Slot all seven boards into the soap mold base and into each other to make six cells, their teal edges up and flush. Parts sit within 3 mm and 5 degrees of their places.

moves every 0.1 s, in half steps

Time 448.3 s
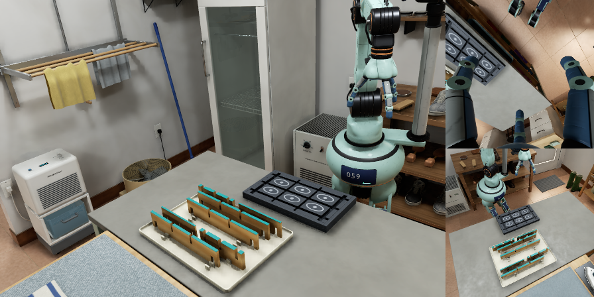C526 R609607529500600499589500455142t500418647i571541647m429541647e626546614

hold
B502498500
B507493500
B513485500
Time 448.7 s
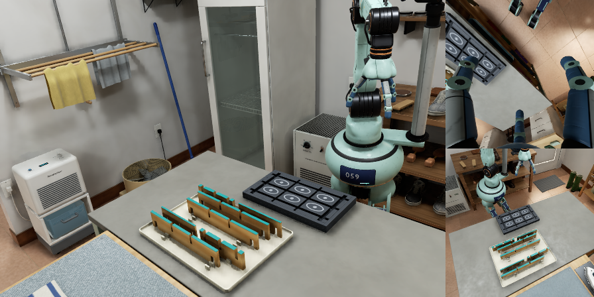C526 R607607529500600499589500455142t500418647i571541647m429541647e624546614

B519478500
B523473500
B526469500
B528467500
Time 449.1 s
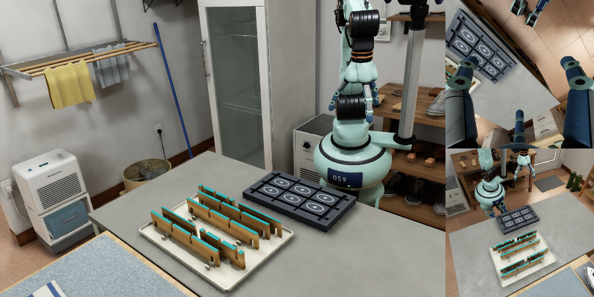C526 R591607525500600499589500455142t500418647i571541647m429541647e610546610

B529467500
B527470500
B523474500
B519478500
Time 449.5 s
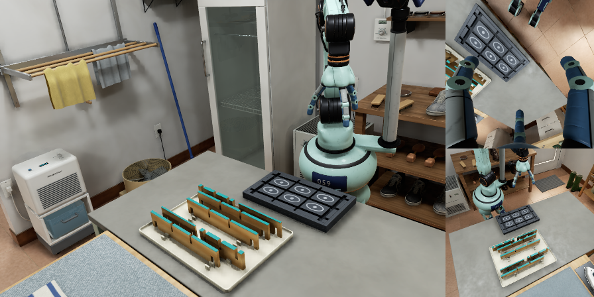C526 R574607520500600499589500455142t500418647i571541647m429541647e593546606

B513485500
B507492500
hold
hold
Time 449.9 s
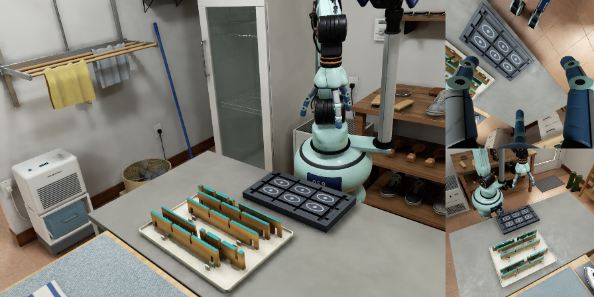C526 R570607519500600499589500455142t500418647i571541647m429541647e587546604

hold
hold
hold
R500496500
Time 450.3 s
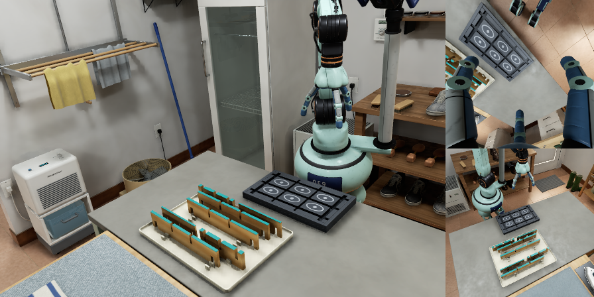C526 R570607519500600499589500455142t500418647i571541647m429541647e587546605

R500484500e500486500
R500468500e500468500
R499456497e500458500
R499448497e500458500
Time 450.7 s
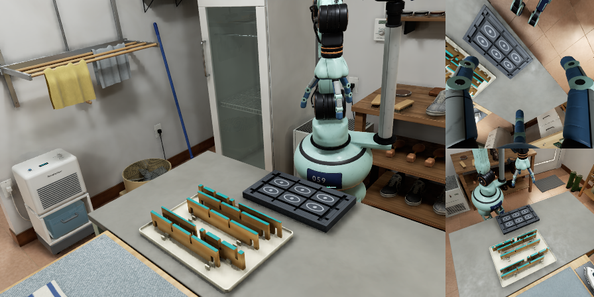C526 R570599519500600499589500455142t500418647i571541647m429541647e587540604

R500450500e502458501
R500456500e502456501
R499460497500500500500e502454501
R499458497e501452503
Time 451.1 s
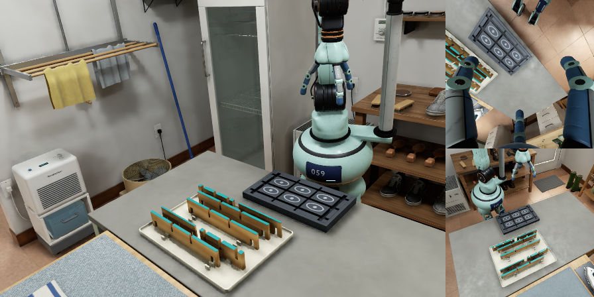C526 R570588519500600499589500455142t500418647i571541647m429541647e587531604

R500460500500500500500e501454503
R500464500e501456503
R502476501e502456501
Re501470498
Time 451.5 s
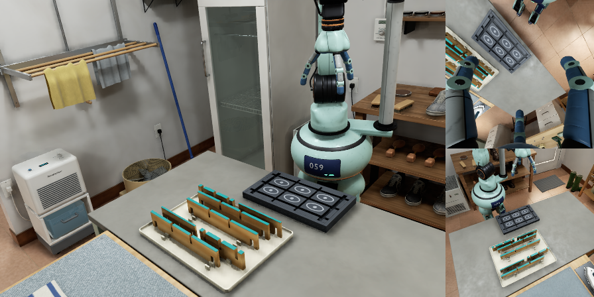C526 R570581519500600499589500455142t500418647i571541647m429541647e588521604

hold
R500504504
R504496508500500500500
hold
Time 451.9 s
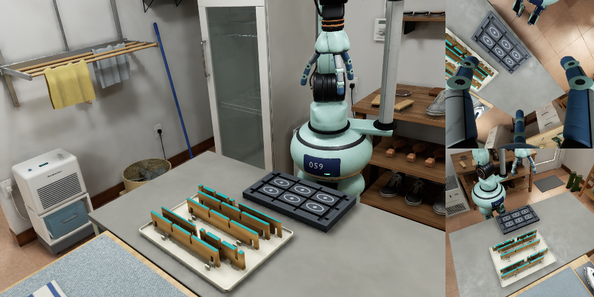C526 R570582520500600499589500455142t500418647i571541647m429541647e588519604

R496500494t500503500i497498500m503498500
R480512486500504500500t500512500i490494500m510494500
R460526476500510500500i490494500m510494500
R445538469499520497500t500510499i491495499m509495499
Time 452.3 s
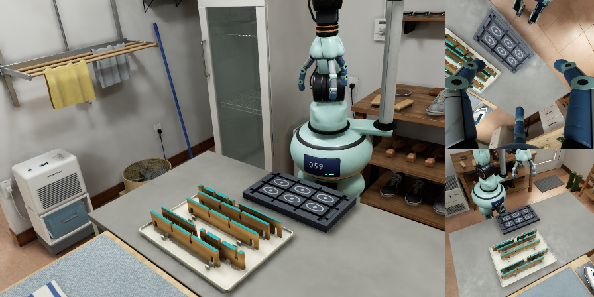C526 R564586516500600499587499450124t500429647i561535647m439535647e587519601

R437544464499530497500t500506500i491495500m509495500
R436544461498536499500t500505500i490495500m510495500
R437544462496538499500t500505500i490494500m510494500
R439544464496536499500t500507500i490494500m510494500
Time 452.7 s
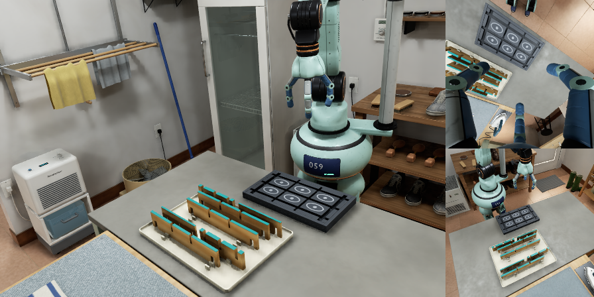C526 R550596507503600498570497429102t500437647i549529647m451529647e583521589

R437542464496538499500t500508500i490494500m510494500
R436544461496538500500t500508500i490494500m510494500
R436544461496538500500t500508500i490494500m510494500
R437544464496538499500t500509500i490494500m510494500
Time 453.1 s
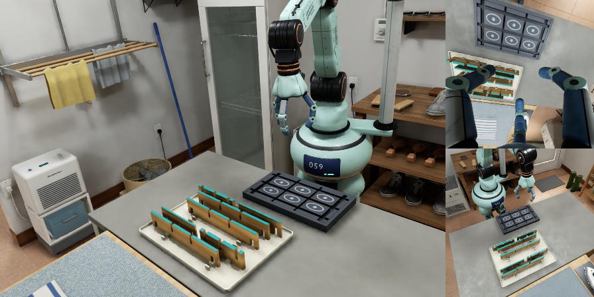C526 R536606499503600495547494412077t500447647i538522647m462522647e575525578

R437544464496536500500t500509500i489494500m511494500
R439544462497536501500t500511500i489494500m511494500
R439544462496538500500t500512500i489494500m511494500
R437544462496538500500t500512500i495497500m505497500
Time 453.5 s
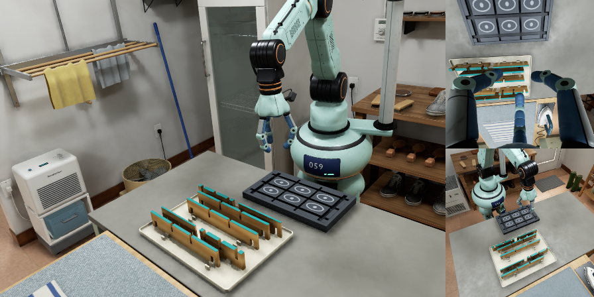C526 R522616490502600492520492402048t500461647i525515647m475515647e567531567

R435544463496538500500t500512500i495497500m505497500
R437546464496538500500t500512500
R439544464495536502500t500505498i491495497m509495497
R439544462495536502500t500503500i499499500m501499500
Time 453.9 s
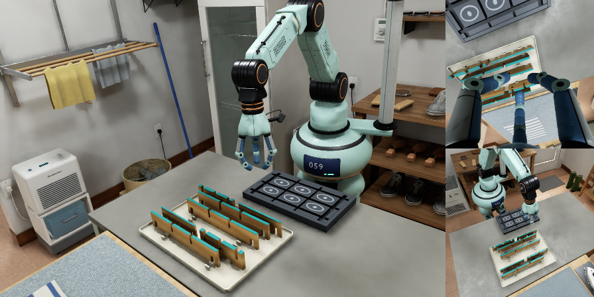C526 R508625482499599489492489401031t500473646i519511646m481511646e558539558

R437544462497538503500t500502500
R435544463497538503500i503502501m497502501
R437544464495538502500
R439546462495538502500
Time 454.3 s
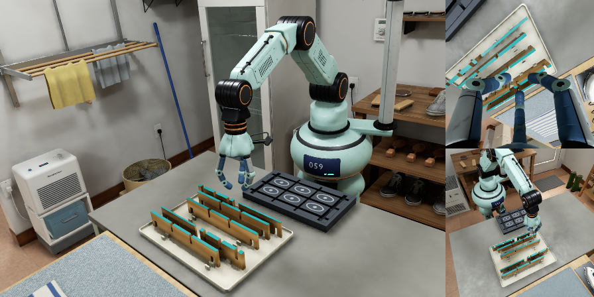C526 R494635474495599488464487408033t500475646i521512647m479512647e549550549

R439548462495536502500
R439550462497536503500
R442552466497536503500
R444560466497536503500
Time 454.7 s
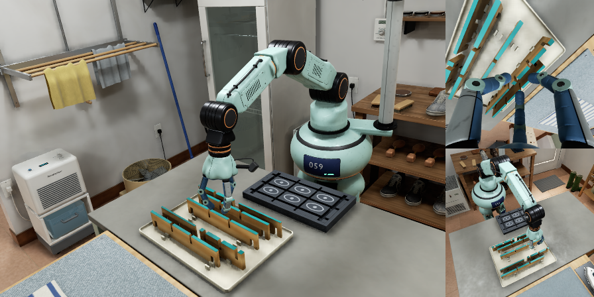C526 R481647466491599488440485422034t500475646i521513647m479513647e540566541

R448566468497530503500
R462566475497518503500
R476558485
R489534494
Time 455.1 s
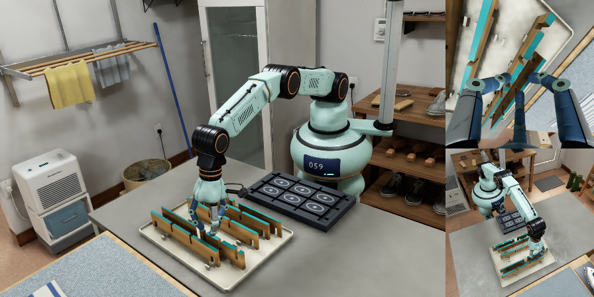C526 R474660461488599488431483429034t500475646i521513647m479513647e535583536

R496514499499500502500
hold
hold
R504506500
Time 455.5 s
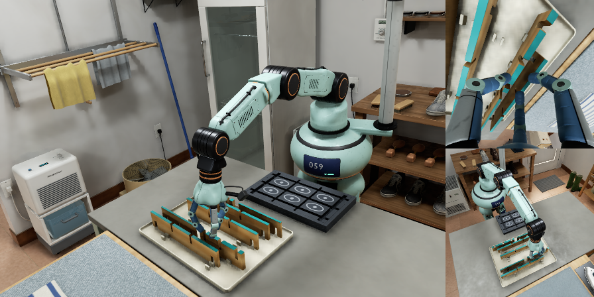C526 R473661461488598488431482429034t500475646i521513647m479513647e535584536

R506514500
R504528501497502501500
R502538501
R505532504500500500500
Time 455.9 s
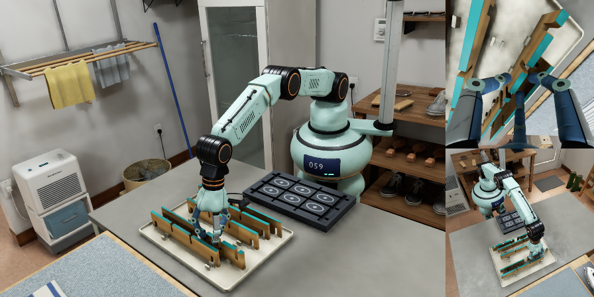C526 R474667461487598487431482430034t500475646i521513647m479513647e535584535

R506520507
R505508504
hold
R500500500
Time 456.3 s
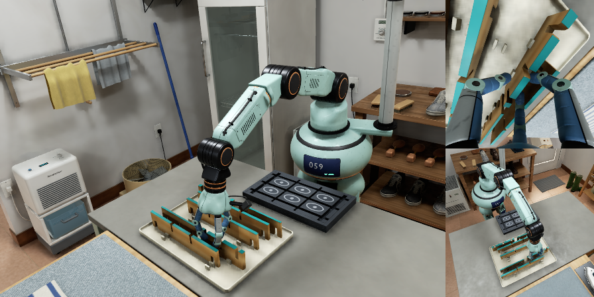C526 R475669462487598487431482430034t500475646i521513647m479513647e535583536

hold
Rt500508501i495497500m505497500
Rt500507502
Rt500507501
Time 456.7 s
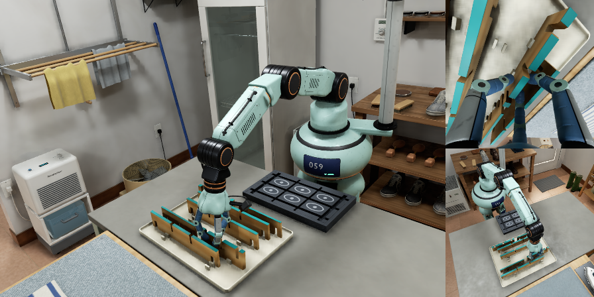C526 R475669462487598487431482430024t500481648i518510647m482511647e535583536

Rt500510499
Rt500512497
Rt500512497
Rt500514495i499498499m501497499
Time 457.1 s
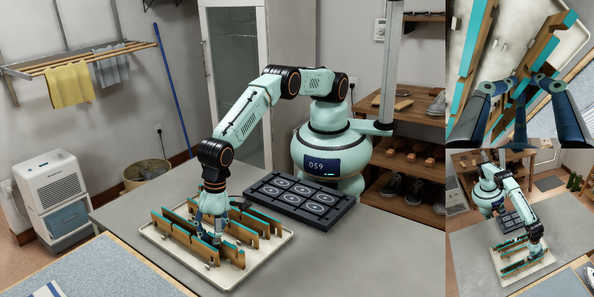C526 R475669462487598487431482430019t500488648i517512647m483513647e535583536

Rt500514495i499495499m501494499
Rt500516493i499491498m501491498
Rt500517491i498488497m502488497
Rt500519488i496487496m504487496
Rt500520487i495486495m505486495
hold
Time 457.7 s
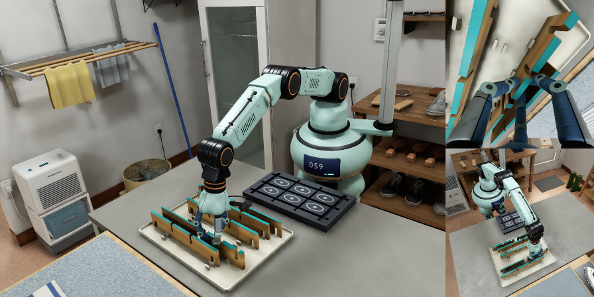C526 R475669462487598487431482430018t500490647i517513647m483513647e535584535

R500498500
R500486500
R500470500
R498448499
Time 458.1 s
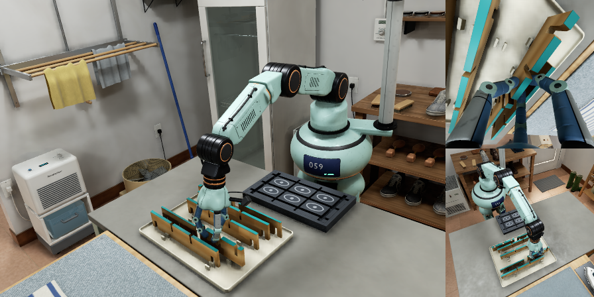C526 R475664462487598487431482430018t500490647i517513647m484513647e535582536

R499430502
R510418514500504500500
R519416530500512500500
R529438547501522498500
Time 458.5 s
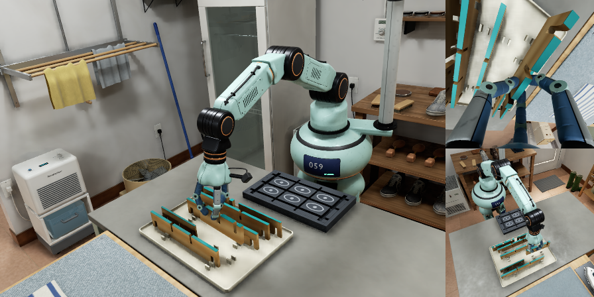C526 R478647467486598487427481435018t500490647i517513647m484513647e539570540

R535464560501530496500
R538482565503534499500
R539492566503536499500
R541498567501536496500
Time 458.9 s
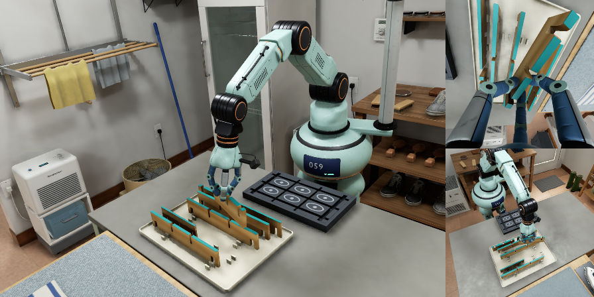C526 R486644481485598492412483456018t500490647i517513647m484513647e546553549

R541500567501536496500
R539502566501538498500
R539502566503536499500
R539502566503536497500
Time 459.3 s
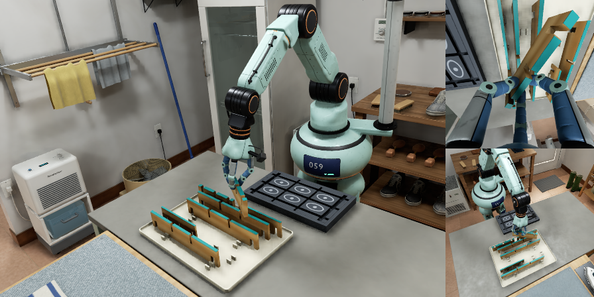C526 R495645496484599496403484482018t500490647i517513647m484513647e552543557

R541502567501536496500
R539502566501536498500
R539502566501536498500
R539502566501536496500
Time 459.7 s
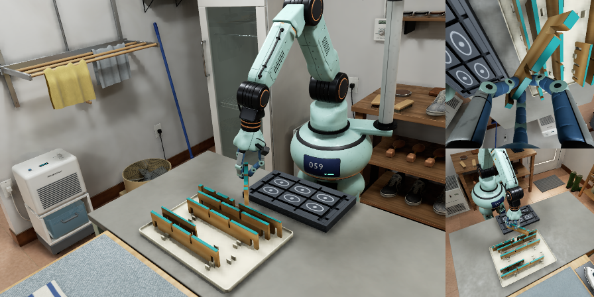C526 R504645511485599500401485509018t500490647i517513647m484513647e558535565

R539504566501536496500
R539504566501536498500
R539502566501536498500
R539504566499536497500
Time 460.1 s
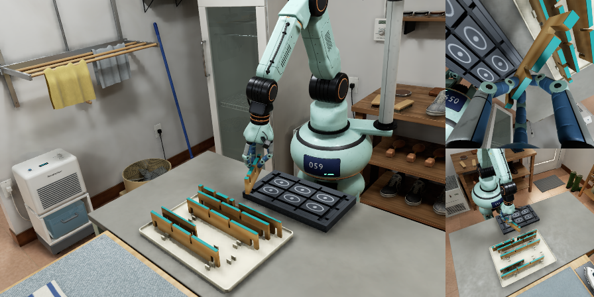C526 R513646526488599503408487536018t500490647i517513647m484513647e564529572

R539506566499536497500
R539510566501536498500
R539516566501536498500
R537528561501534498500
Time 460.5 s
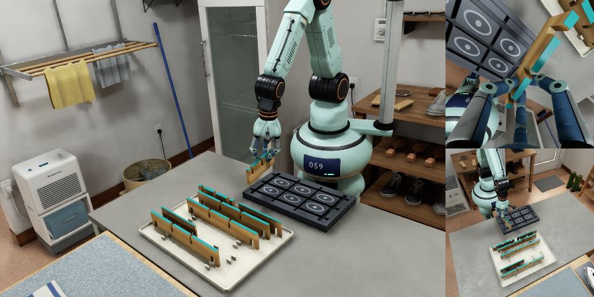C526 R521650540490599506421489560018t500490647i517513647m484513647e569525580

R533538555501530498500
R522544538501518498500
R512542519
R505526508
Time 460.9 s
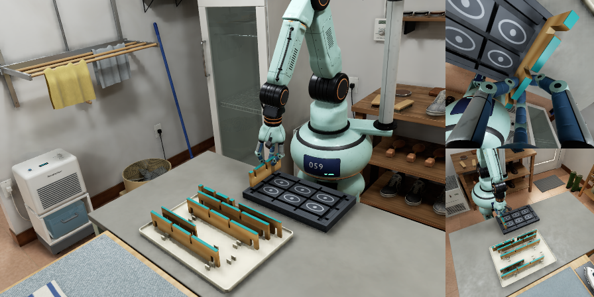C526 R525659548492599507428489569018t500490647i517513647m484513647e567526579

R501508503
hold
hold
R500514496496500505500
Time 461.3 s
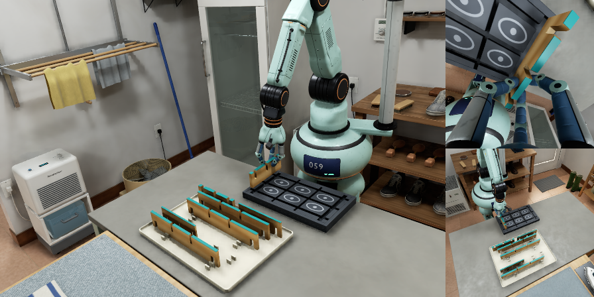C526 R525659548491599506428489568018t500490647i517513647m484513647e567526579

R498528493495500509500
R500526496
R501516498
R502508501
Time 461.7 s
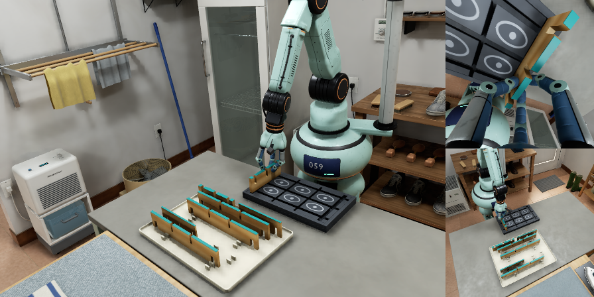C526 R525664547488599505428488569018t500490647i517513647m484513647e565528576

R503504503
R502504501
R498504499501500498500
R499506497503500497500
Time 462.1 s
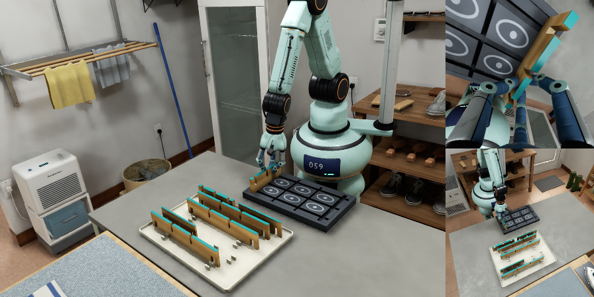C526 R525665547489599505428488569018t500490647i517513647m484513647e564528575

R499508497
R498508499
R500508500
hold
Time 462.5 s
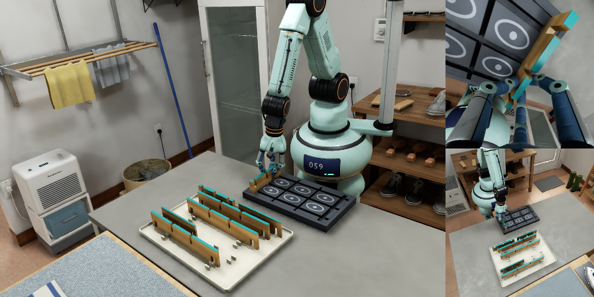C526 R525667547489599506428488569018t500491647i517513647m484513647e562530573

hold
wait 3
R499500502t500510494i497494498m503494498
R497500503t500501500i499500500m501500500
R497498503t500498500i502501500m498501500
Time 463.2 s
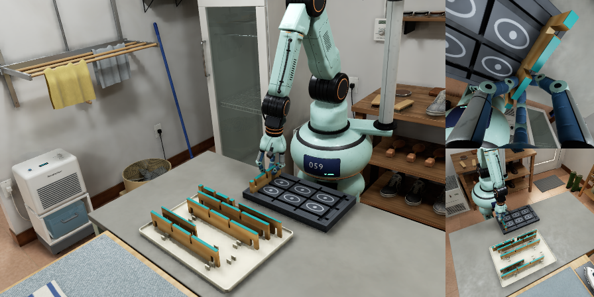C526 R525667547489599506428488569019t500489647i516513647m484513647e562530573

R497492503t500496500i504502500m496502500
R497472501501496498500t500485499i510503500m490503500
R498448499501490498500t500484499m490502500
R494442498500480500500t500490500i504500500m496500500
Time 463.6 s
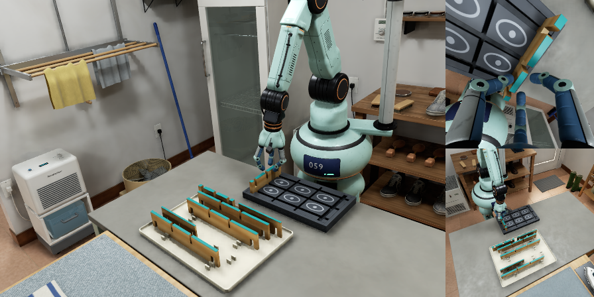C526 R524663547490599506427489567034t500480647i522516647m478516647e566527578

R487448495500470500500t500498500i498497500m502497500
R474460490501466498500t500502500
R461470483501466498500
R456480481500466500500
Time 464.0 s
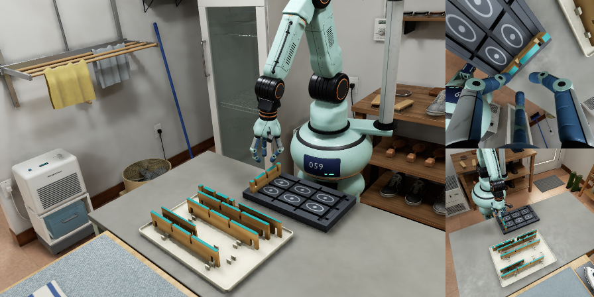C526 R519651545489599503412489546035t500475647i523514647m478513647e569525582

R454486481500464500500
R454490481500464500500
R449492481500464500500
R450494479500464500500
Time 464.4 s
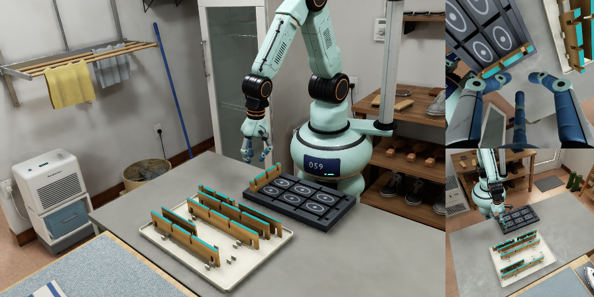C526 R509649541489599500403489520035t500475647i522513647m478513647e564527580

R452496480500466500500
R452498480500466500500
R450500479500464500500
R450500479500464500500
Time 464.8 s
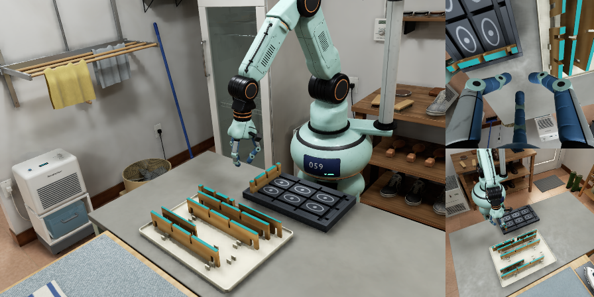C526 R498648536490599498401490493035t500475647i522513647m478513647e558530577

R452502480500466500500
R452502480500466500500
R451504482500464500500
R451506482500464500500
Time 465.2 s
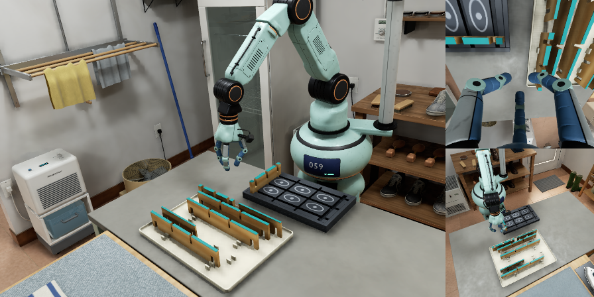C526 R487649532491600496406490467035t500475647i522513647m478513647e550535573

R452508480499466502500
R452510480499466502500
R452514480500464500500
R454520481500464500500
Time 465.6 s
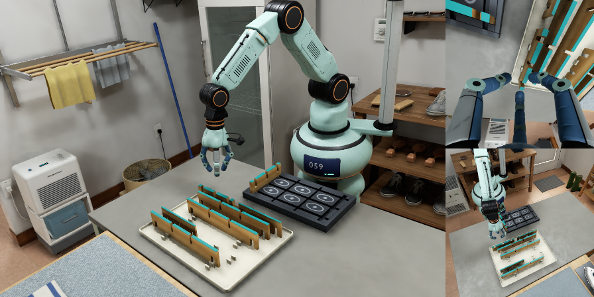C526 R477651527493600494418491443035t500475647i522513647m478513647e542541570

R458528482502468501500
R466536487501478503500
R478542492499488502500
R489526496
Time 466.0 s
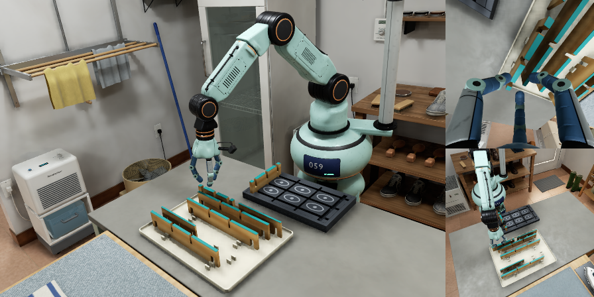C526 R469658524494600494430491429035t500475647i522513647m478513647e535548566

R496508499
hold
R502500501500500500500
R500504500t500501499i498499499m501499499
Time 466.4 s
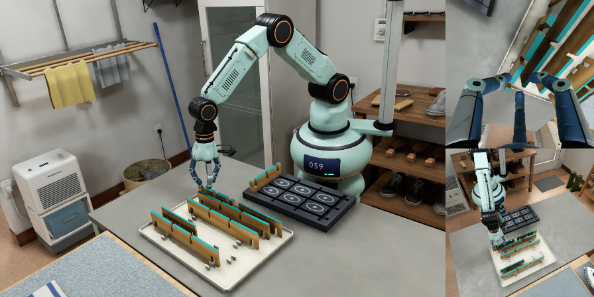C526 R469659524493600493430490429035t500475647i522513647m478513647e534549566

R500514500t500504499i494496498m506496498
R501522498t500501500i499499500m501499500
R501522498t500504499i495496498m505497498
R500516500t500499501i502501501m499501501
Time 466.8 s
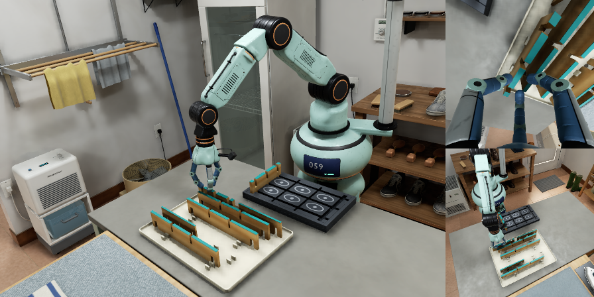C526 R469663524493600493430491429028t500478646i519511646m481511646e533551565

R501512503
R503510503
R505510504
R505510504m499500500
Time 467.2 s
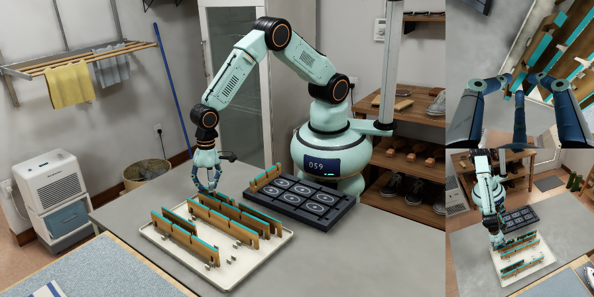C526 R469666524493600493430491429030t500477647i520512647m480512647e532551565

R505512504
R504512506
R503508503
hold
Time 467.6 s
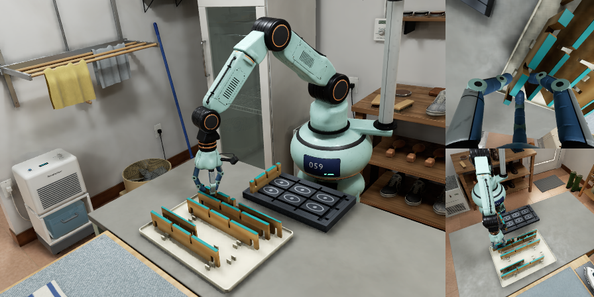C526 R470668525493600493430490429030t500477647i520512647m480512647e532552565

hold
hold
Rt500504500i498499500m503498500
Rt500507502i494497500m505497500
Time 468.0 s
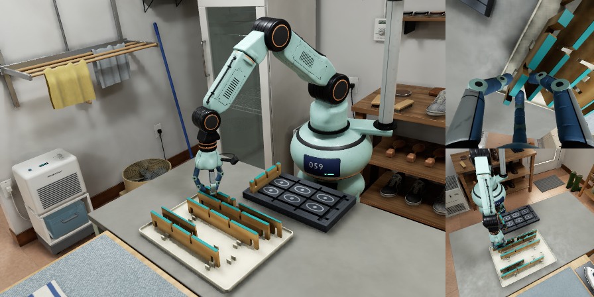C526 R470668525493600493430491429028t500479647i520511647m481511647e532552565

Rm505497500
Rt500509500i496498500
Rt500512497m503498500
Rt500514495i499498499m503498499
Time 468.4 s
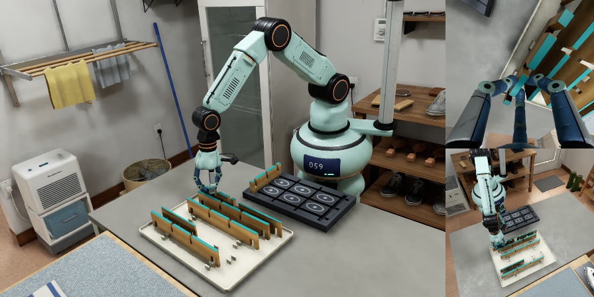C526 R470668525493600493430491429018t500487648i515511647m484511647e532552565

Rt500516493i498496498m504496498
Rt500517491i498493497m504493497
Rt500518490i497490497m504489496
Rt500518489i497487496m505486495
Rt500519489i495486495m506486494
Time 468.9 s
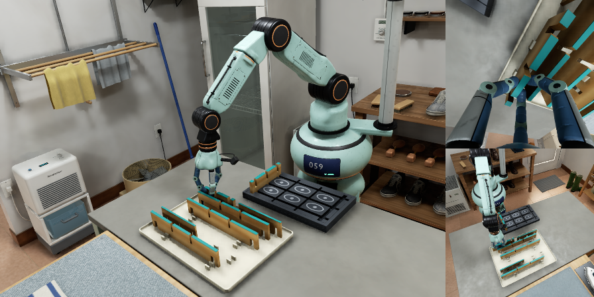C526 R470668525493600493430491429016t500490647i516512647m485512647e532552565

hold
R500498500
R500486500
R498470499
R498448499
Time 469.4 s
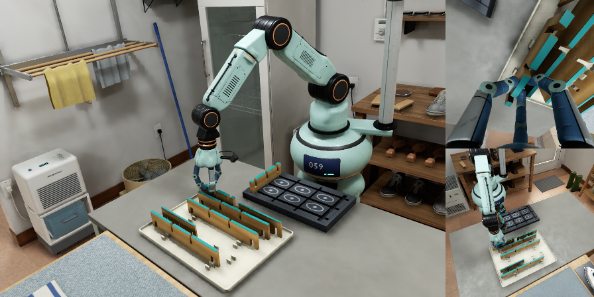C526 R470665525493600493430491429016t500490647i516512647m486512646e533550565

R503428499
R518414496500504500500
R537416492501510498500
R558436488503520499500
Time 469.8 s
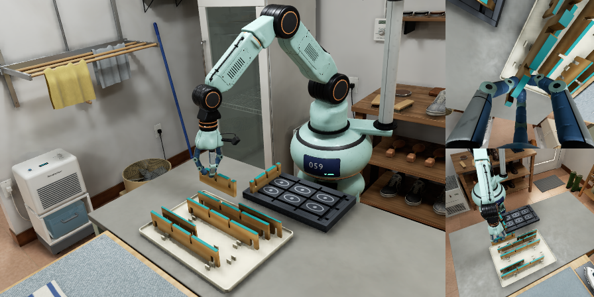C526 R474648524493600493428490432016t500490647i516512647m486512646e541542569

R575460481503532499500
R582480480501536496500
R584490480501536496500
R582496480501536496500
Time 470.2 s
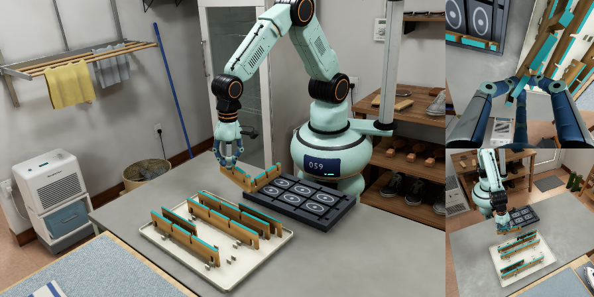C526 R492642520493600496413492452016t500490647i516512647m486512646e553535570

R584498480501536496500
R584498480501536496500
R584498480501538498500
R584498480501538498500
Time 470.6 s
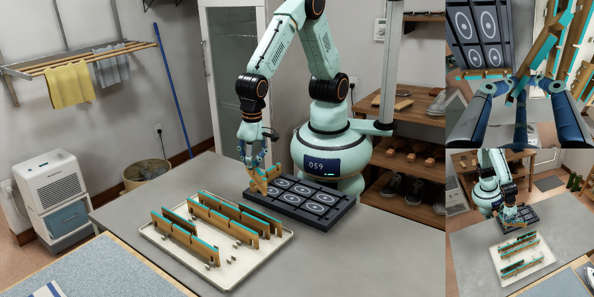C526 R510642516494600499403494478016t500490647i516512647m486512646e562531571

R585500478500536496500
R584500480500536496500
R584500482500536496500
R584498480499536497500
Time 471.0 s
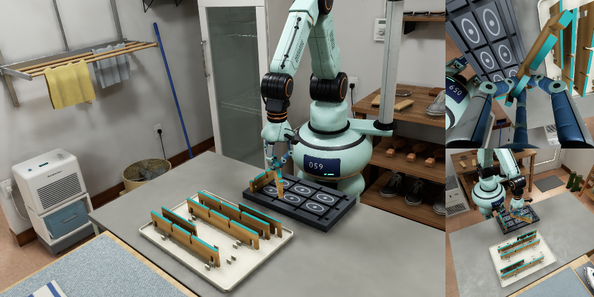C526 R529642512496600500400496506016t500490647i516512647m486512646e569528571

R584500480499536497500
R584500480500536496500
R582500480500536496500
R582502481499536497500
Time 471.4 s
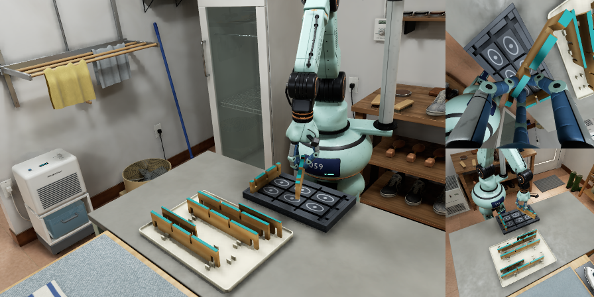C526 R548642507498600501406497533016t500490647i516512647m486512646e575527571

R584506482499536497500
R582514481499536497500
R577526482499536497500
R563544485499534497500
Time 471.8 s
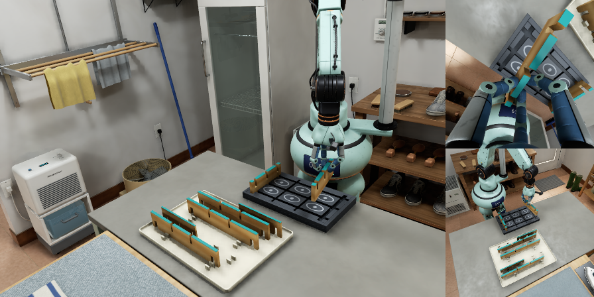C526 R566645503499600501418499558016t500490647i516512647m486512646e580528569

R547560490499528497500
R526560495499516497500
R509550499499508497500
R502530501498502499500
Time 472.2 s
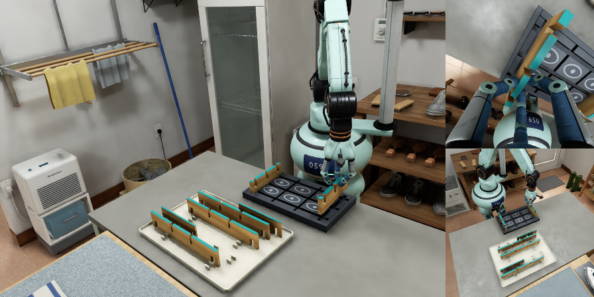C526 R573658502500600501427500569016t500490647i516512647m486512646e581532560

hold
hold
hold
R498510499494502504500
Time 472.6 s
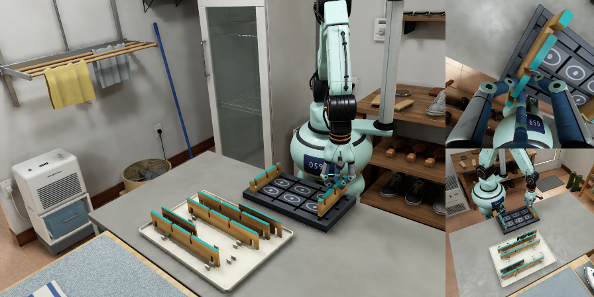C526 R573659502500600500427500569016t500490647i516512647m486512646e580532560

R501520498491504507500
R503518499493504506500
R502514501
R501508503
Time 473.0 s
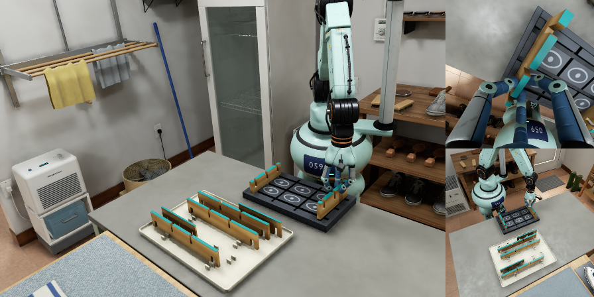C526 R573663502496600495429501570016t500490647i516512647m486512646e581533558

R501504503
R502504501501500498500
R500506500
R498506499503500497500
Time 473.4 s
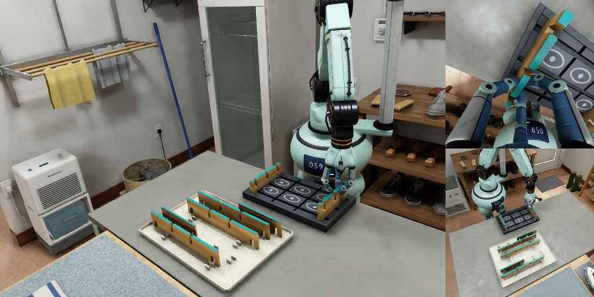C526 R573664502497600496429501570016t500490647i516512647m486512646e581533557

R498506499
R499508497
R499508497
hold
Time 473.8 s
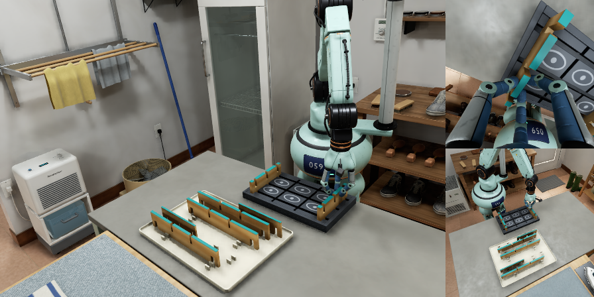C526 R573666501498600497429501570016t500490647i516512647m486512646e580534556

hold
hold
R499500502t500510495i500498500m503494498
Rt500501500i499500500m500500501
R497498503t500498500i502501500m498501500
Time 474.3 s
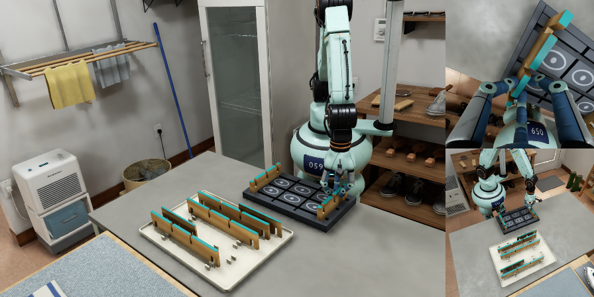C526 R573666502498600497429501570018t500489648i516513647m485514647e580534556

R497492503t500496500i504501500m496501500
R497470501t500486498i510503499m490503499
R494446500502498501500t500482498i514506500m484505500
R475434493502488501500t500485499i509503500m489503500
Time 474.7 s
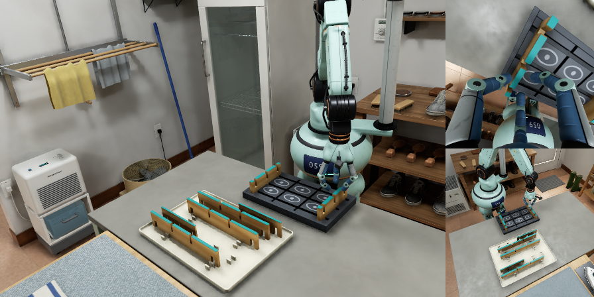C526 R571657502498600498428500569043t500473646i526517647m474517647e581532560

R449438483504478501500t500493500i502500500m497500500
R427456477505470504500m502498500
R418476474504466506500
R414488472504464506500i499499500
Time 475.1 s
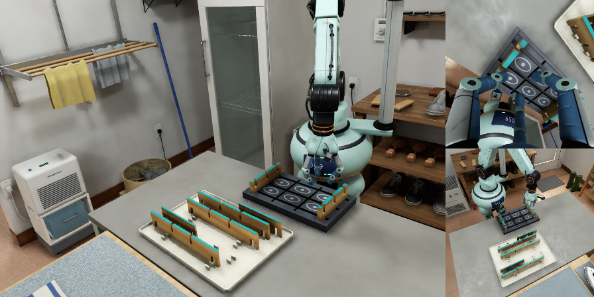C526 R555649497496600500414496550045t500469646i527516647m473516647e577531562

R412494473504464506500
R412498473502464505500
R414500474502466507500
R412500473502464507500
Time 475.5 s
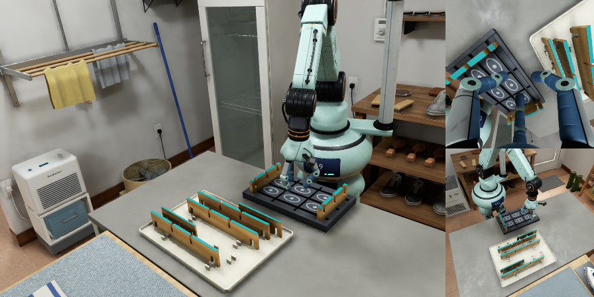C526 R538648492492600500404492528045t500469646i526516647m474516647e569536557

R414500474502464507500
R412502473501464509500
R414502474499466508500
R412500473499464508500
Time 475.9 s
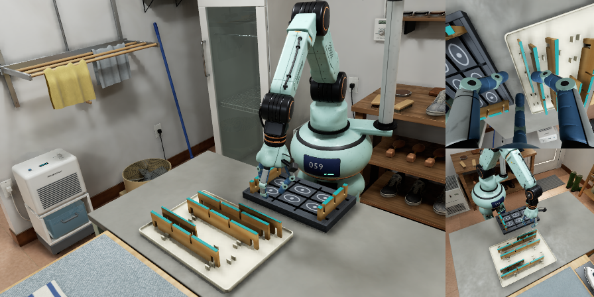C526 R516648485487599498401487498045t500469646i526516647m474516647e562542552

R412500473499464508500
R414502474500464506500
R414502474500464506500
R412500473497466507500
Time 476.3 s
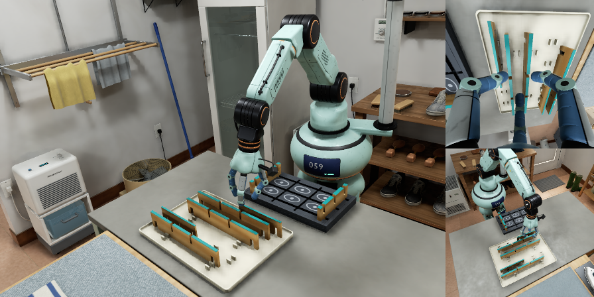C526 R497648479483598494406482471045t500469646i526516647m474516647e553549548

R412500473497466507500
R414502474497464507500
R414504474495464507500
R413506476495464507500
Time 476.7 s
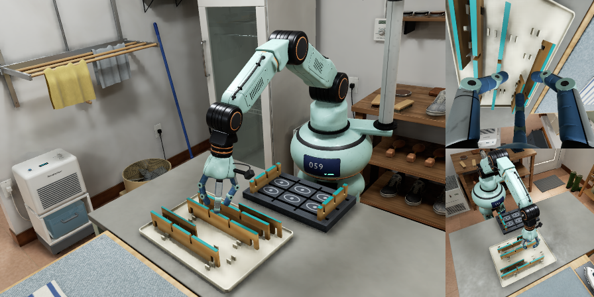C526 R477649473481597487418478447045t500469646i526516647m474516647e543560545

R413510476495466507500
R415520475496470505500
R421530477496476505500
R442540483497486503500
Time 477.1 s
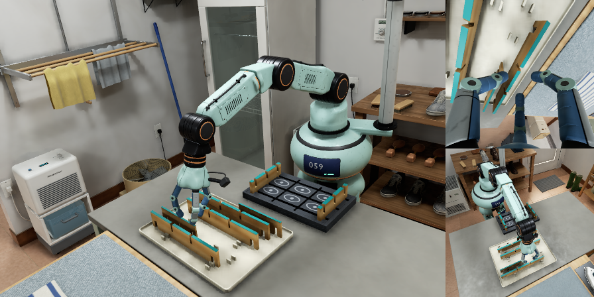C526 R459654468482597482431474432045t500469646i526516647m474516647e531578542

R467540490
R485526494
R496508499499500502500
hold
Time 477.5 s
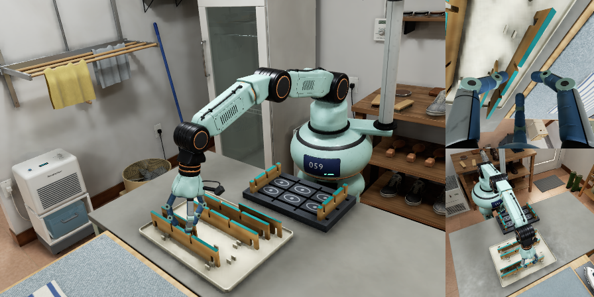C526 R457658467481596481432473431045t500469646i526516647m474516647e528586541

hold
R501510498
R501524498
R504542501
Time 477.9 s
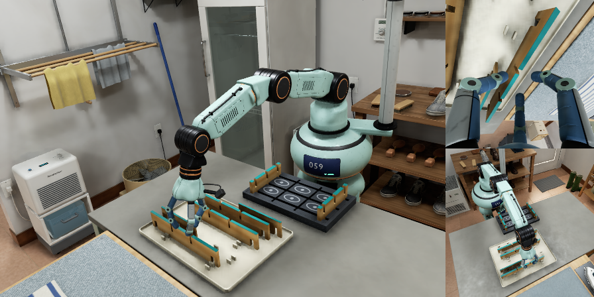C526 R457662467481596481432473431045t500469646i526516647m474516647e528587540

R506552507
R506542507
R505522504
R503508503
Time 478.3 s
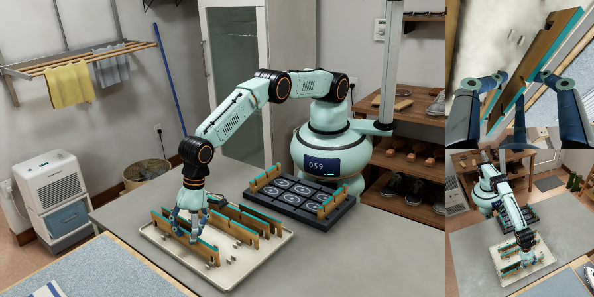C526 R458669468481596481432473431045t500469646i526516647m474516647e528587540

hold
hold
hold
Rt500505502i497498500m503498500
Rt500508501
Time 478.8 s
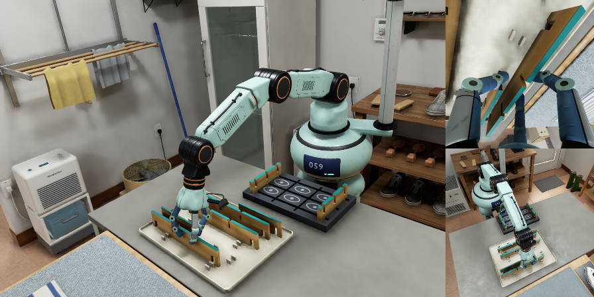C526 R458669468481596481432473431041t500472648i525515647m475515647e528587540

Rt500509500
Rt500511498
Rt500511498
Rt500511497
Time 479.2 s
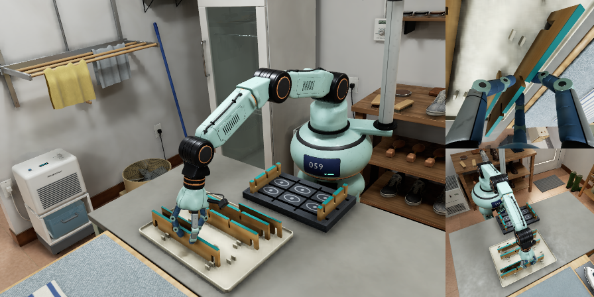C526 R458669468481596481432473431030t500485646i523514647m477514647e528587540

Rt500511497
Rt500511496
Rt500511496
Rt500510497i499498500m501498500
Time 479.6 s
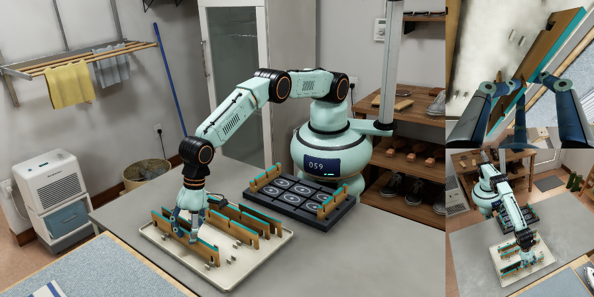C526 R458670468481596481432473431025t500494644i523515647m477515647e528587540

Rt500510497i499496499m501496499
Rt500510496i499493499m502493499
R500496500t500511495i498491498m502490498
R500484500t500511494i498489497m503489497
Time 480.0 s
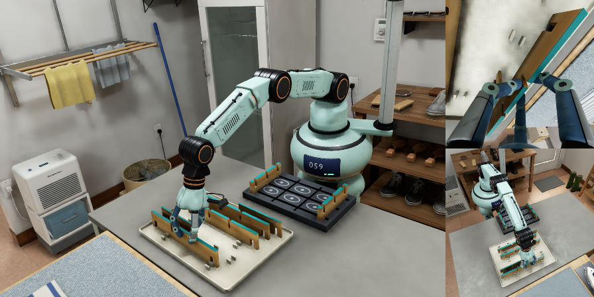C526 R458669468481596481432473431024t500496645i523516647m477516647e528587540

R500468500i497489497
R500444500
R502424501
R518414509
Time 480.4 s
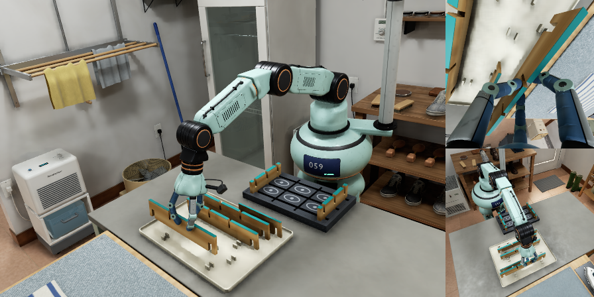C526 R458656468481596481432473432023t500496645i523515647m477515647e529582541

R540416519
R567434532503498499500
R587456541504498495500
R596478547507500494500
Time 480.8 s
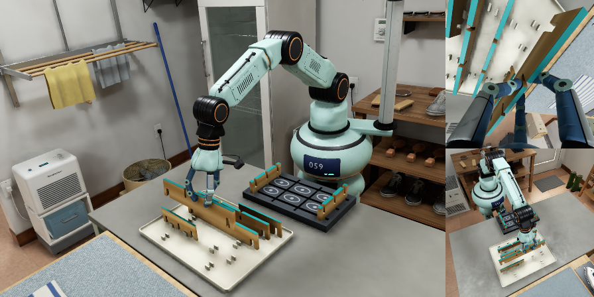C526 R474643476483597482432475431023t500496645i523515647m477515647e539560548

R597490549506500496500
R598496547504500495500
R598496547505500493500
R596498547507500494500
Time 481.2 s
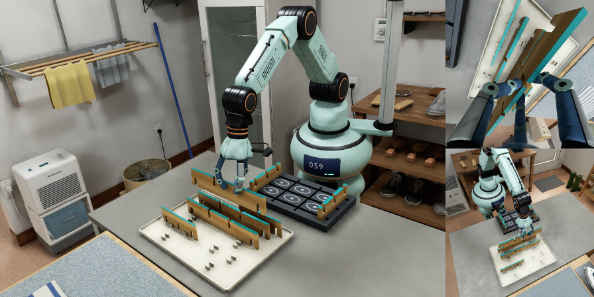C526 R495642487486598485432479430023t500496645i523515647m477515647e551544556

R600498548506498496500
R600498548506498496500
R600496548507500494500
R598496547505500493500
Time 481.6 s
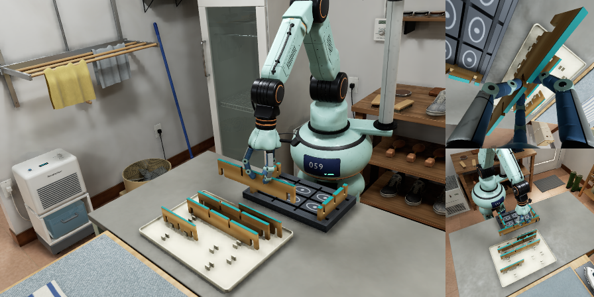C526 R517642497488599488432483429023t500496645i523515647m477515647e563533564

R598498547505500493500
R598500547506500496500
R596502545506500496500
R593510543504498495500
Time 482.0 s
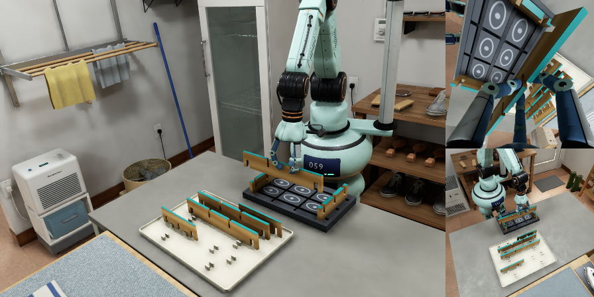C526 R538642508491599490432487428023t500496645i523515647m477515647e573527573

R585518540504498495500
R562528529504500495500
R536534518
R516524508
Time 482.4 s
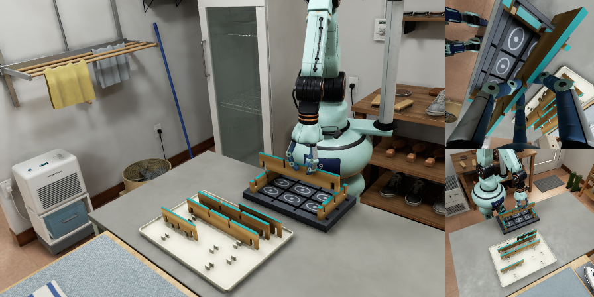C526 R550648514493599492432489428023t500496645i523515647m477515647e577525576

hold
hold
hold
R500510500499500502500
R501522503500498504500
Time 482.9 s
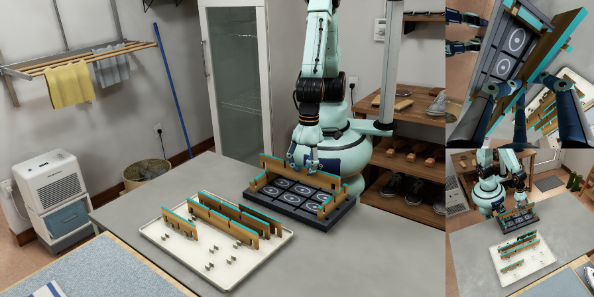C526 R550650514493599492432489428023t500496645i523515647m477515647e577525575

R501526503
R500524500
R500526500
R500530500
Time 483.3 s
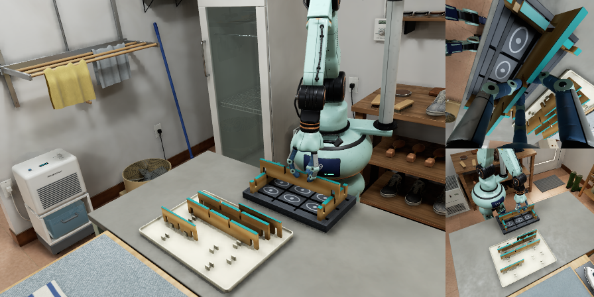C526 R550656514492599492432489427023t500496645i523515647m477515647e576527571

R500528500
R500524500
R501518503499500502500
R501516503
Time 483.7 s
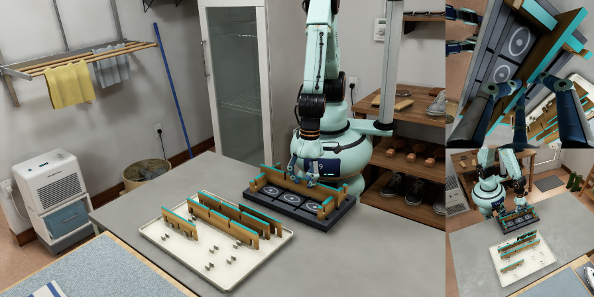C526 R550661514491599492432488427023t500496645i523515647m477515647e574529567

R500516500501500503500
R500514500
R501508498
R501504498
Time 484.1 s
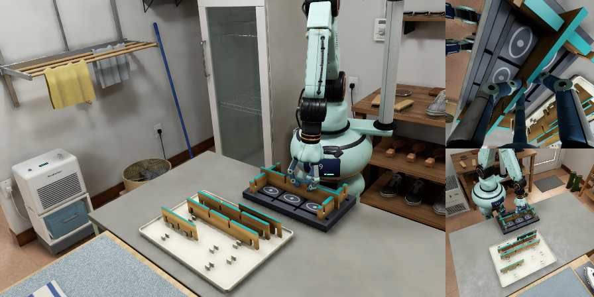C526 R551664514490599493433488427023t500495645i523515647m477515647e574530565

R500506500
R499508502
R499510502499500497500
R500512500
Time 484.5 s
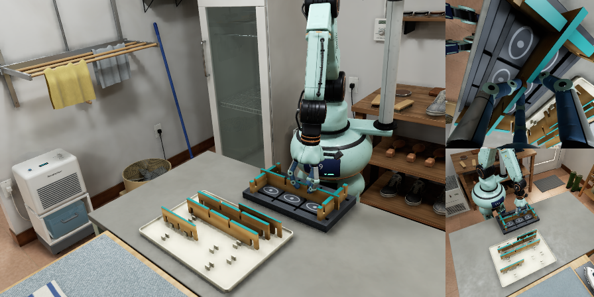C526 R551666514491599492432488427023t500495645i523515647m477515647e573531563

hold
R500502500
hold
hold
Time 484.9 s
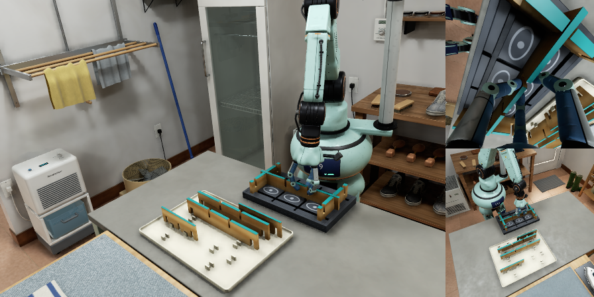C526 R551667514491599492432488427023t500495645i523515647m477515647e572532563

R498500499t500509495i500498500m500499500
R497500497t500503499i500499500
R495498496t500499500i501500500m499500500
R496492494t500497500i503501500m497501500
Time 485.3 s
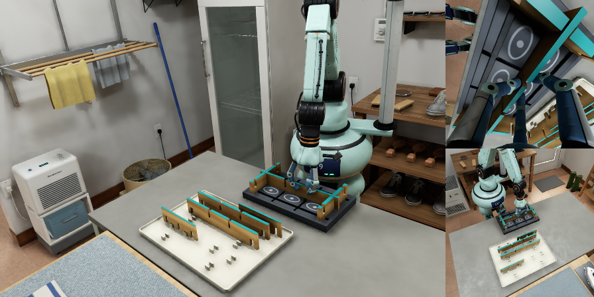C526 R550667514491599492432488427026t500493646i524516647m476516647e572532563

R496468494t500496500i505502500m495502500
R493444495t500481500i510504500m491504500
R470430493501500498500t500480499i505502500m495502500
R445432488503502497500t500481500i500499500m500499500
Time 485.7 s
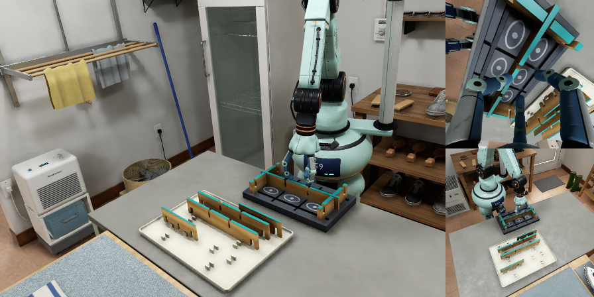C526 R545654512492599492432489427049t500474646i531519647m469519647e574528569

R420452481503502497500t500492500i495496499m504497499
R403474474503500497500t500498501
R397488474503500497500
R395494473503502497500i499499500m501499500
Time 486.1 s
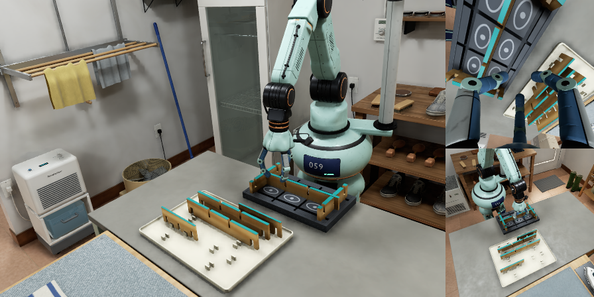C526 R525649507495600495431493428045t500469647i526515646m473516646e567531567

R394500475503502497500
R396502476503502497500
R398506475
R398514475503500499500
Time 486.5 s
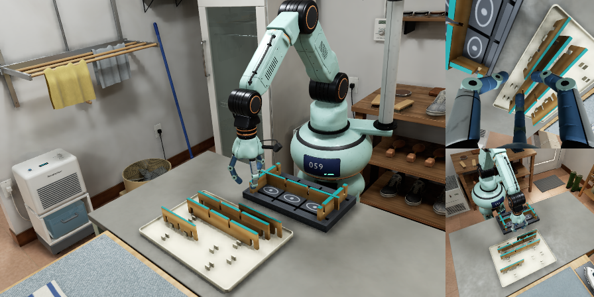C526 R502649502498600498431497428045t500470647i526515646m473516646e553540560

R404526477503500499500
R414538479503502499500
R441546486
R469548493
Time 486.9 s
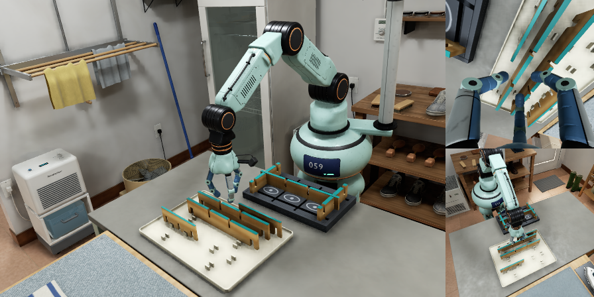C526 R485658498500600500430500429045t500470647i526515646m473516646e540554553

R489528496
R498510499
hold
R500500500
Rt500505500i496498500m504498500
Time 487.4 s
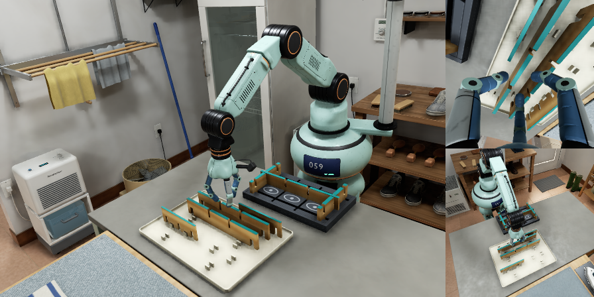C526 R485660498499600499430499429045t500470647i526515646m473516646e539556552

R500506500
R500512500i496498500m504497500
R500514500t500503499i496498499m504498499
R500514500t500508497i491495496m509494496
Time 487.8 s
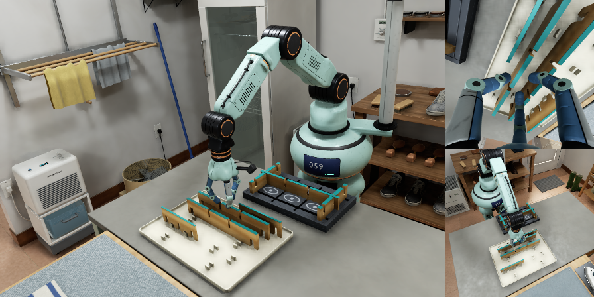C526 R485662498499600499430499429034t500475647i522513646m478513646e538557551

R500524500t500501500i500499500m501500500
R502532501t500498501i502501501
R507526505m496502502
R510516508
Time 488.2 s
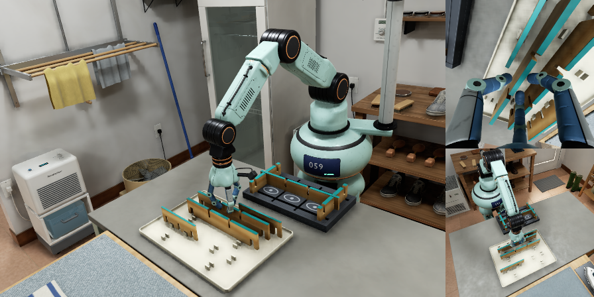C526 R485668498499600499430499429032t500476646i521512646m479512646e538559550

R506506507
hold
hold
hold
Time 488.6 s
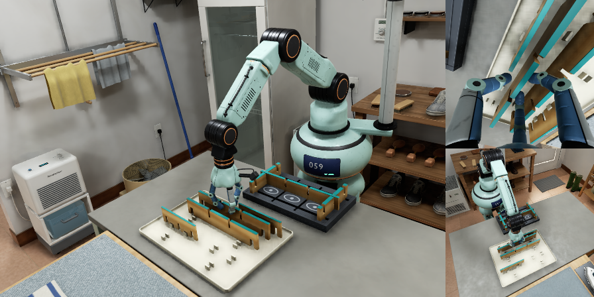C526 R486669499499600499430499429033t500475647i521512646m479512646e538558550

Rt500506501i499499500m502499500
Rt500508500
Rt500509499
Rt500511497
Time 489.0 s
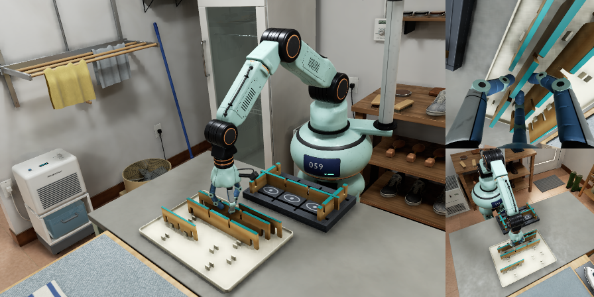C526 R486669499499600499430499429026t500483647i520512646m480511646e538558550

Rt500511497
Rt500511497
Rt500510497
Rt500509497i499498501m500498500
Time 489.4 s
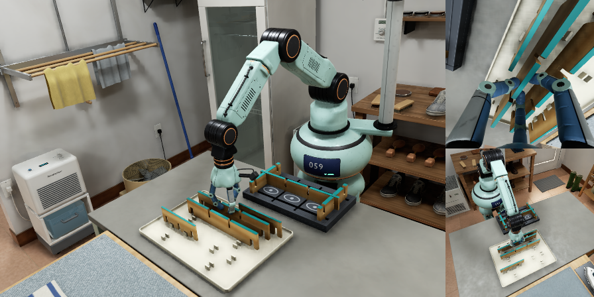C526 R486669499499600499430499429021t500492645i520513646m480513647e538558550

Rt500510497i498496501m500495500
Rt500510496i498493501m500493500
R500502500i497491499m500490499
Ri497489497m502490498
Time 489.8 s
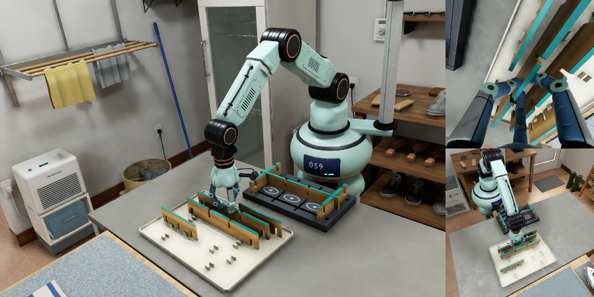C526 R486669499499600499430499429020t500494646i520514649m480514648e538558550

R500500500
R500490500
R500476500
R500454500
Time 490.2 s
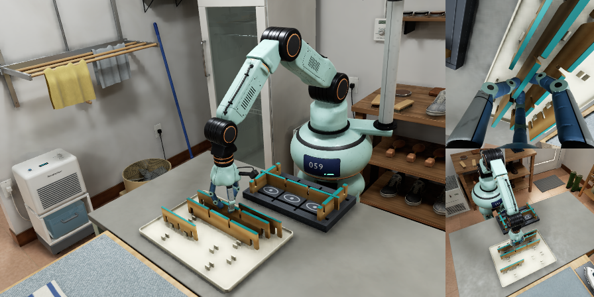C526 R486666499499600499430499429020t500493646i520513648m480513648e538557551

R500436500
R510422502
R524414505
R551428513
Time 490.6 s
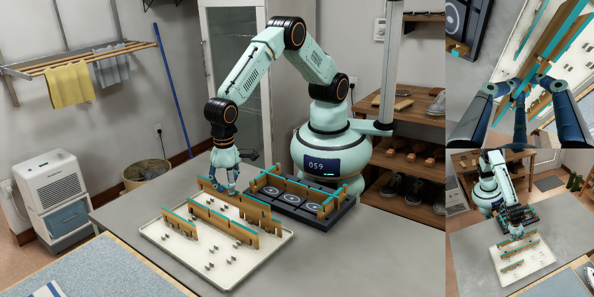C526 R488650499499600499430498429020t500493646i520513648m480513648e544549555

R575448517501498498500
R590468521
R596484523
R596494523
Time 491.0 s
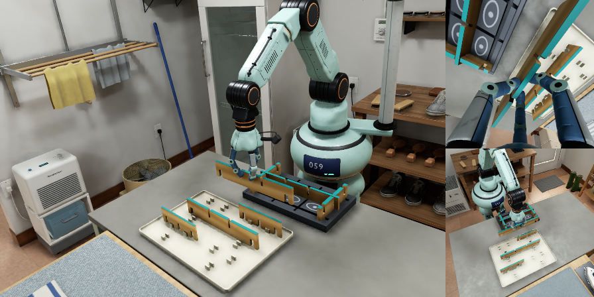C526 R507642504499600499430498428020t500493646i520513648m480513648e556537562

R596502523
R590510521501498498500
R580518519
R558528515
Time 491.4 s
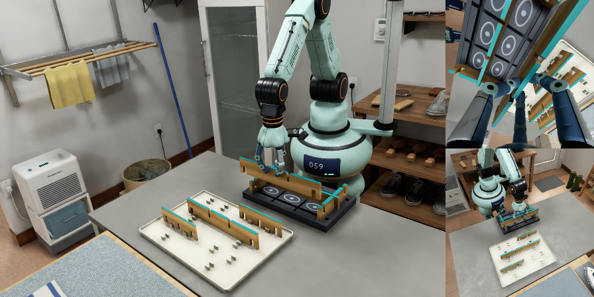C526 R527645509499600499431499428020t500493646i520513648m480513648e566531567

R535532509
R514520503501500498500
R504508500
hold
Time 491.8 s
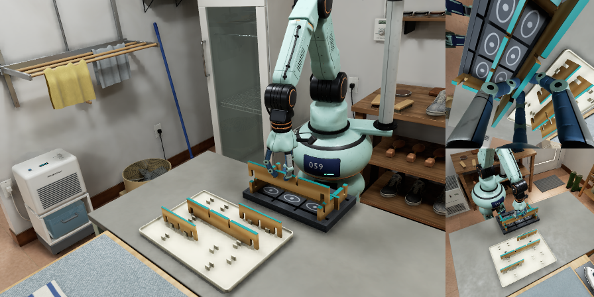C526 R531649510500600500431499428020t500493646i520513648m480513648e567531567

hold
R497504501499500502500
R498510499497502503500
R500518500
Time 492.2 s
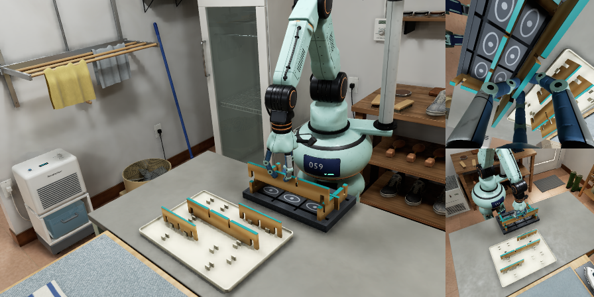C526 R531650510499600498431498428020t500493646i520513648m480513648e567531566

R500524500499500502500
R500528500
R500528500
R500526500
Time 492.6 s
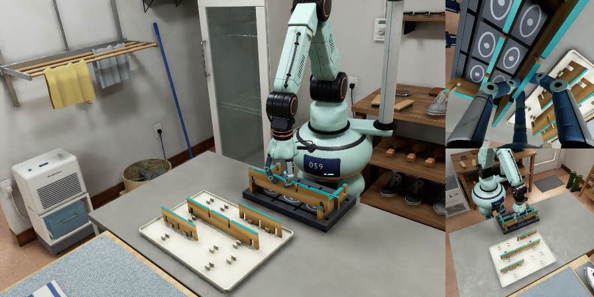C526 R531656510498600498431497428020t500493646i520513648m480513648e565533564

R500524500
R500520500
R500518500498500499500
R502516501
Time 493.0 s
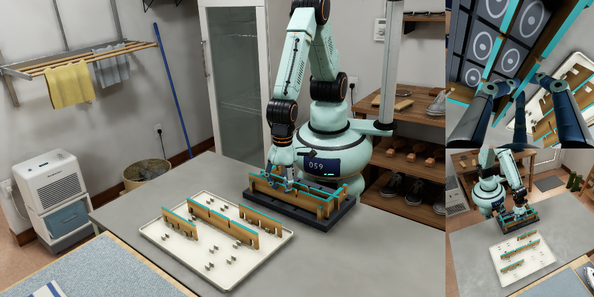C526 R531661510498600498431497428020t500493646i520512648m480513648e563535561

R500512500498500499500
R499508502
R497504503
R499506502
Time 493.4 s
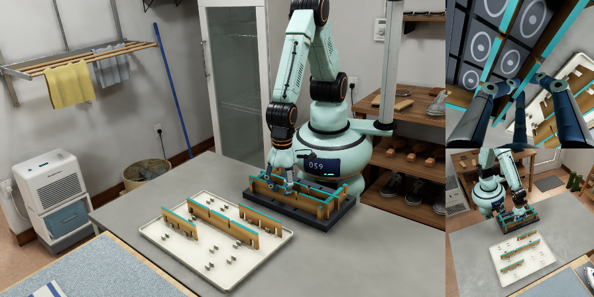C526 R531663510498600497431497428020t500493646i520513648m480513648e562536560

R501508498
R501512498502500501500
R501512498
hold
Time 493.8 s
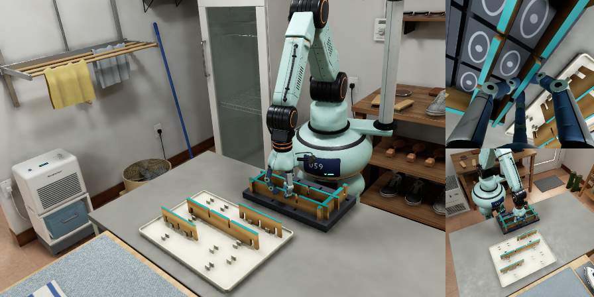C526 R531666510498600498431497428020t500493646i520512648m480513648e562537558

hold
hold
R498500499t500508496i500499499m500499499
R497500497t500503499m500499500
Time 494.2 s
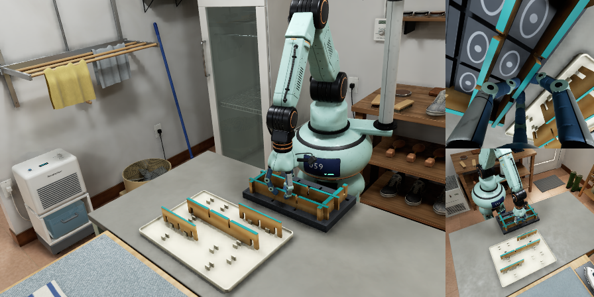C526 R531666510498600498431497428021t500493646i520513648m480514647e562537558

R497498497t500499500i501500500m499500500
R496492494t500497500i503501500m497501500
R495468496t500495499i505502500m495502500
R491444495t500485498i506503499m493503499
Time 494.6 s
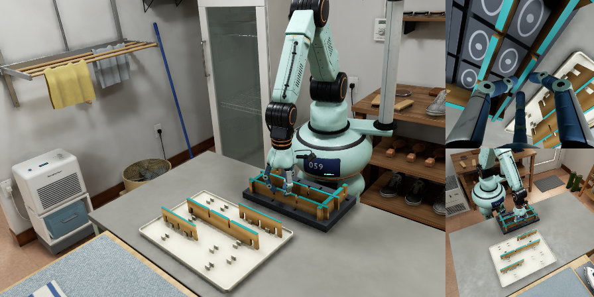C526 R530661509498600498431497428029t500487647i523515648m477515647e562536560

R469432486t500483498i501500499m498500499
R441438476t500489500i498498499m502497499
R419458465503500499500t500498501m504497500
R405476458
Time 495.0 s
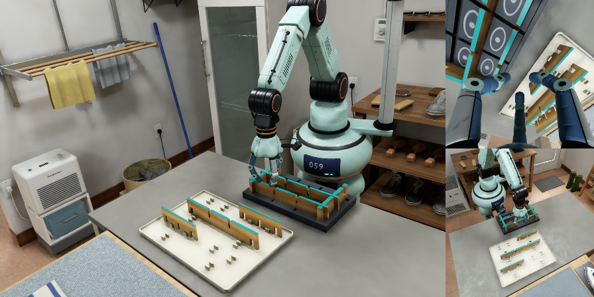C526 R516649503499600499431498428036t500474646i523514647m477513647e560536562

R399492456
R398500458500502500500i499499500
R400506458
R403512457
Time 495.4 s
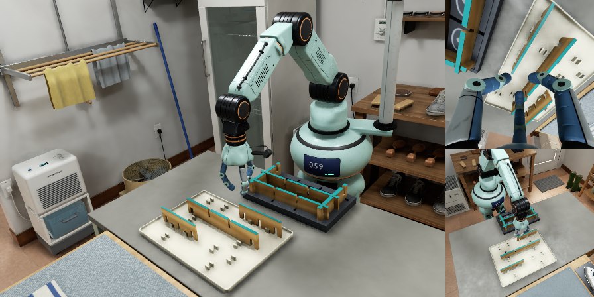C526 R494649493500600499430499429034t500475647i522513647m478513647e548548554

R407524459
R417538465
R443548476
R469550486499500502500
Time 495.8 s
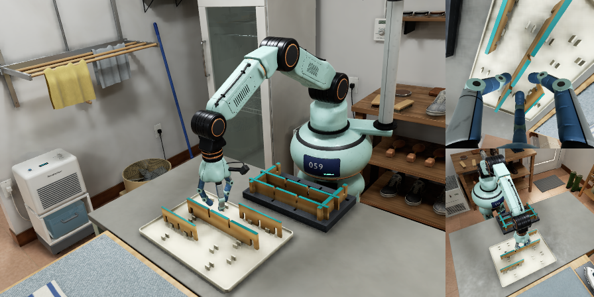C526 R479658487500600500430499429034t500475647i522513647m478513647e536564547

R488532493
hold
hold
R502500501500500500500
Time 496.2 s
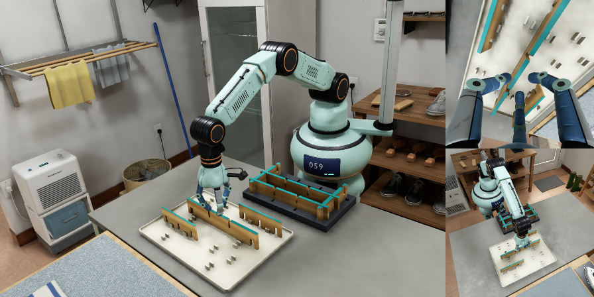C526 R478660486499600499430499429034t500475647i522513647m478513647e534567545

hold
R501502498
R501510498
R502520501
R502530501
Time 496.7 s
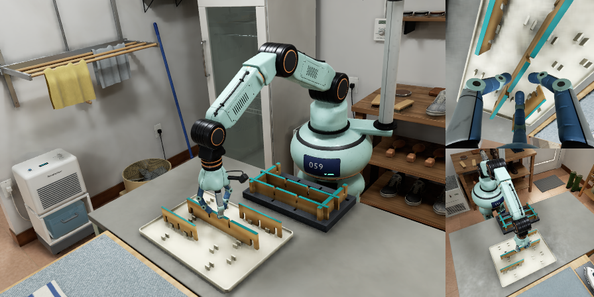C526 R478663486499600499430499429034t500475647i522513647m478513647e534568545

R500534500
R505528504
R509518510
hold
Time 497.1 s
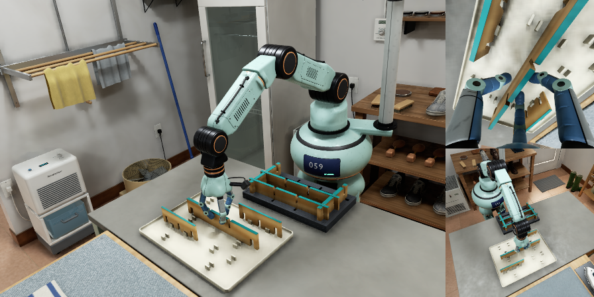C526 R479669487499600499430499429034t500475647i522513647m478513647e534569544

hold
R500500500
hold
Rt500506501i498499500m502499500
Rt500508500
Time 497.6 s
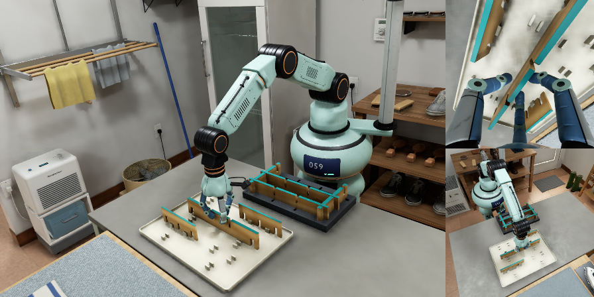C526 R479669487499600499430499429031t500478647i521512647m479512647e534569545

Rt500509499
Rt500511497
Rt500511497
Rt500511497
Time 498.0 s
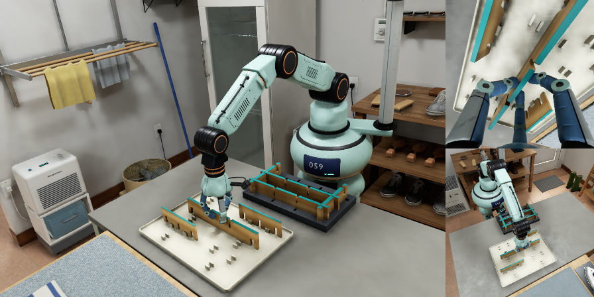C526 R479669487499600499430499429022t500490645i520512647m480512647e534569545

Rt500510497m500499500
Rt500509498i500497500m500497500
Rt500509497i499495499m500495499
Rt500511496i499492499m501492498
Ri499490498m501490497
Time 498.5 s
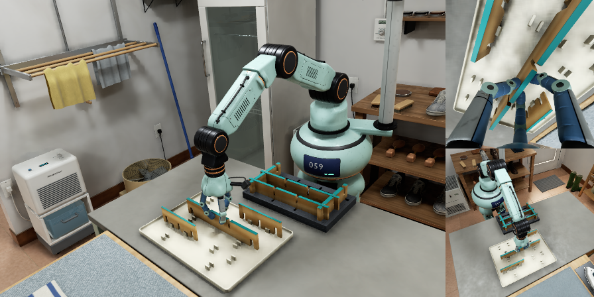C526 R479669487499600499430499429020t500494646i520514647m480514647e534569545

Ri498489497m502490497
hold
R500498500
R498488499
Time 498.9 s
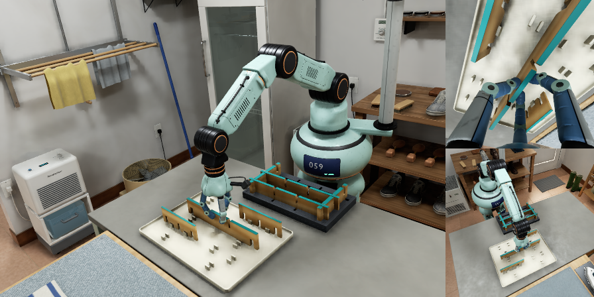C526 R479669487499600499430499429020t500493646i520513647m480513647e534569545

R498472499
R500448500
R504428501
R516414508
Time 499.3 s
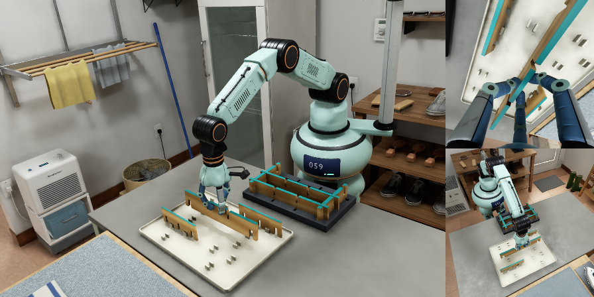C526 R479658487499600499430499429020t500493647i520512647m480513647e536564547

R533414519
R556434532
R578456544
R590476551
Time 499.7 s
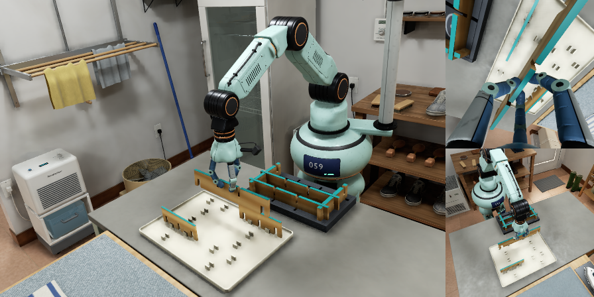C526 R491644494499600499430498429020t500493647i520512647m480513647e546548554

R592488551
R592496551
R589498553501498496500
R591498553
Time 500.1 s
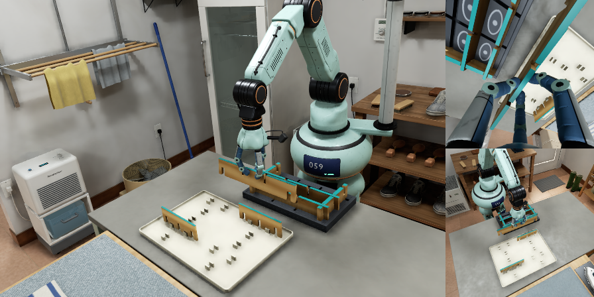C526 R511642506499600499430499428020t500493647i520512647m480513647e559535564

R591498553
R592498551
R590498551
R592500551
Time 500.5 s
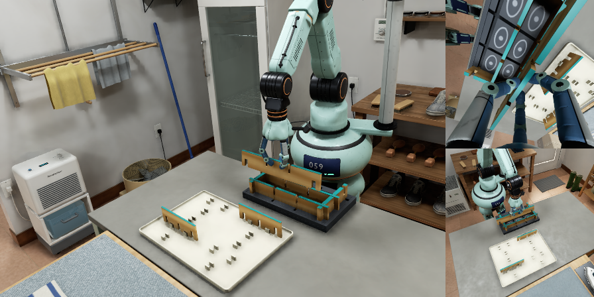C526 R532642517499600499430499428020t500493647i520512647m480513647e570527575

R592504551503498499500
R586512549
R578520544
R556528532
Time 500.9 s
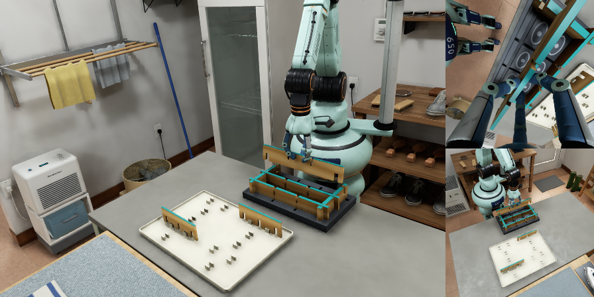C526 R551645528499600500431499428020t500493647i520512647m480513647e579522584

R533532519
R514522507
hold
hold
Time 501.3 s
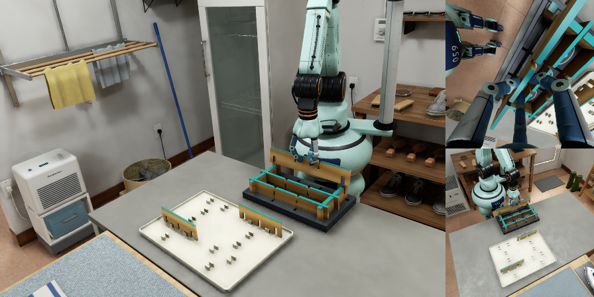C526 R555650531500600500431500427020t500493647i520512647m480513647e580523584

hold
R499506497507502492500
R497512497514502486500
R495516496510502491500
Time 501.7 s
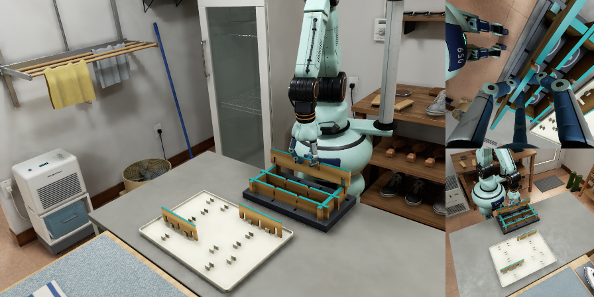C526 R555651531506600506431509429020t500493647i520512647m480513647e577524580

R498522499
R502526501
R502528501
R500528500
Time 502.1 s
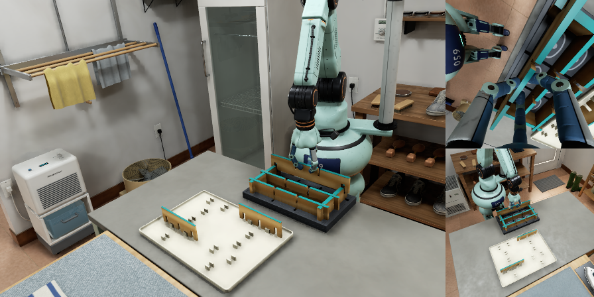C526 R555657531506600507430509429020t500493647i520512647m480513647e575526574

R498524499
R500520500
R500516500
R500516500502500501500
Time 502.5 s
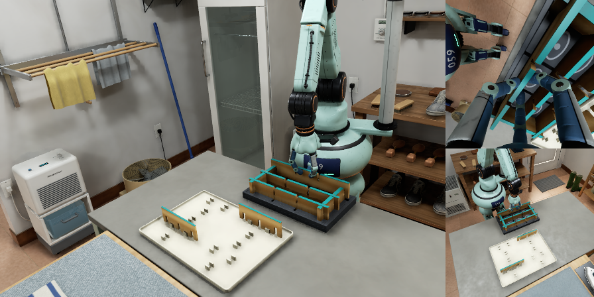C526 R555662531506600507430509429020t500493647i520512647m480513647e573528571

R499514502
R500508500
R503504499499500502500
R503506499
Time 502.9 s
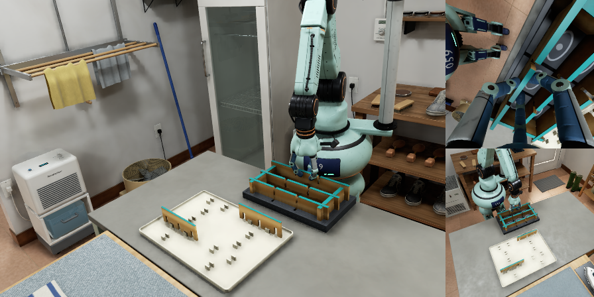C526 R555664530505600507430509429020t500493647i520512647m480513647e572529569

R500508500498500499500
R497510501
R497512501
R500508500
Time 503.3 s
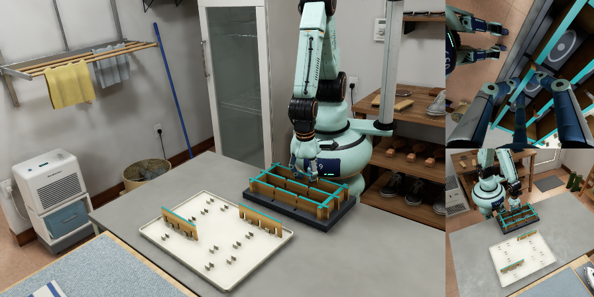C526 R555666530506600507430509429020t500493647i520512647m480513647e571530567

hold
hold
hold
R498500499t500506497i500499500m500499500
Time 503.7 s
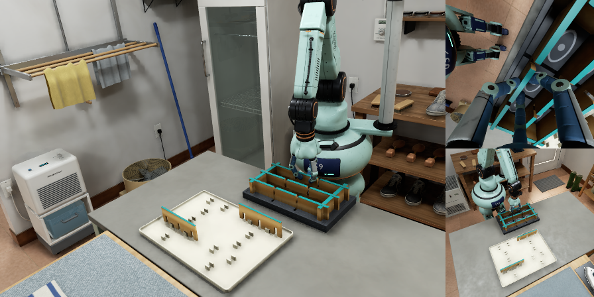C526 R555666530506600506430509429020t500493647i520512647m480513647e571530567

R497500497501500498500t500499500i499500500m500500501
R497498497t500498500i502501500m498501500
R495492496t500496500i504501500m496501500
R497470497t500486499i509504499m491504499
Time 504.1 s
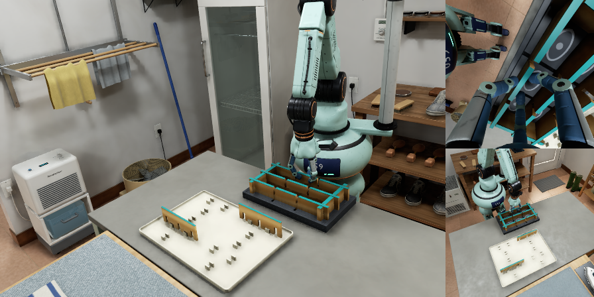C526 R554665530507600507430510429027t500488648i523514647m478515647e571530567

R496446494499500502500t500483498i505502500m494502500
R483436477497500501500t500487499i500499500m499499500
R465438457497500503500t500495500i495497500m504496500
R449454436t500501501m505497500
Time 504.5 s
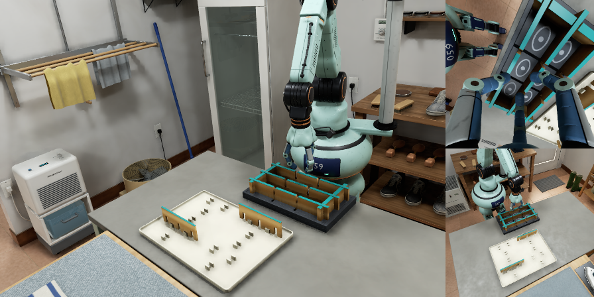C526 R549651523505600505430507429038t500473646i523514647m476514647e574526574

R441474424499500504500
R436490420497500503500t500501500m502499500
R436496420497500503500
R436500420497500503500
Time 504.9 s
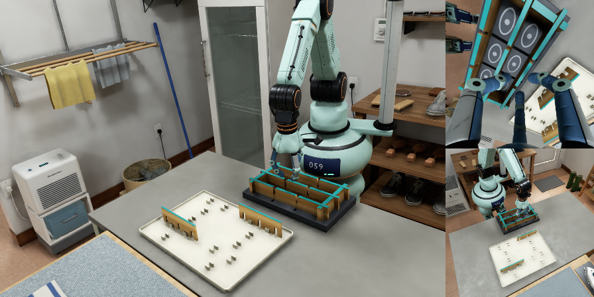C526 R535649505503600504430505429034t500475647i522513646m478513647e567532564

R436502420496500505500
R434508420496500505500
R437516423494500504500
R442526427494500504500
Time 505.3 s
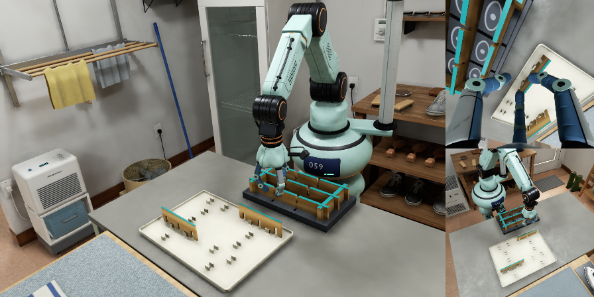C526 R521651488501600501430501429034t500475647i522513646m478513647e559542553

R448538434496500505500
R466546455
R481546476
R493528491
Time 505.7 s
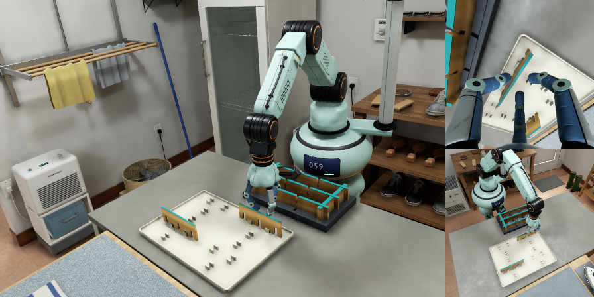C526 R514660480499600500430500429034t500475647i521513646m478513647e553553544

hold
hold
hold
R500508500t500501500
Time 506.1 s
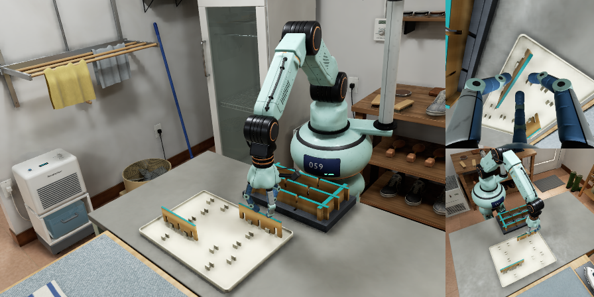C526 R514660479499600500430499429034t500475647i522513646m478513647e553554543

R500514500t500504499i495497498m506497498
R500514500t500503500i498498500m503498500
R500514500t500505498i494496497m507496497
R500520500t500500501i501501501m499500501
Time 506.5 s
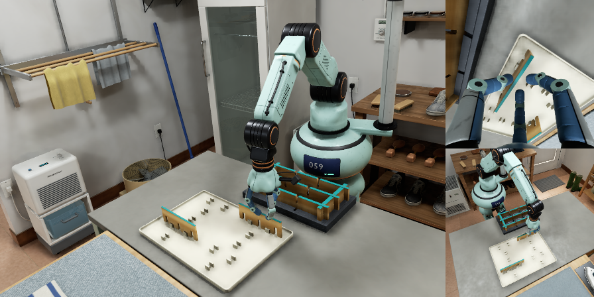C526 R514664479499600500430499429023t500479646i517510645m484510645e552555542

R500524500i501501501
R502522501t500499501i502501502
R505516504
R503508503
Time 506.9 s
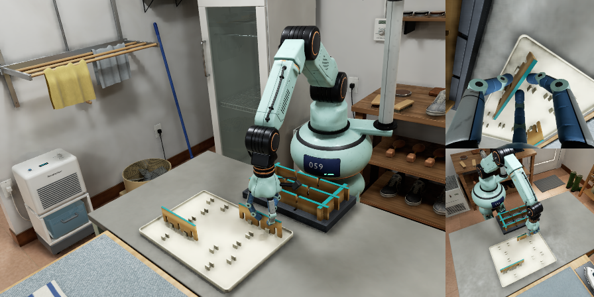C526 R514668480499600500430499429028t500478647i519511647m481511647e552557541

hold
R500500500
hold
Rt500505502i496498501m504498501
hold
Rt500505501i495497500m505497500
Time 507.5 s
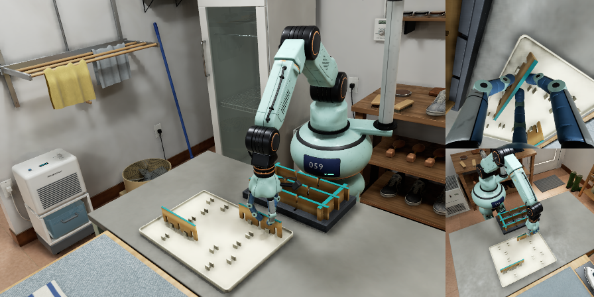C526 R514668480499600500430499429020t500482649i516510648m484509648e552557541

Rt500508499i495497499m505497499
Rt500509498
hold
Rt500507498i498499499m502499499
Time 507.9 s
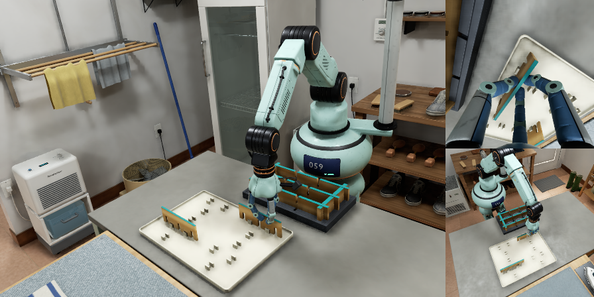C526 R514668480499600500430499429011t500489648i513508647m487508647e552557541

Rt500509497i497497499m503497499
Rt500511495i496496498m504496498
Rt500511495i496493498m504494498
Rt500512494i495491497m504492497
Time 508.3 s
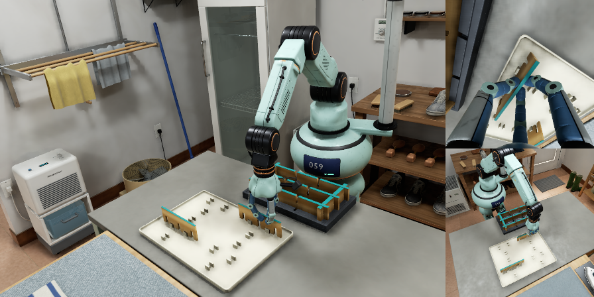C526 R514668480499600500430499429009t500491647i512509647m488509647e552557541

Rt500512493i495490496m504490496
hold
R500498500
R500486500
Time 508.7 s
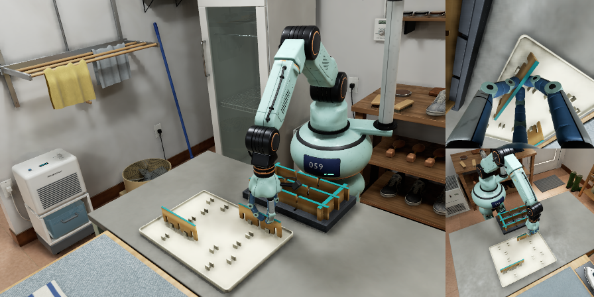C526 R514668480499600500430499429008t500491647i511508647m488508647e552556541

R500472500
R500450500
R500430500500502500500
R502424507500510500500
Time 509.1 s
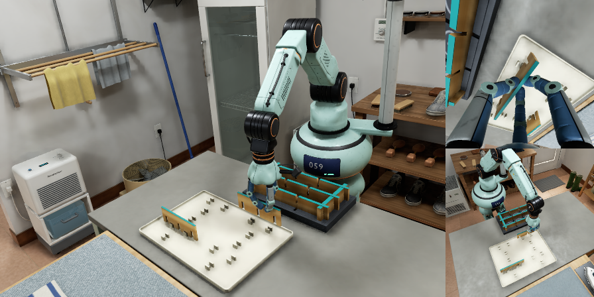C526 R514655480499600499429499430008t500491647i511508647m488508647e554552545

R505430515500518500500
R508446520500526500500
R510466525501534498500
R511478528501536498500
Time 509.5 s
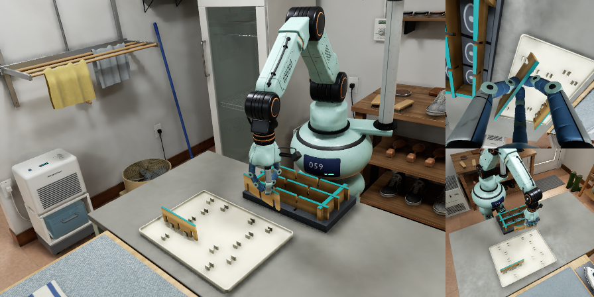C526 R516645485499600499415499447008t500491647i511508647m488508647e557544551

R510484529500536500500
R511486532502538501500
R513488533503536499500
R513492535501536498500
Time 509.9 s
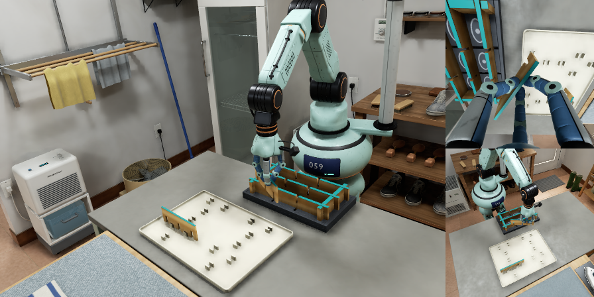C526 R519642492499600500404499472008t500491647i511508647m488508647e560539556

R513494535500536500500
R515496535500536500500
R515498535503536499500
R513498535503536499500
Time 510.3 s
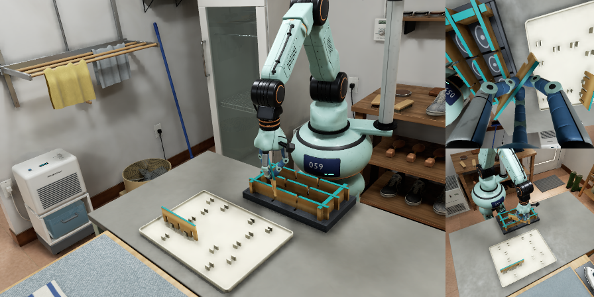C526 R522642500500600500400500500008t500491647i511508647m488508647e562535561

R513498535500536500500
R513500535500536500500
R513500535500536500500
R513502533500536500500
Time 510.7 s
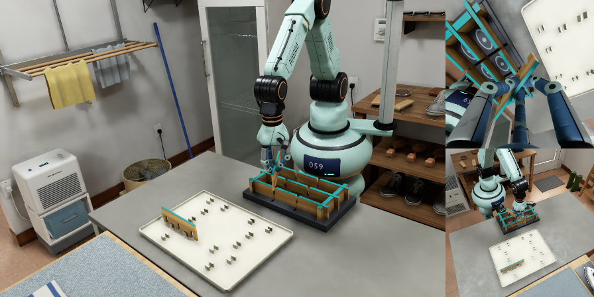C526 R525642507500600499404500528008t500491647i511508647m488508647e565532567

R513504535502538501500
R513506535502538501500
R513506533500536500500
R515508533501536498500
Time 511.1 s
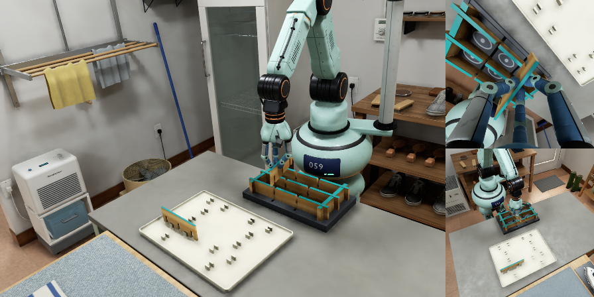C526 R528643515500600500416500554008t500491647i511508647m488508647e567529571

R513514533501534498500
R510524529500528500500
R507530522500520500500
R504522512
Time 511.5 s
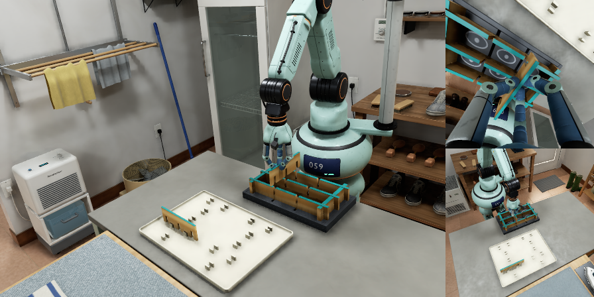C526 R530649521501600500427501569008t500491647i511508647m488508647e568528573

hold
hold
hold
R502506501502500501500
R502514501504498501500
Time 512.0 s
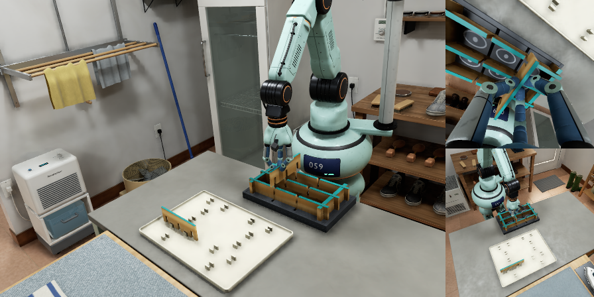C526 R530650521500600501427500569008t500491647i511508647m488508647e567528572

R500520500
R500524500
R500528500
R500528500
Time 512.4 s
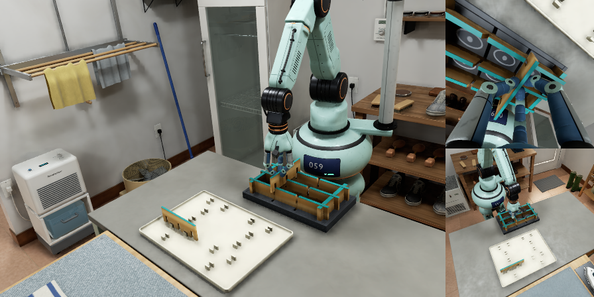C526 R530655521500600502427499568008t500491647i511508647m488508647e565530569

R500526500
R500524500
R500522500501500498500
R500518500
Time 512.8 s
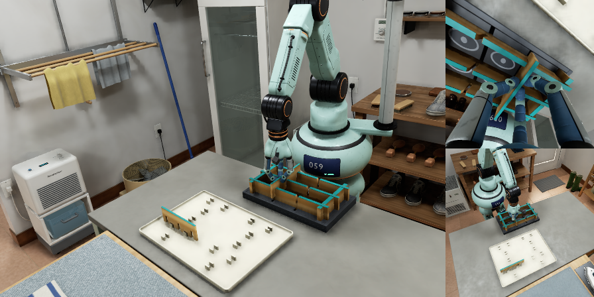C526 R530661521501600502427499568008t500491647i511508647m488508647e563532566

R500516500501500498500
R500514500
R498510499503500499500
hold
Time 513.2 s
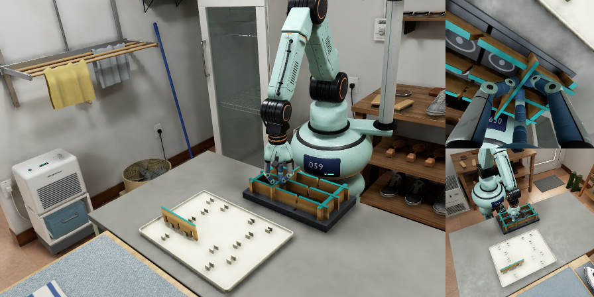C526 R530663521502600503427499568008t500491647i511508647m488508647e562534564

R501504498499500502500
R502508501497500501500
R501510503497500501500
R499510502
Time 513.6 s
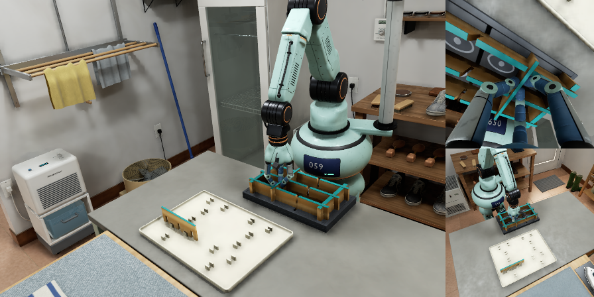C526 R530665521501600502427499568008t500491647i511508647m488508647e561534563

hold
hold
Rt500501500i497494498m503494498
R499500502i499498499m501498499
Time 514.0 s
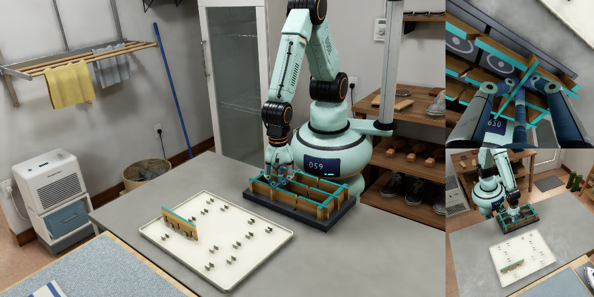C526 R530665521500600502427499568008t500489648i510507647m489507646e561535563

R499496502t500499500i501501500m499501500
R499488502t500498499i504502500m496502500
R497466501500498500500t500496499i505503500m494503500
R494444498500494500500t500488498i510505500m490505500
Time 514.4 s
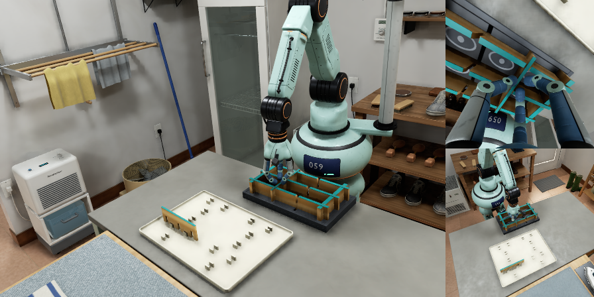C526 R529660521500600501426499567017t500486647i514510646m485510646e562533565

R478440490501484503500i506502500m495502500
R458448480501472503500t500494499
R446466473501466503500t500499500
R439478469501464503500
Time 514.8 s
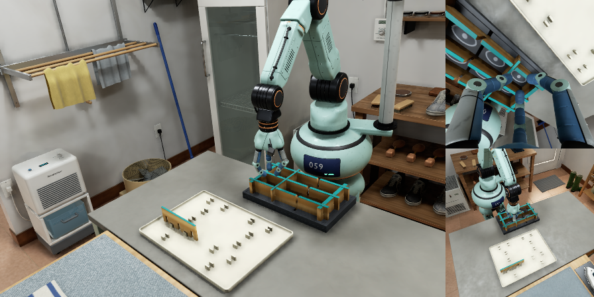C526 R520650517498600502413497550028t500477646i519511646m481511646e563531568

R437488470503464503500
R437492470502464505500t500501500
R438496471500464504500
R437498470499464504500
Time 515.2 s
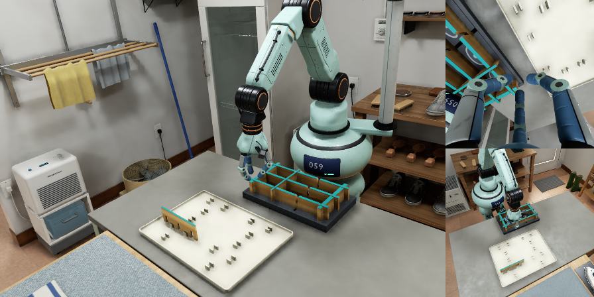C526 R506648510495600502403494524028t500478646i519511646m481511646e557536563

R437500470499464504500
R437500470500464504500
R437502470500464504500
R437502470498464506500
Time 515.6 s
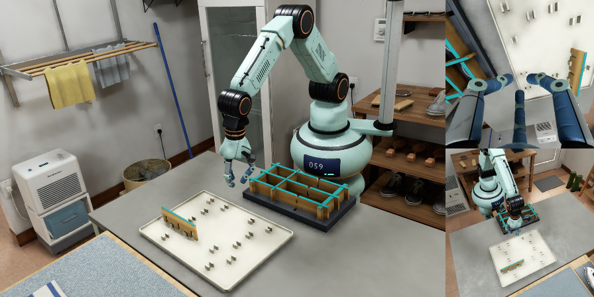C526 R492648503492600501400492496028t500478646i519511646m481511646e549543558

R437500470498464506500
R437500470499464504500
R437502470499464504500
R437502470498464506500
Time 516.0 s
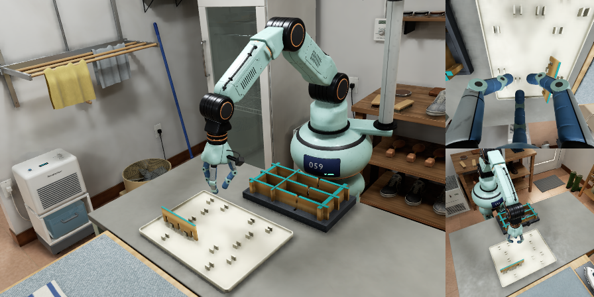C526 R478648496489599497406489469028t500478646i519511646m481511646e542551554

R437502470496464505500
R437504470497464503500
R437508470497464503500
R437514470497464503500
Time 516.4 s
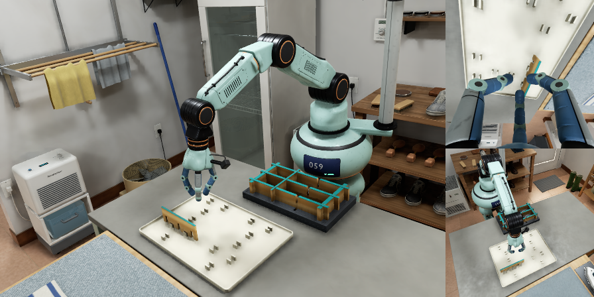C526 R464650489489599493418487444028t500478646i519511646m481511646e533562551

R437524470497464503500
R440532473497468503500
R456540479497480503500
R474544488
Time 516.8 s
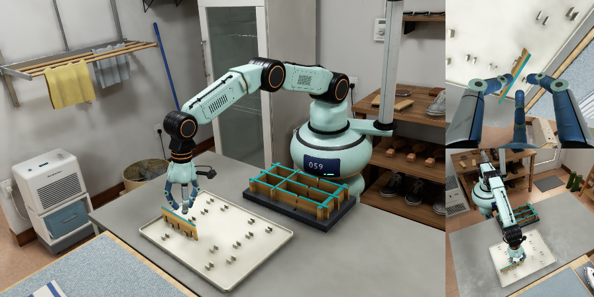C526 R453657484489599489430485430028t500478646i519511646m481511646e525579547

R488528493499498502500
hold
hold
hold
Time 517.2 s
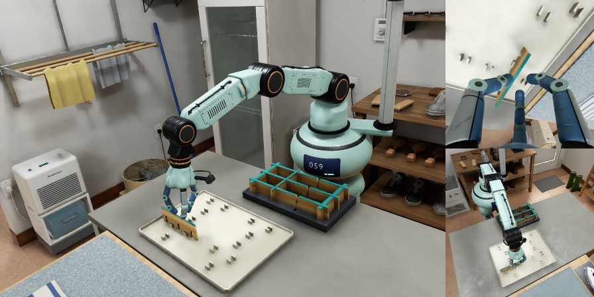C526 R452659484489599489431484430028t500478646i519511646m481511646e523583547

R498512499
R497524501t500503499i495497498m505497498
R497526501t500502500i498499500m502499500
R500520500t500504499i494496498m506496498
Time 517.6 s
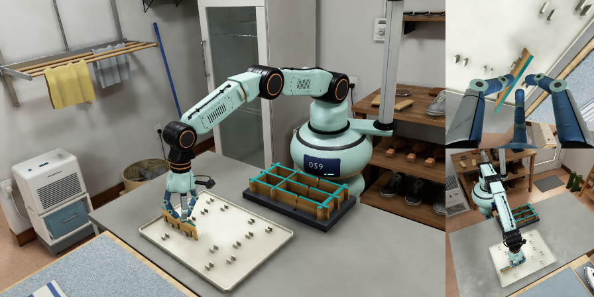C526 R451664484489599489431484430022t500480646i516510646m484510646e523585546

R500514500t500499501i502500501m498501501
R500510500t500504499i494496498m506497498
R500508500t500499501i502501501m498501501
R502510501m498501501
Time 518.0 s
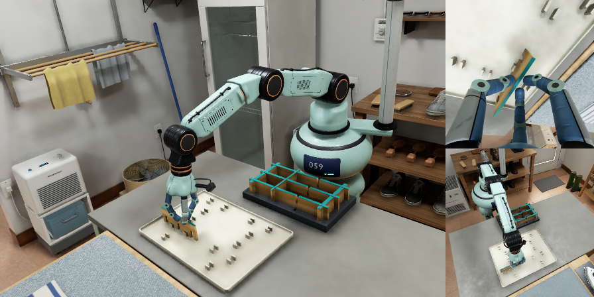C526 R451666484489599489431484430018t500482646i514508645m486508645e523586546

R503512503
R505510504
R505506504
hold
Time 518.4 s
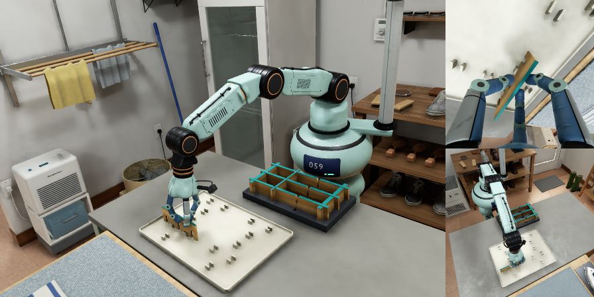C526 R452668484489599489431484430022t500481647i517509646m483510646e523585546

hold
hold
Rt500505501i496498500m504498500
hold
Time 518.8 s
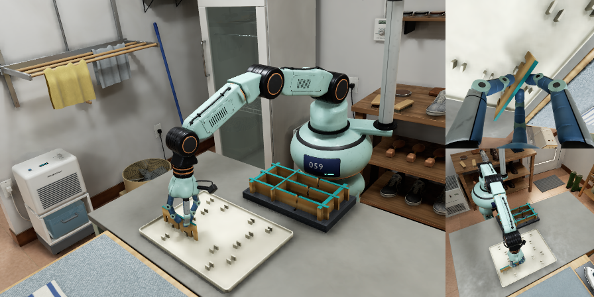C526 R452668484489599489431484430019t500483647i515509646m485509646e523585546

Rt500505501i496498500m504497500
Rt500507499m503498500
Rt500507499
Rt500507498
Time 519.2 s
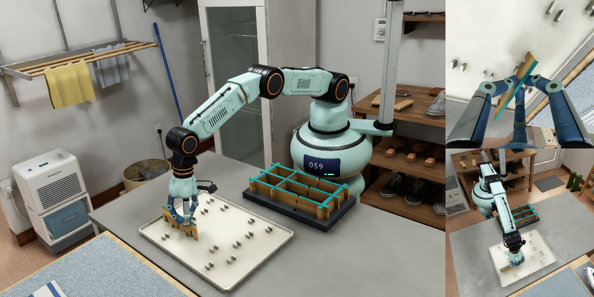C526 R452668484489599489431484430011t500489648i513508647m487508647e523585546

Rt500509497i498498500m502498500
Rt500510496i497496500m503496499
Rt500511496i497495500m503495499
Rt500511495i497493499m503493498
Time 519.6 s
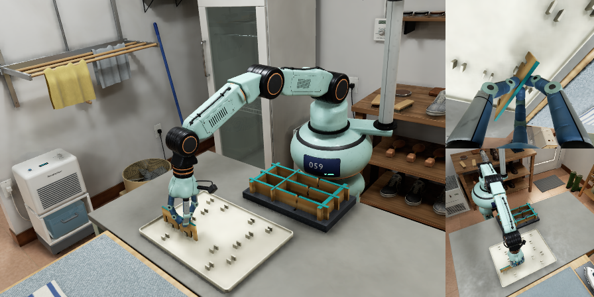C526 R452668484489599489431484430009t500491648i512509648m488509648e523585546

Rt500512494i497491497m504491496
Rt500512493i498490496m503490496
R500498500
R498486499
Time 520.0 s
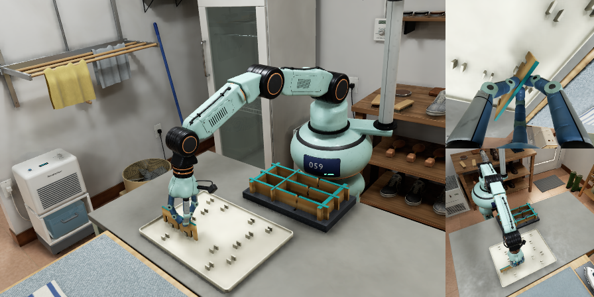C526 R452668484489599489431484430009t500491647i512508647m488508647e523585546

R498470499
R500450500
R502432501t500502499i500498499m500498499
R516418504500504500500t500503498m500497499
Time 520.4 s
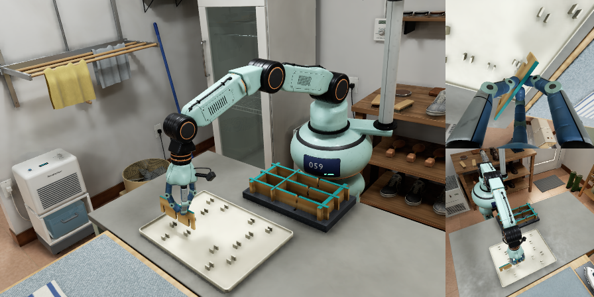C526 R453655485489599489430484430010t500490648i512508647m488508647e524580547

R531416507502512501500t500505497i500496498m500496498
R552436511503522499500t500507495i500495498m501495498
R564462511501530498500t500509495i500494498m501494498
R569478515501534498500t500511495i500493499m502494499
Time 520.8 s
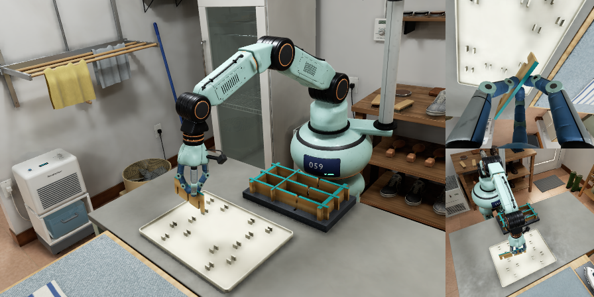C526 R464643487487599491419484444009t500490647i512507646m488507646e532564550

R571486516501536496500
R571492516503536497500
R572496514503536497500
R574498515501536496500
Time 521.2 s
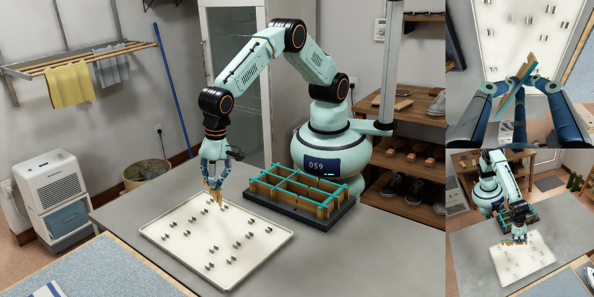C526 R480642491487599496406486468009t500490647i512507647m488508647e542552553

R573498517501536498500
R571498516501536498500
R572498514501536496500
R572498514501536496500
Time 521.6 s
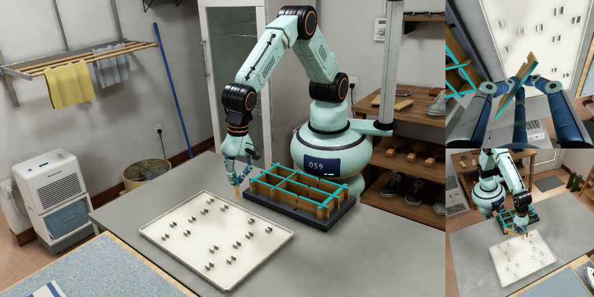C526 R496642494488599499401488495009t500490647i512507647m488508647e551544556

R571498516501536498500
R571500516501536498500
R571500516500536496500
R571498516500536496500
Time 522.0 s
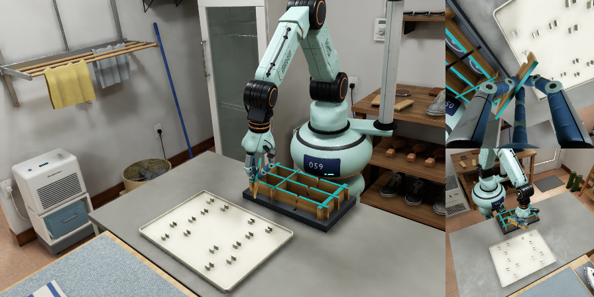C526 R512642498490599502403490522009t500490647i512507647m488508647e559538559

R571498516501536498500
R571500516501536498500
R572500514499536497500
R572502514499536497500
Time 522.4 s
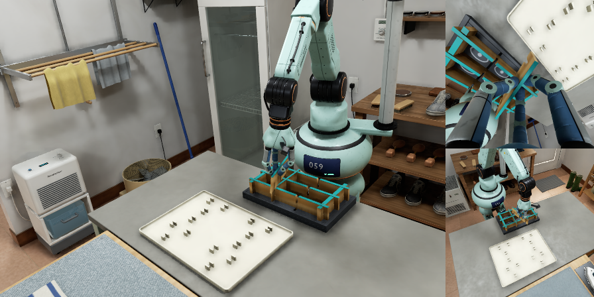C526 R528642501491600503413491548009t500490647i512507647m488508647e567533563

R571506516499536497500
R571512516500534496500
R569518515501530496500
R553528511501520498500
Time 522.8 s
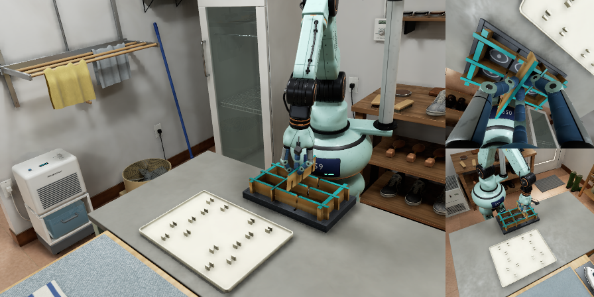C526 R543645505494600505426492567009t500490647i512507647m488508647e572530566

R533532508
R516522504
hold
hold
hold
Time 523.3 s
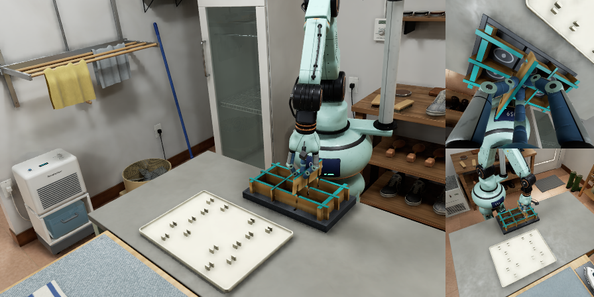C526 R546649506495600505427493568009t500490647i512507647m488508647e573531564

R497508501497502490500
R497516501496504483500
R497520501498504489500
R499524502
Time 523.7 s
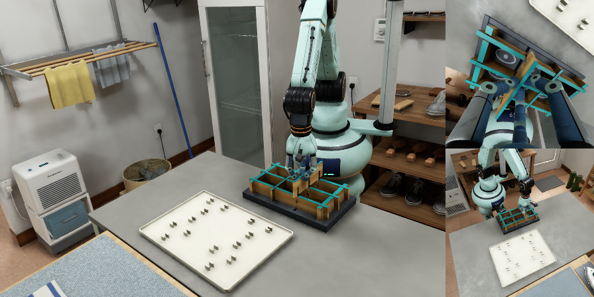C526 R546652506502600503429499570009t500490647i512507647m488508647e571532563

R502528501
R500528500
R500526500
R500524500
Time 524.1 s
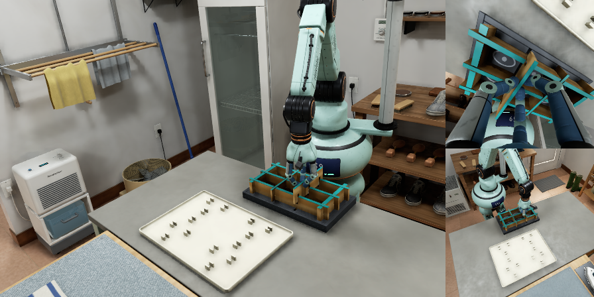C526 R546658506502600503429499570009t500490647i512507647m488508647e569534560

R500522500501500498500
R500520500
R498516499501500498500t500503499i499499500m500499499
R500512500503500499500t500504499m500498499
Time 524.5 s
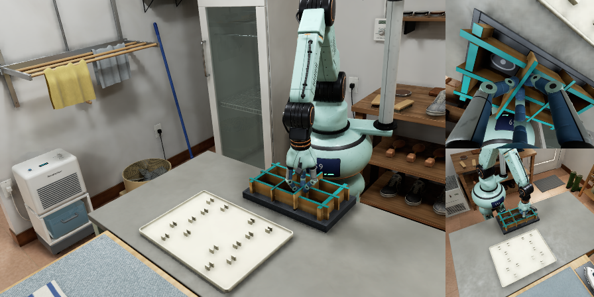C526 R546662506504600504429500570009t500490647i512507647m488508647e568536557

R500508500t500506498i498498500m500497499
R498504499t500509496m501495498
R498506499497500501500t500510495i498496499m501494498
R500508500t500511494i499494498m502492498
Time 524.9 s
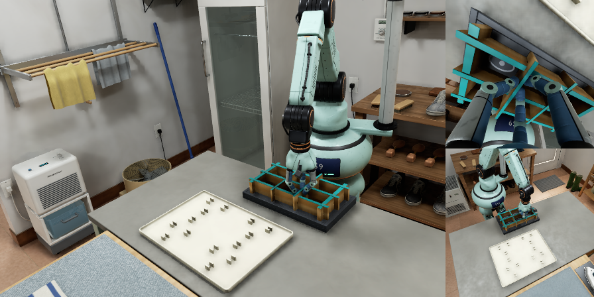C526 R546664505503600504429500570009t500491648i512508647m488508647e567537556

R501508503
R502508501499500502500
R500506500t500502499i500498499m500498500
Rt500503498i501498499m501497499
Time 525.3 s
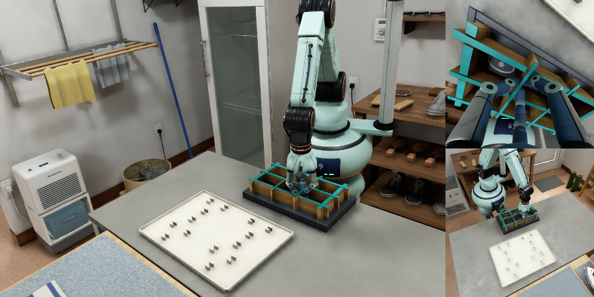C526 R546665506502600503429499570009t500490647i511508647m488508647e567537555

Rt500504498m501496499
Rt500507497m501494499
Rt500506497m501496499
R499502502t500502499i500499500m500499500
R497500501t500499500i501501500m499501500
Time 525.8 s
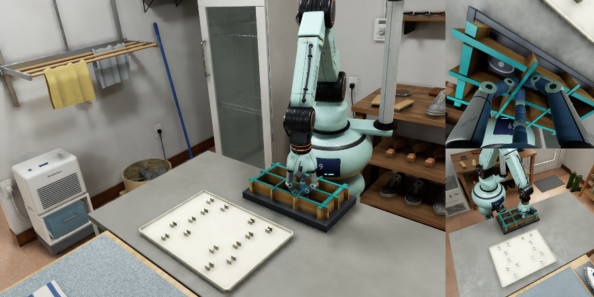C526 R546665506502600504429499570009t500489647i511508646m488508647e567537556

R497496501t500496500i503502500m497502500
R497490501t500495500i505503500m495503500
R499472502t500481499i516508501m486507500
R499450502t500480499i516508501m485507500
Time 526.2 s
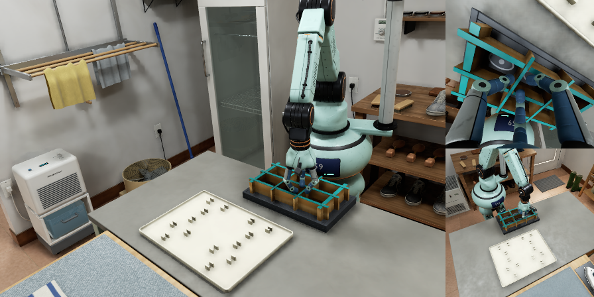C526 R545661506502600504429499570031t500476647i520513647m480513647e568536557

R502432505t500485499i512505500
R505420510t500495500
R512420526t500499500
R520426544i501500500
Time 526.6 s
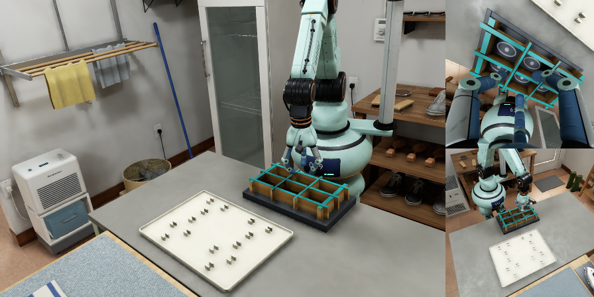C526 R547644510502600503429499570050t500467647i528516646m471517647e573529569

R528442562
R531458571
R533468572
R532472569
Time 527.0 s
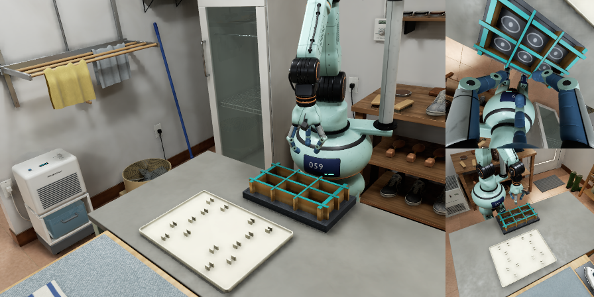C526 R554635526502600503429500570050t500467647i528516646m471517647e581522586

R528478557
R520486544
R511492523
hold
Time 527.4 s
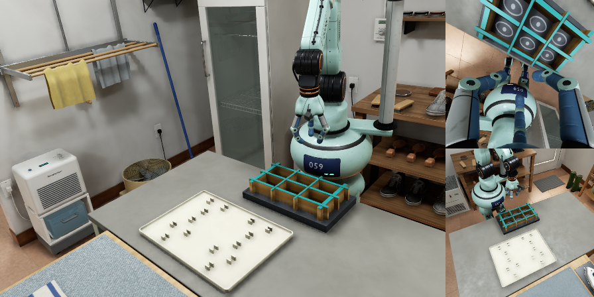C526 R558632534502600503429499570050t500467647i528516646m471517647e586520597

hold
hold
hold
hold
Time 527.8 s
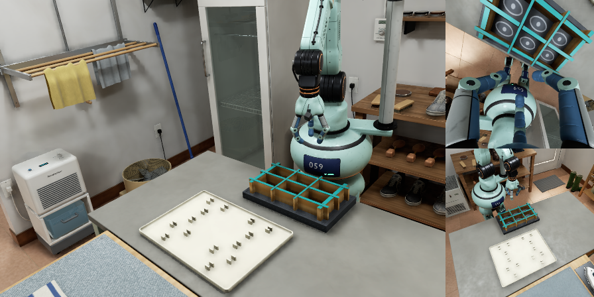C526 R558632534503600504429499570050t500467647i528516646m471517647e585520596

hold
hold
hold
hold
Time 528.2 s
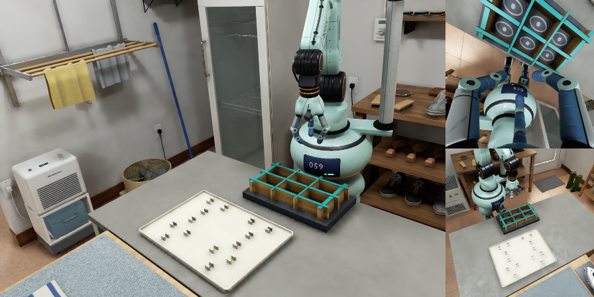C526 R558632534503600504429499570050t500467647i528516646m471517647e585520596

hold
hold
hold
hold
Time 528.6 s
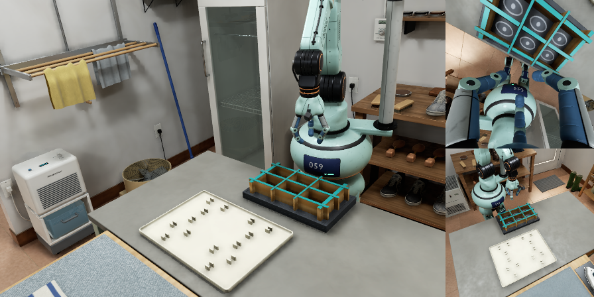C526 R558632534503600504429499570050t500467647i528516646m471517647e585520596

done
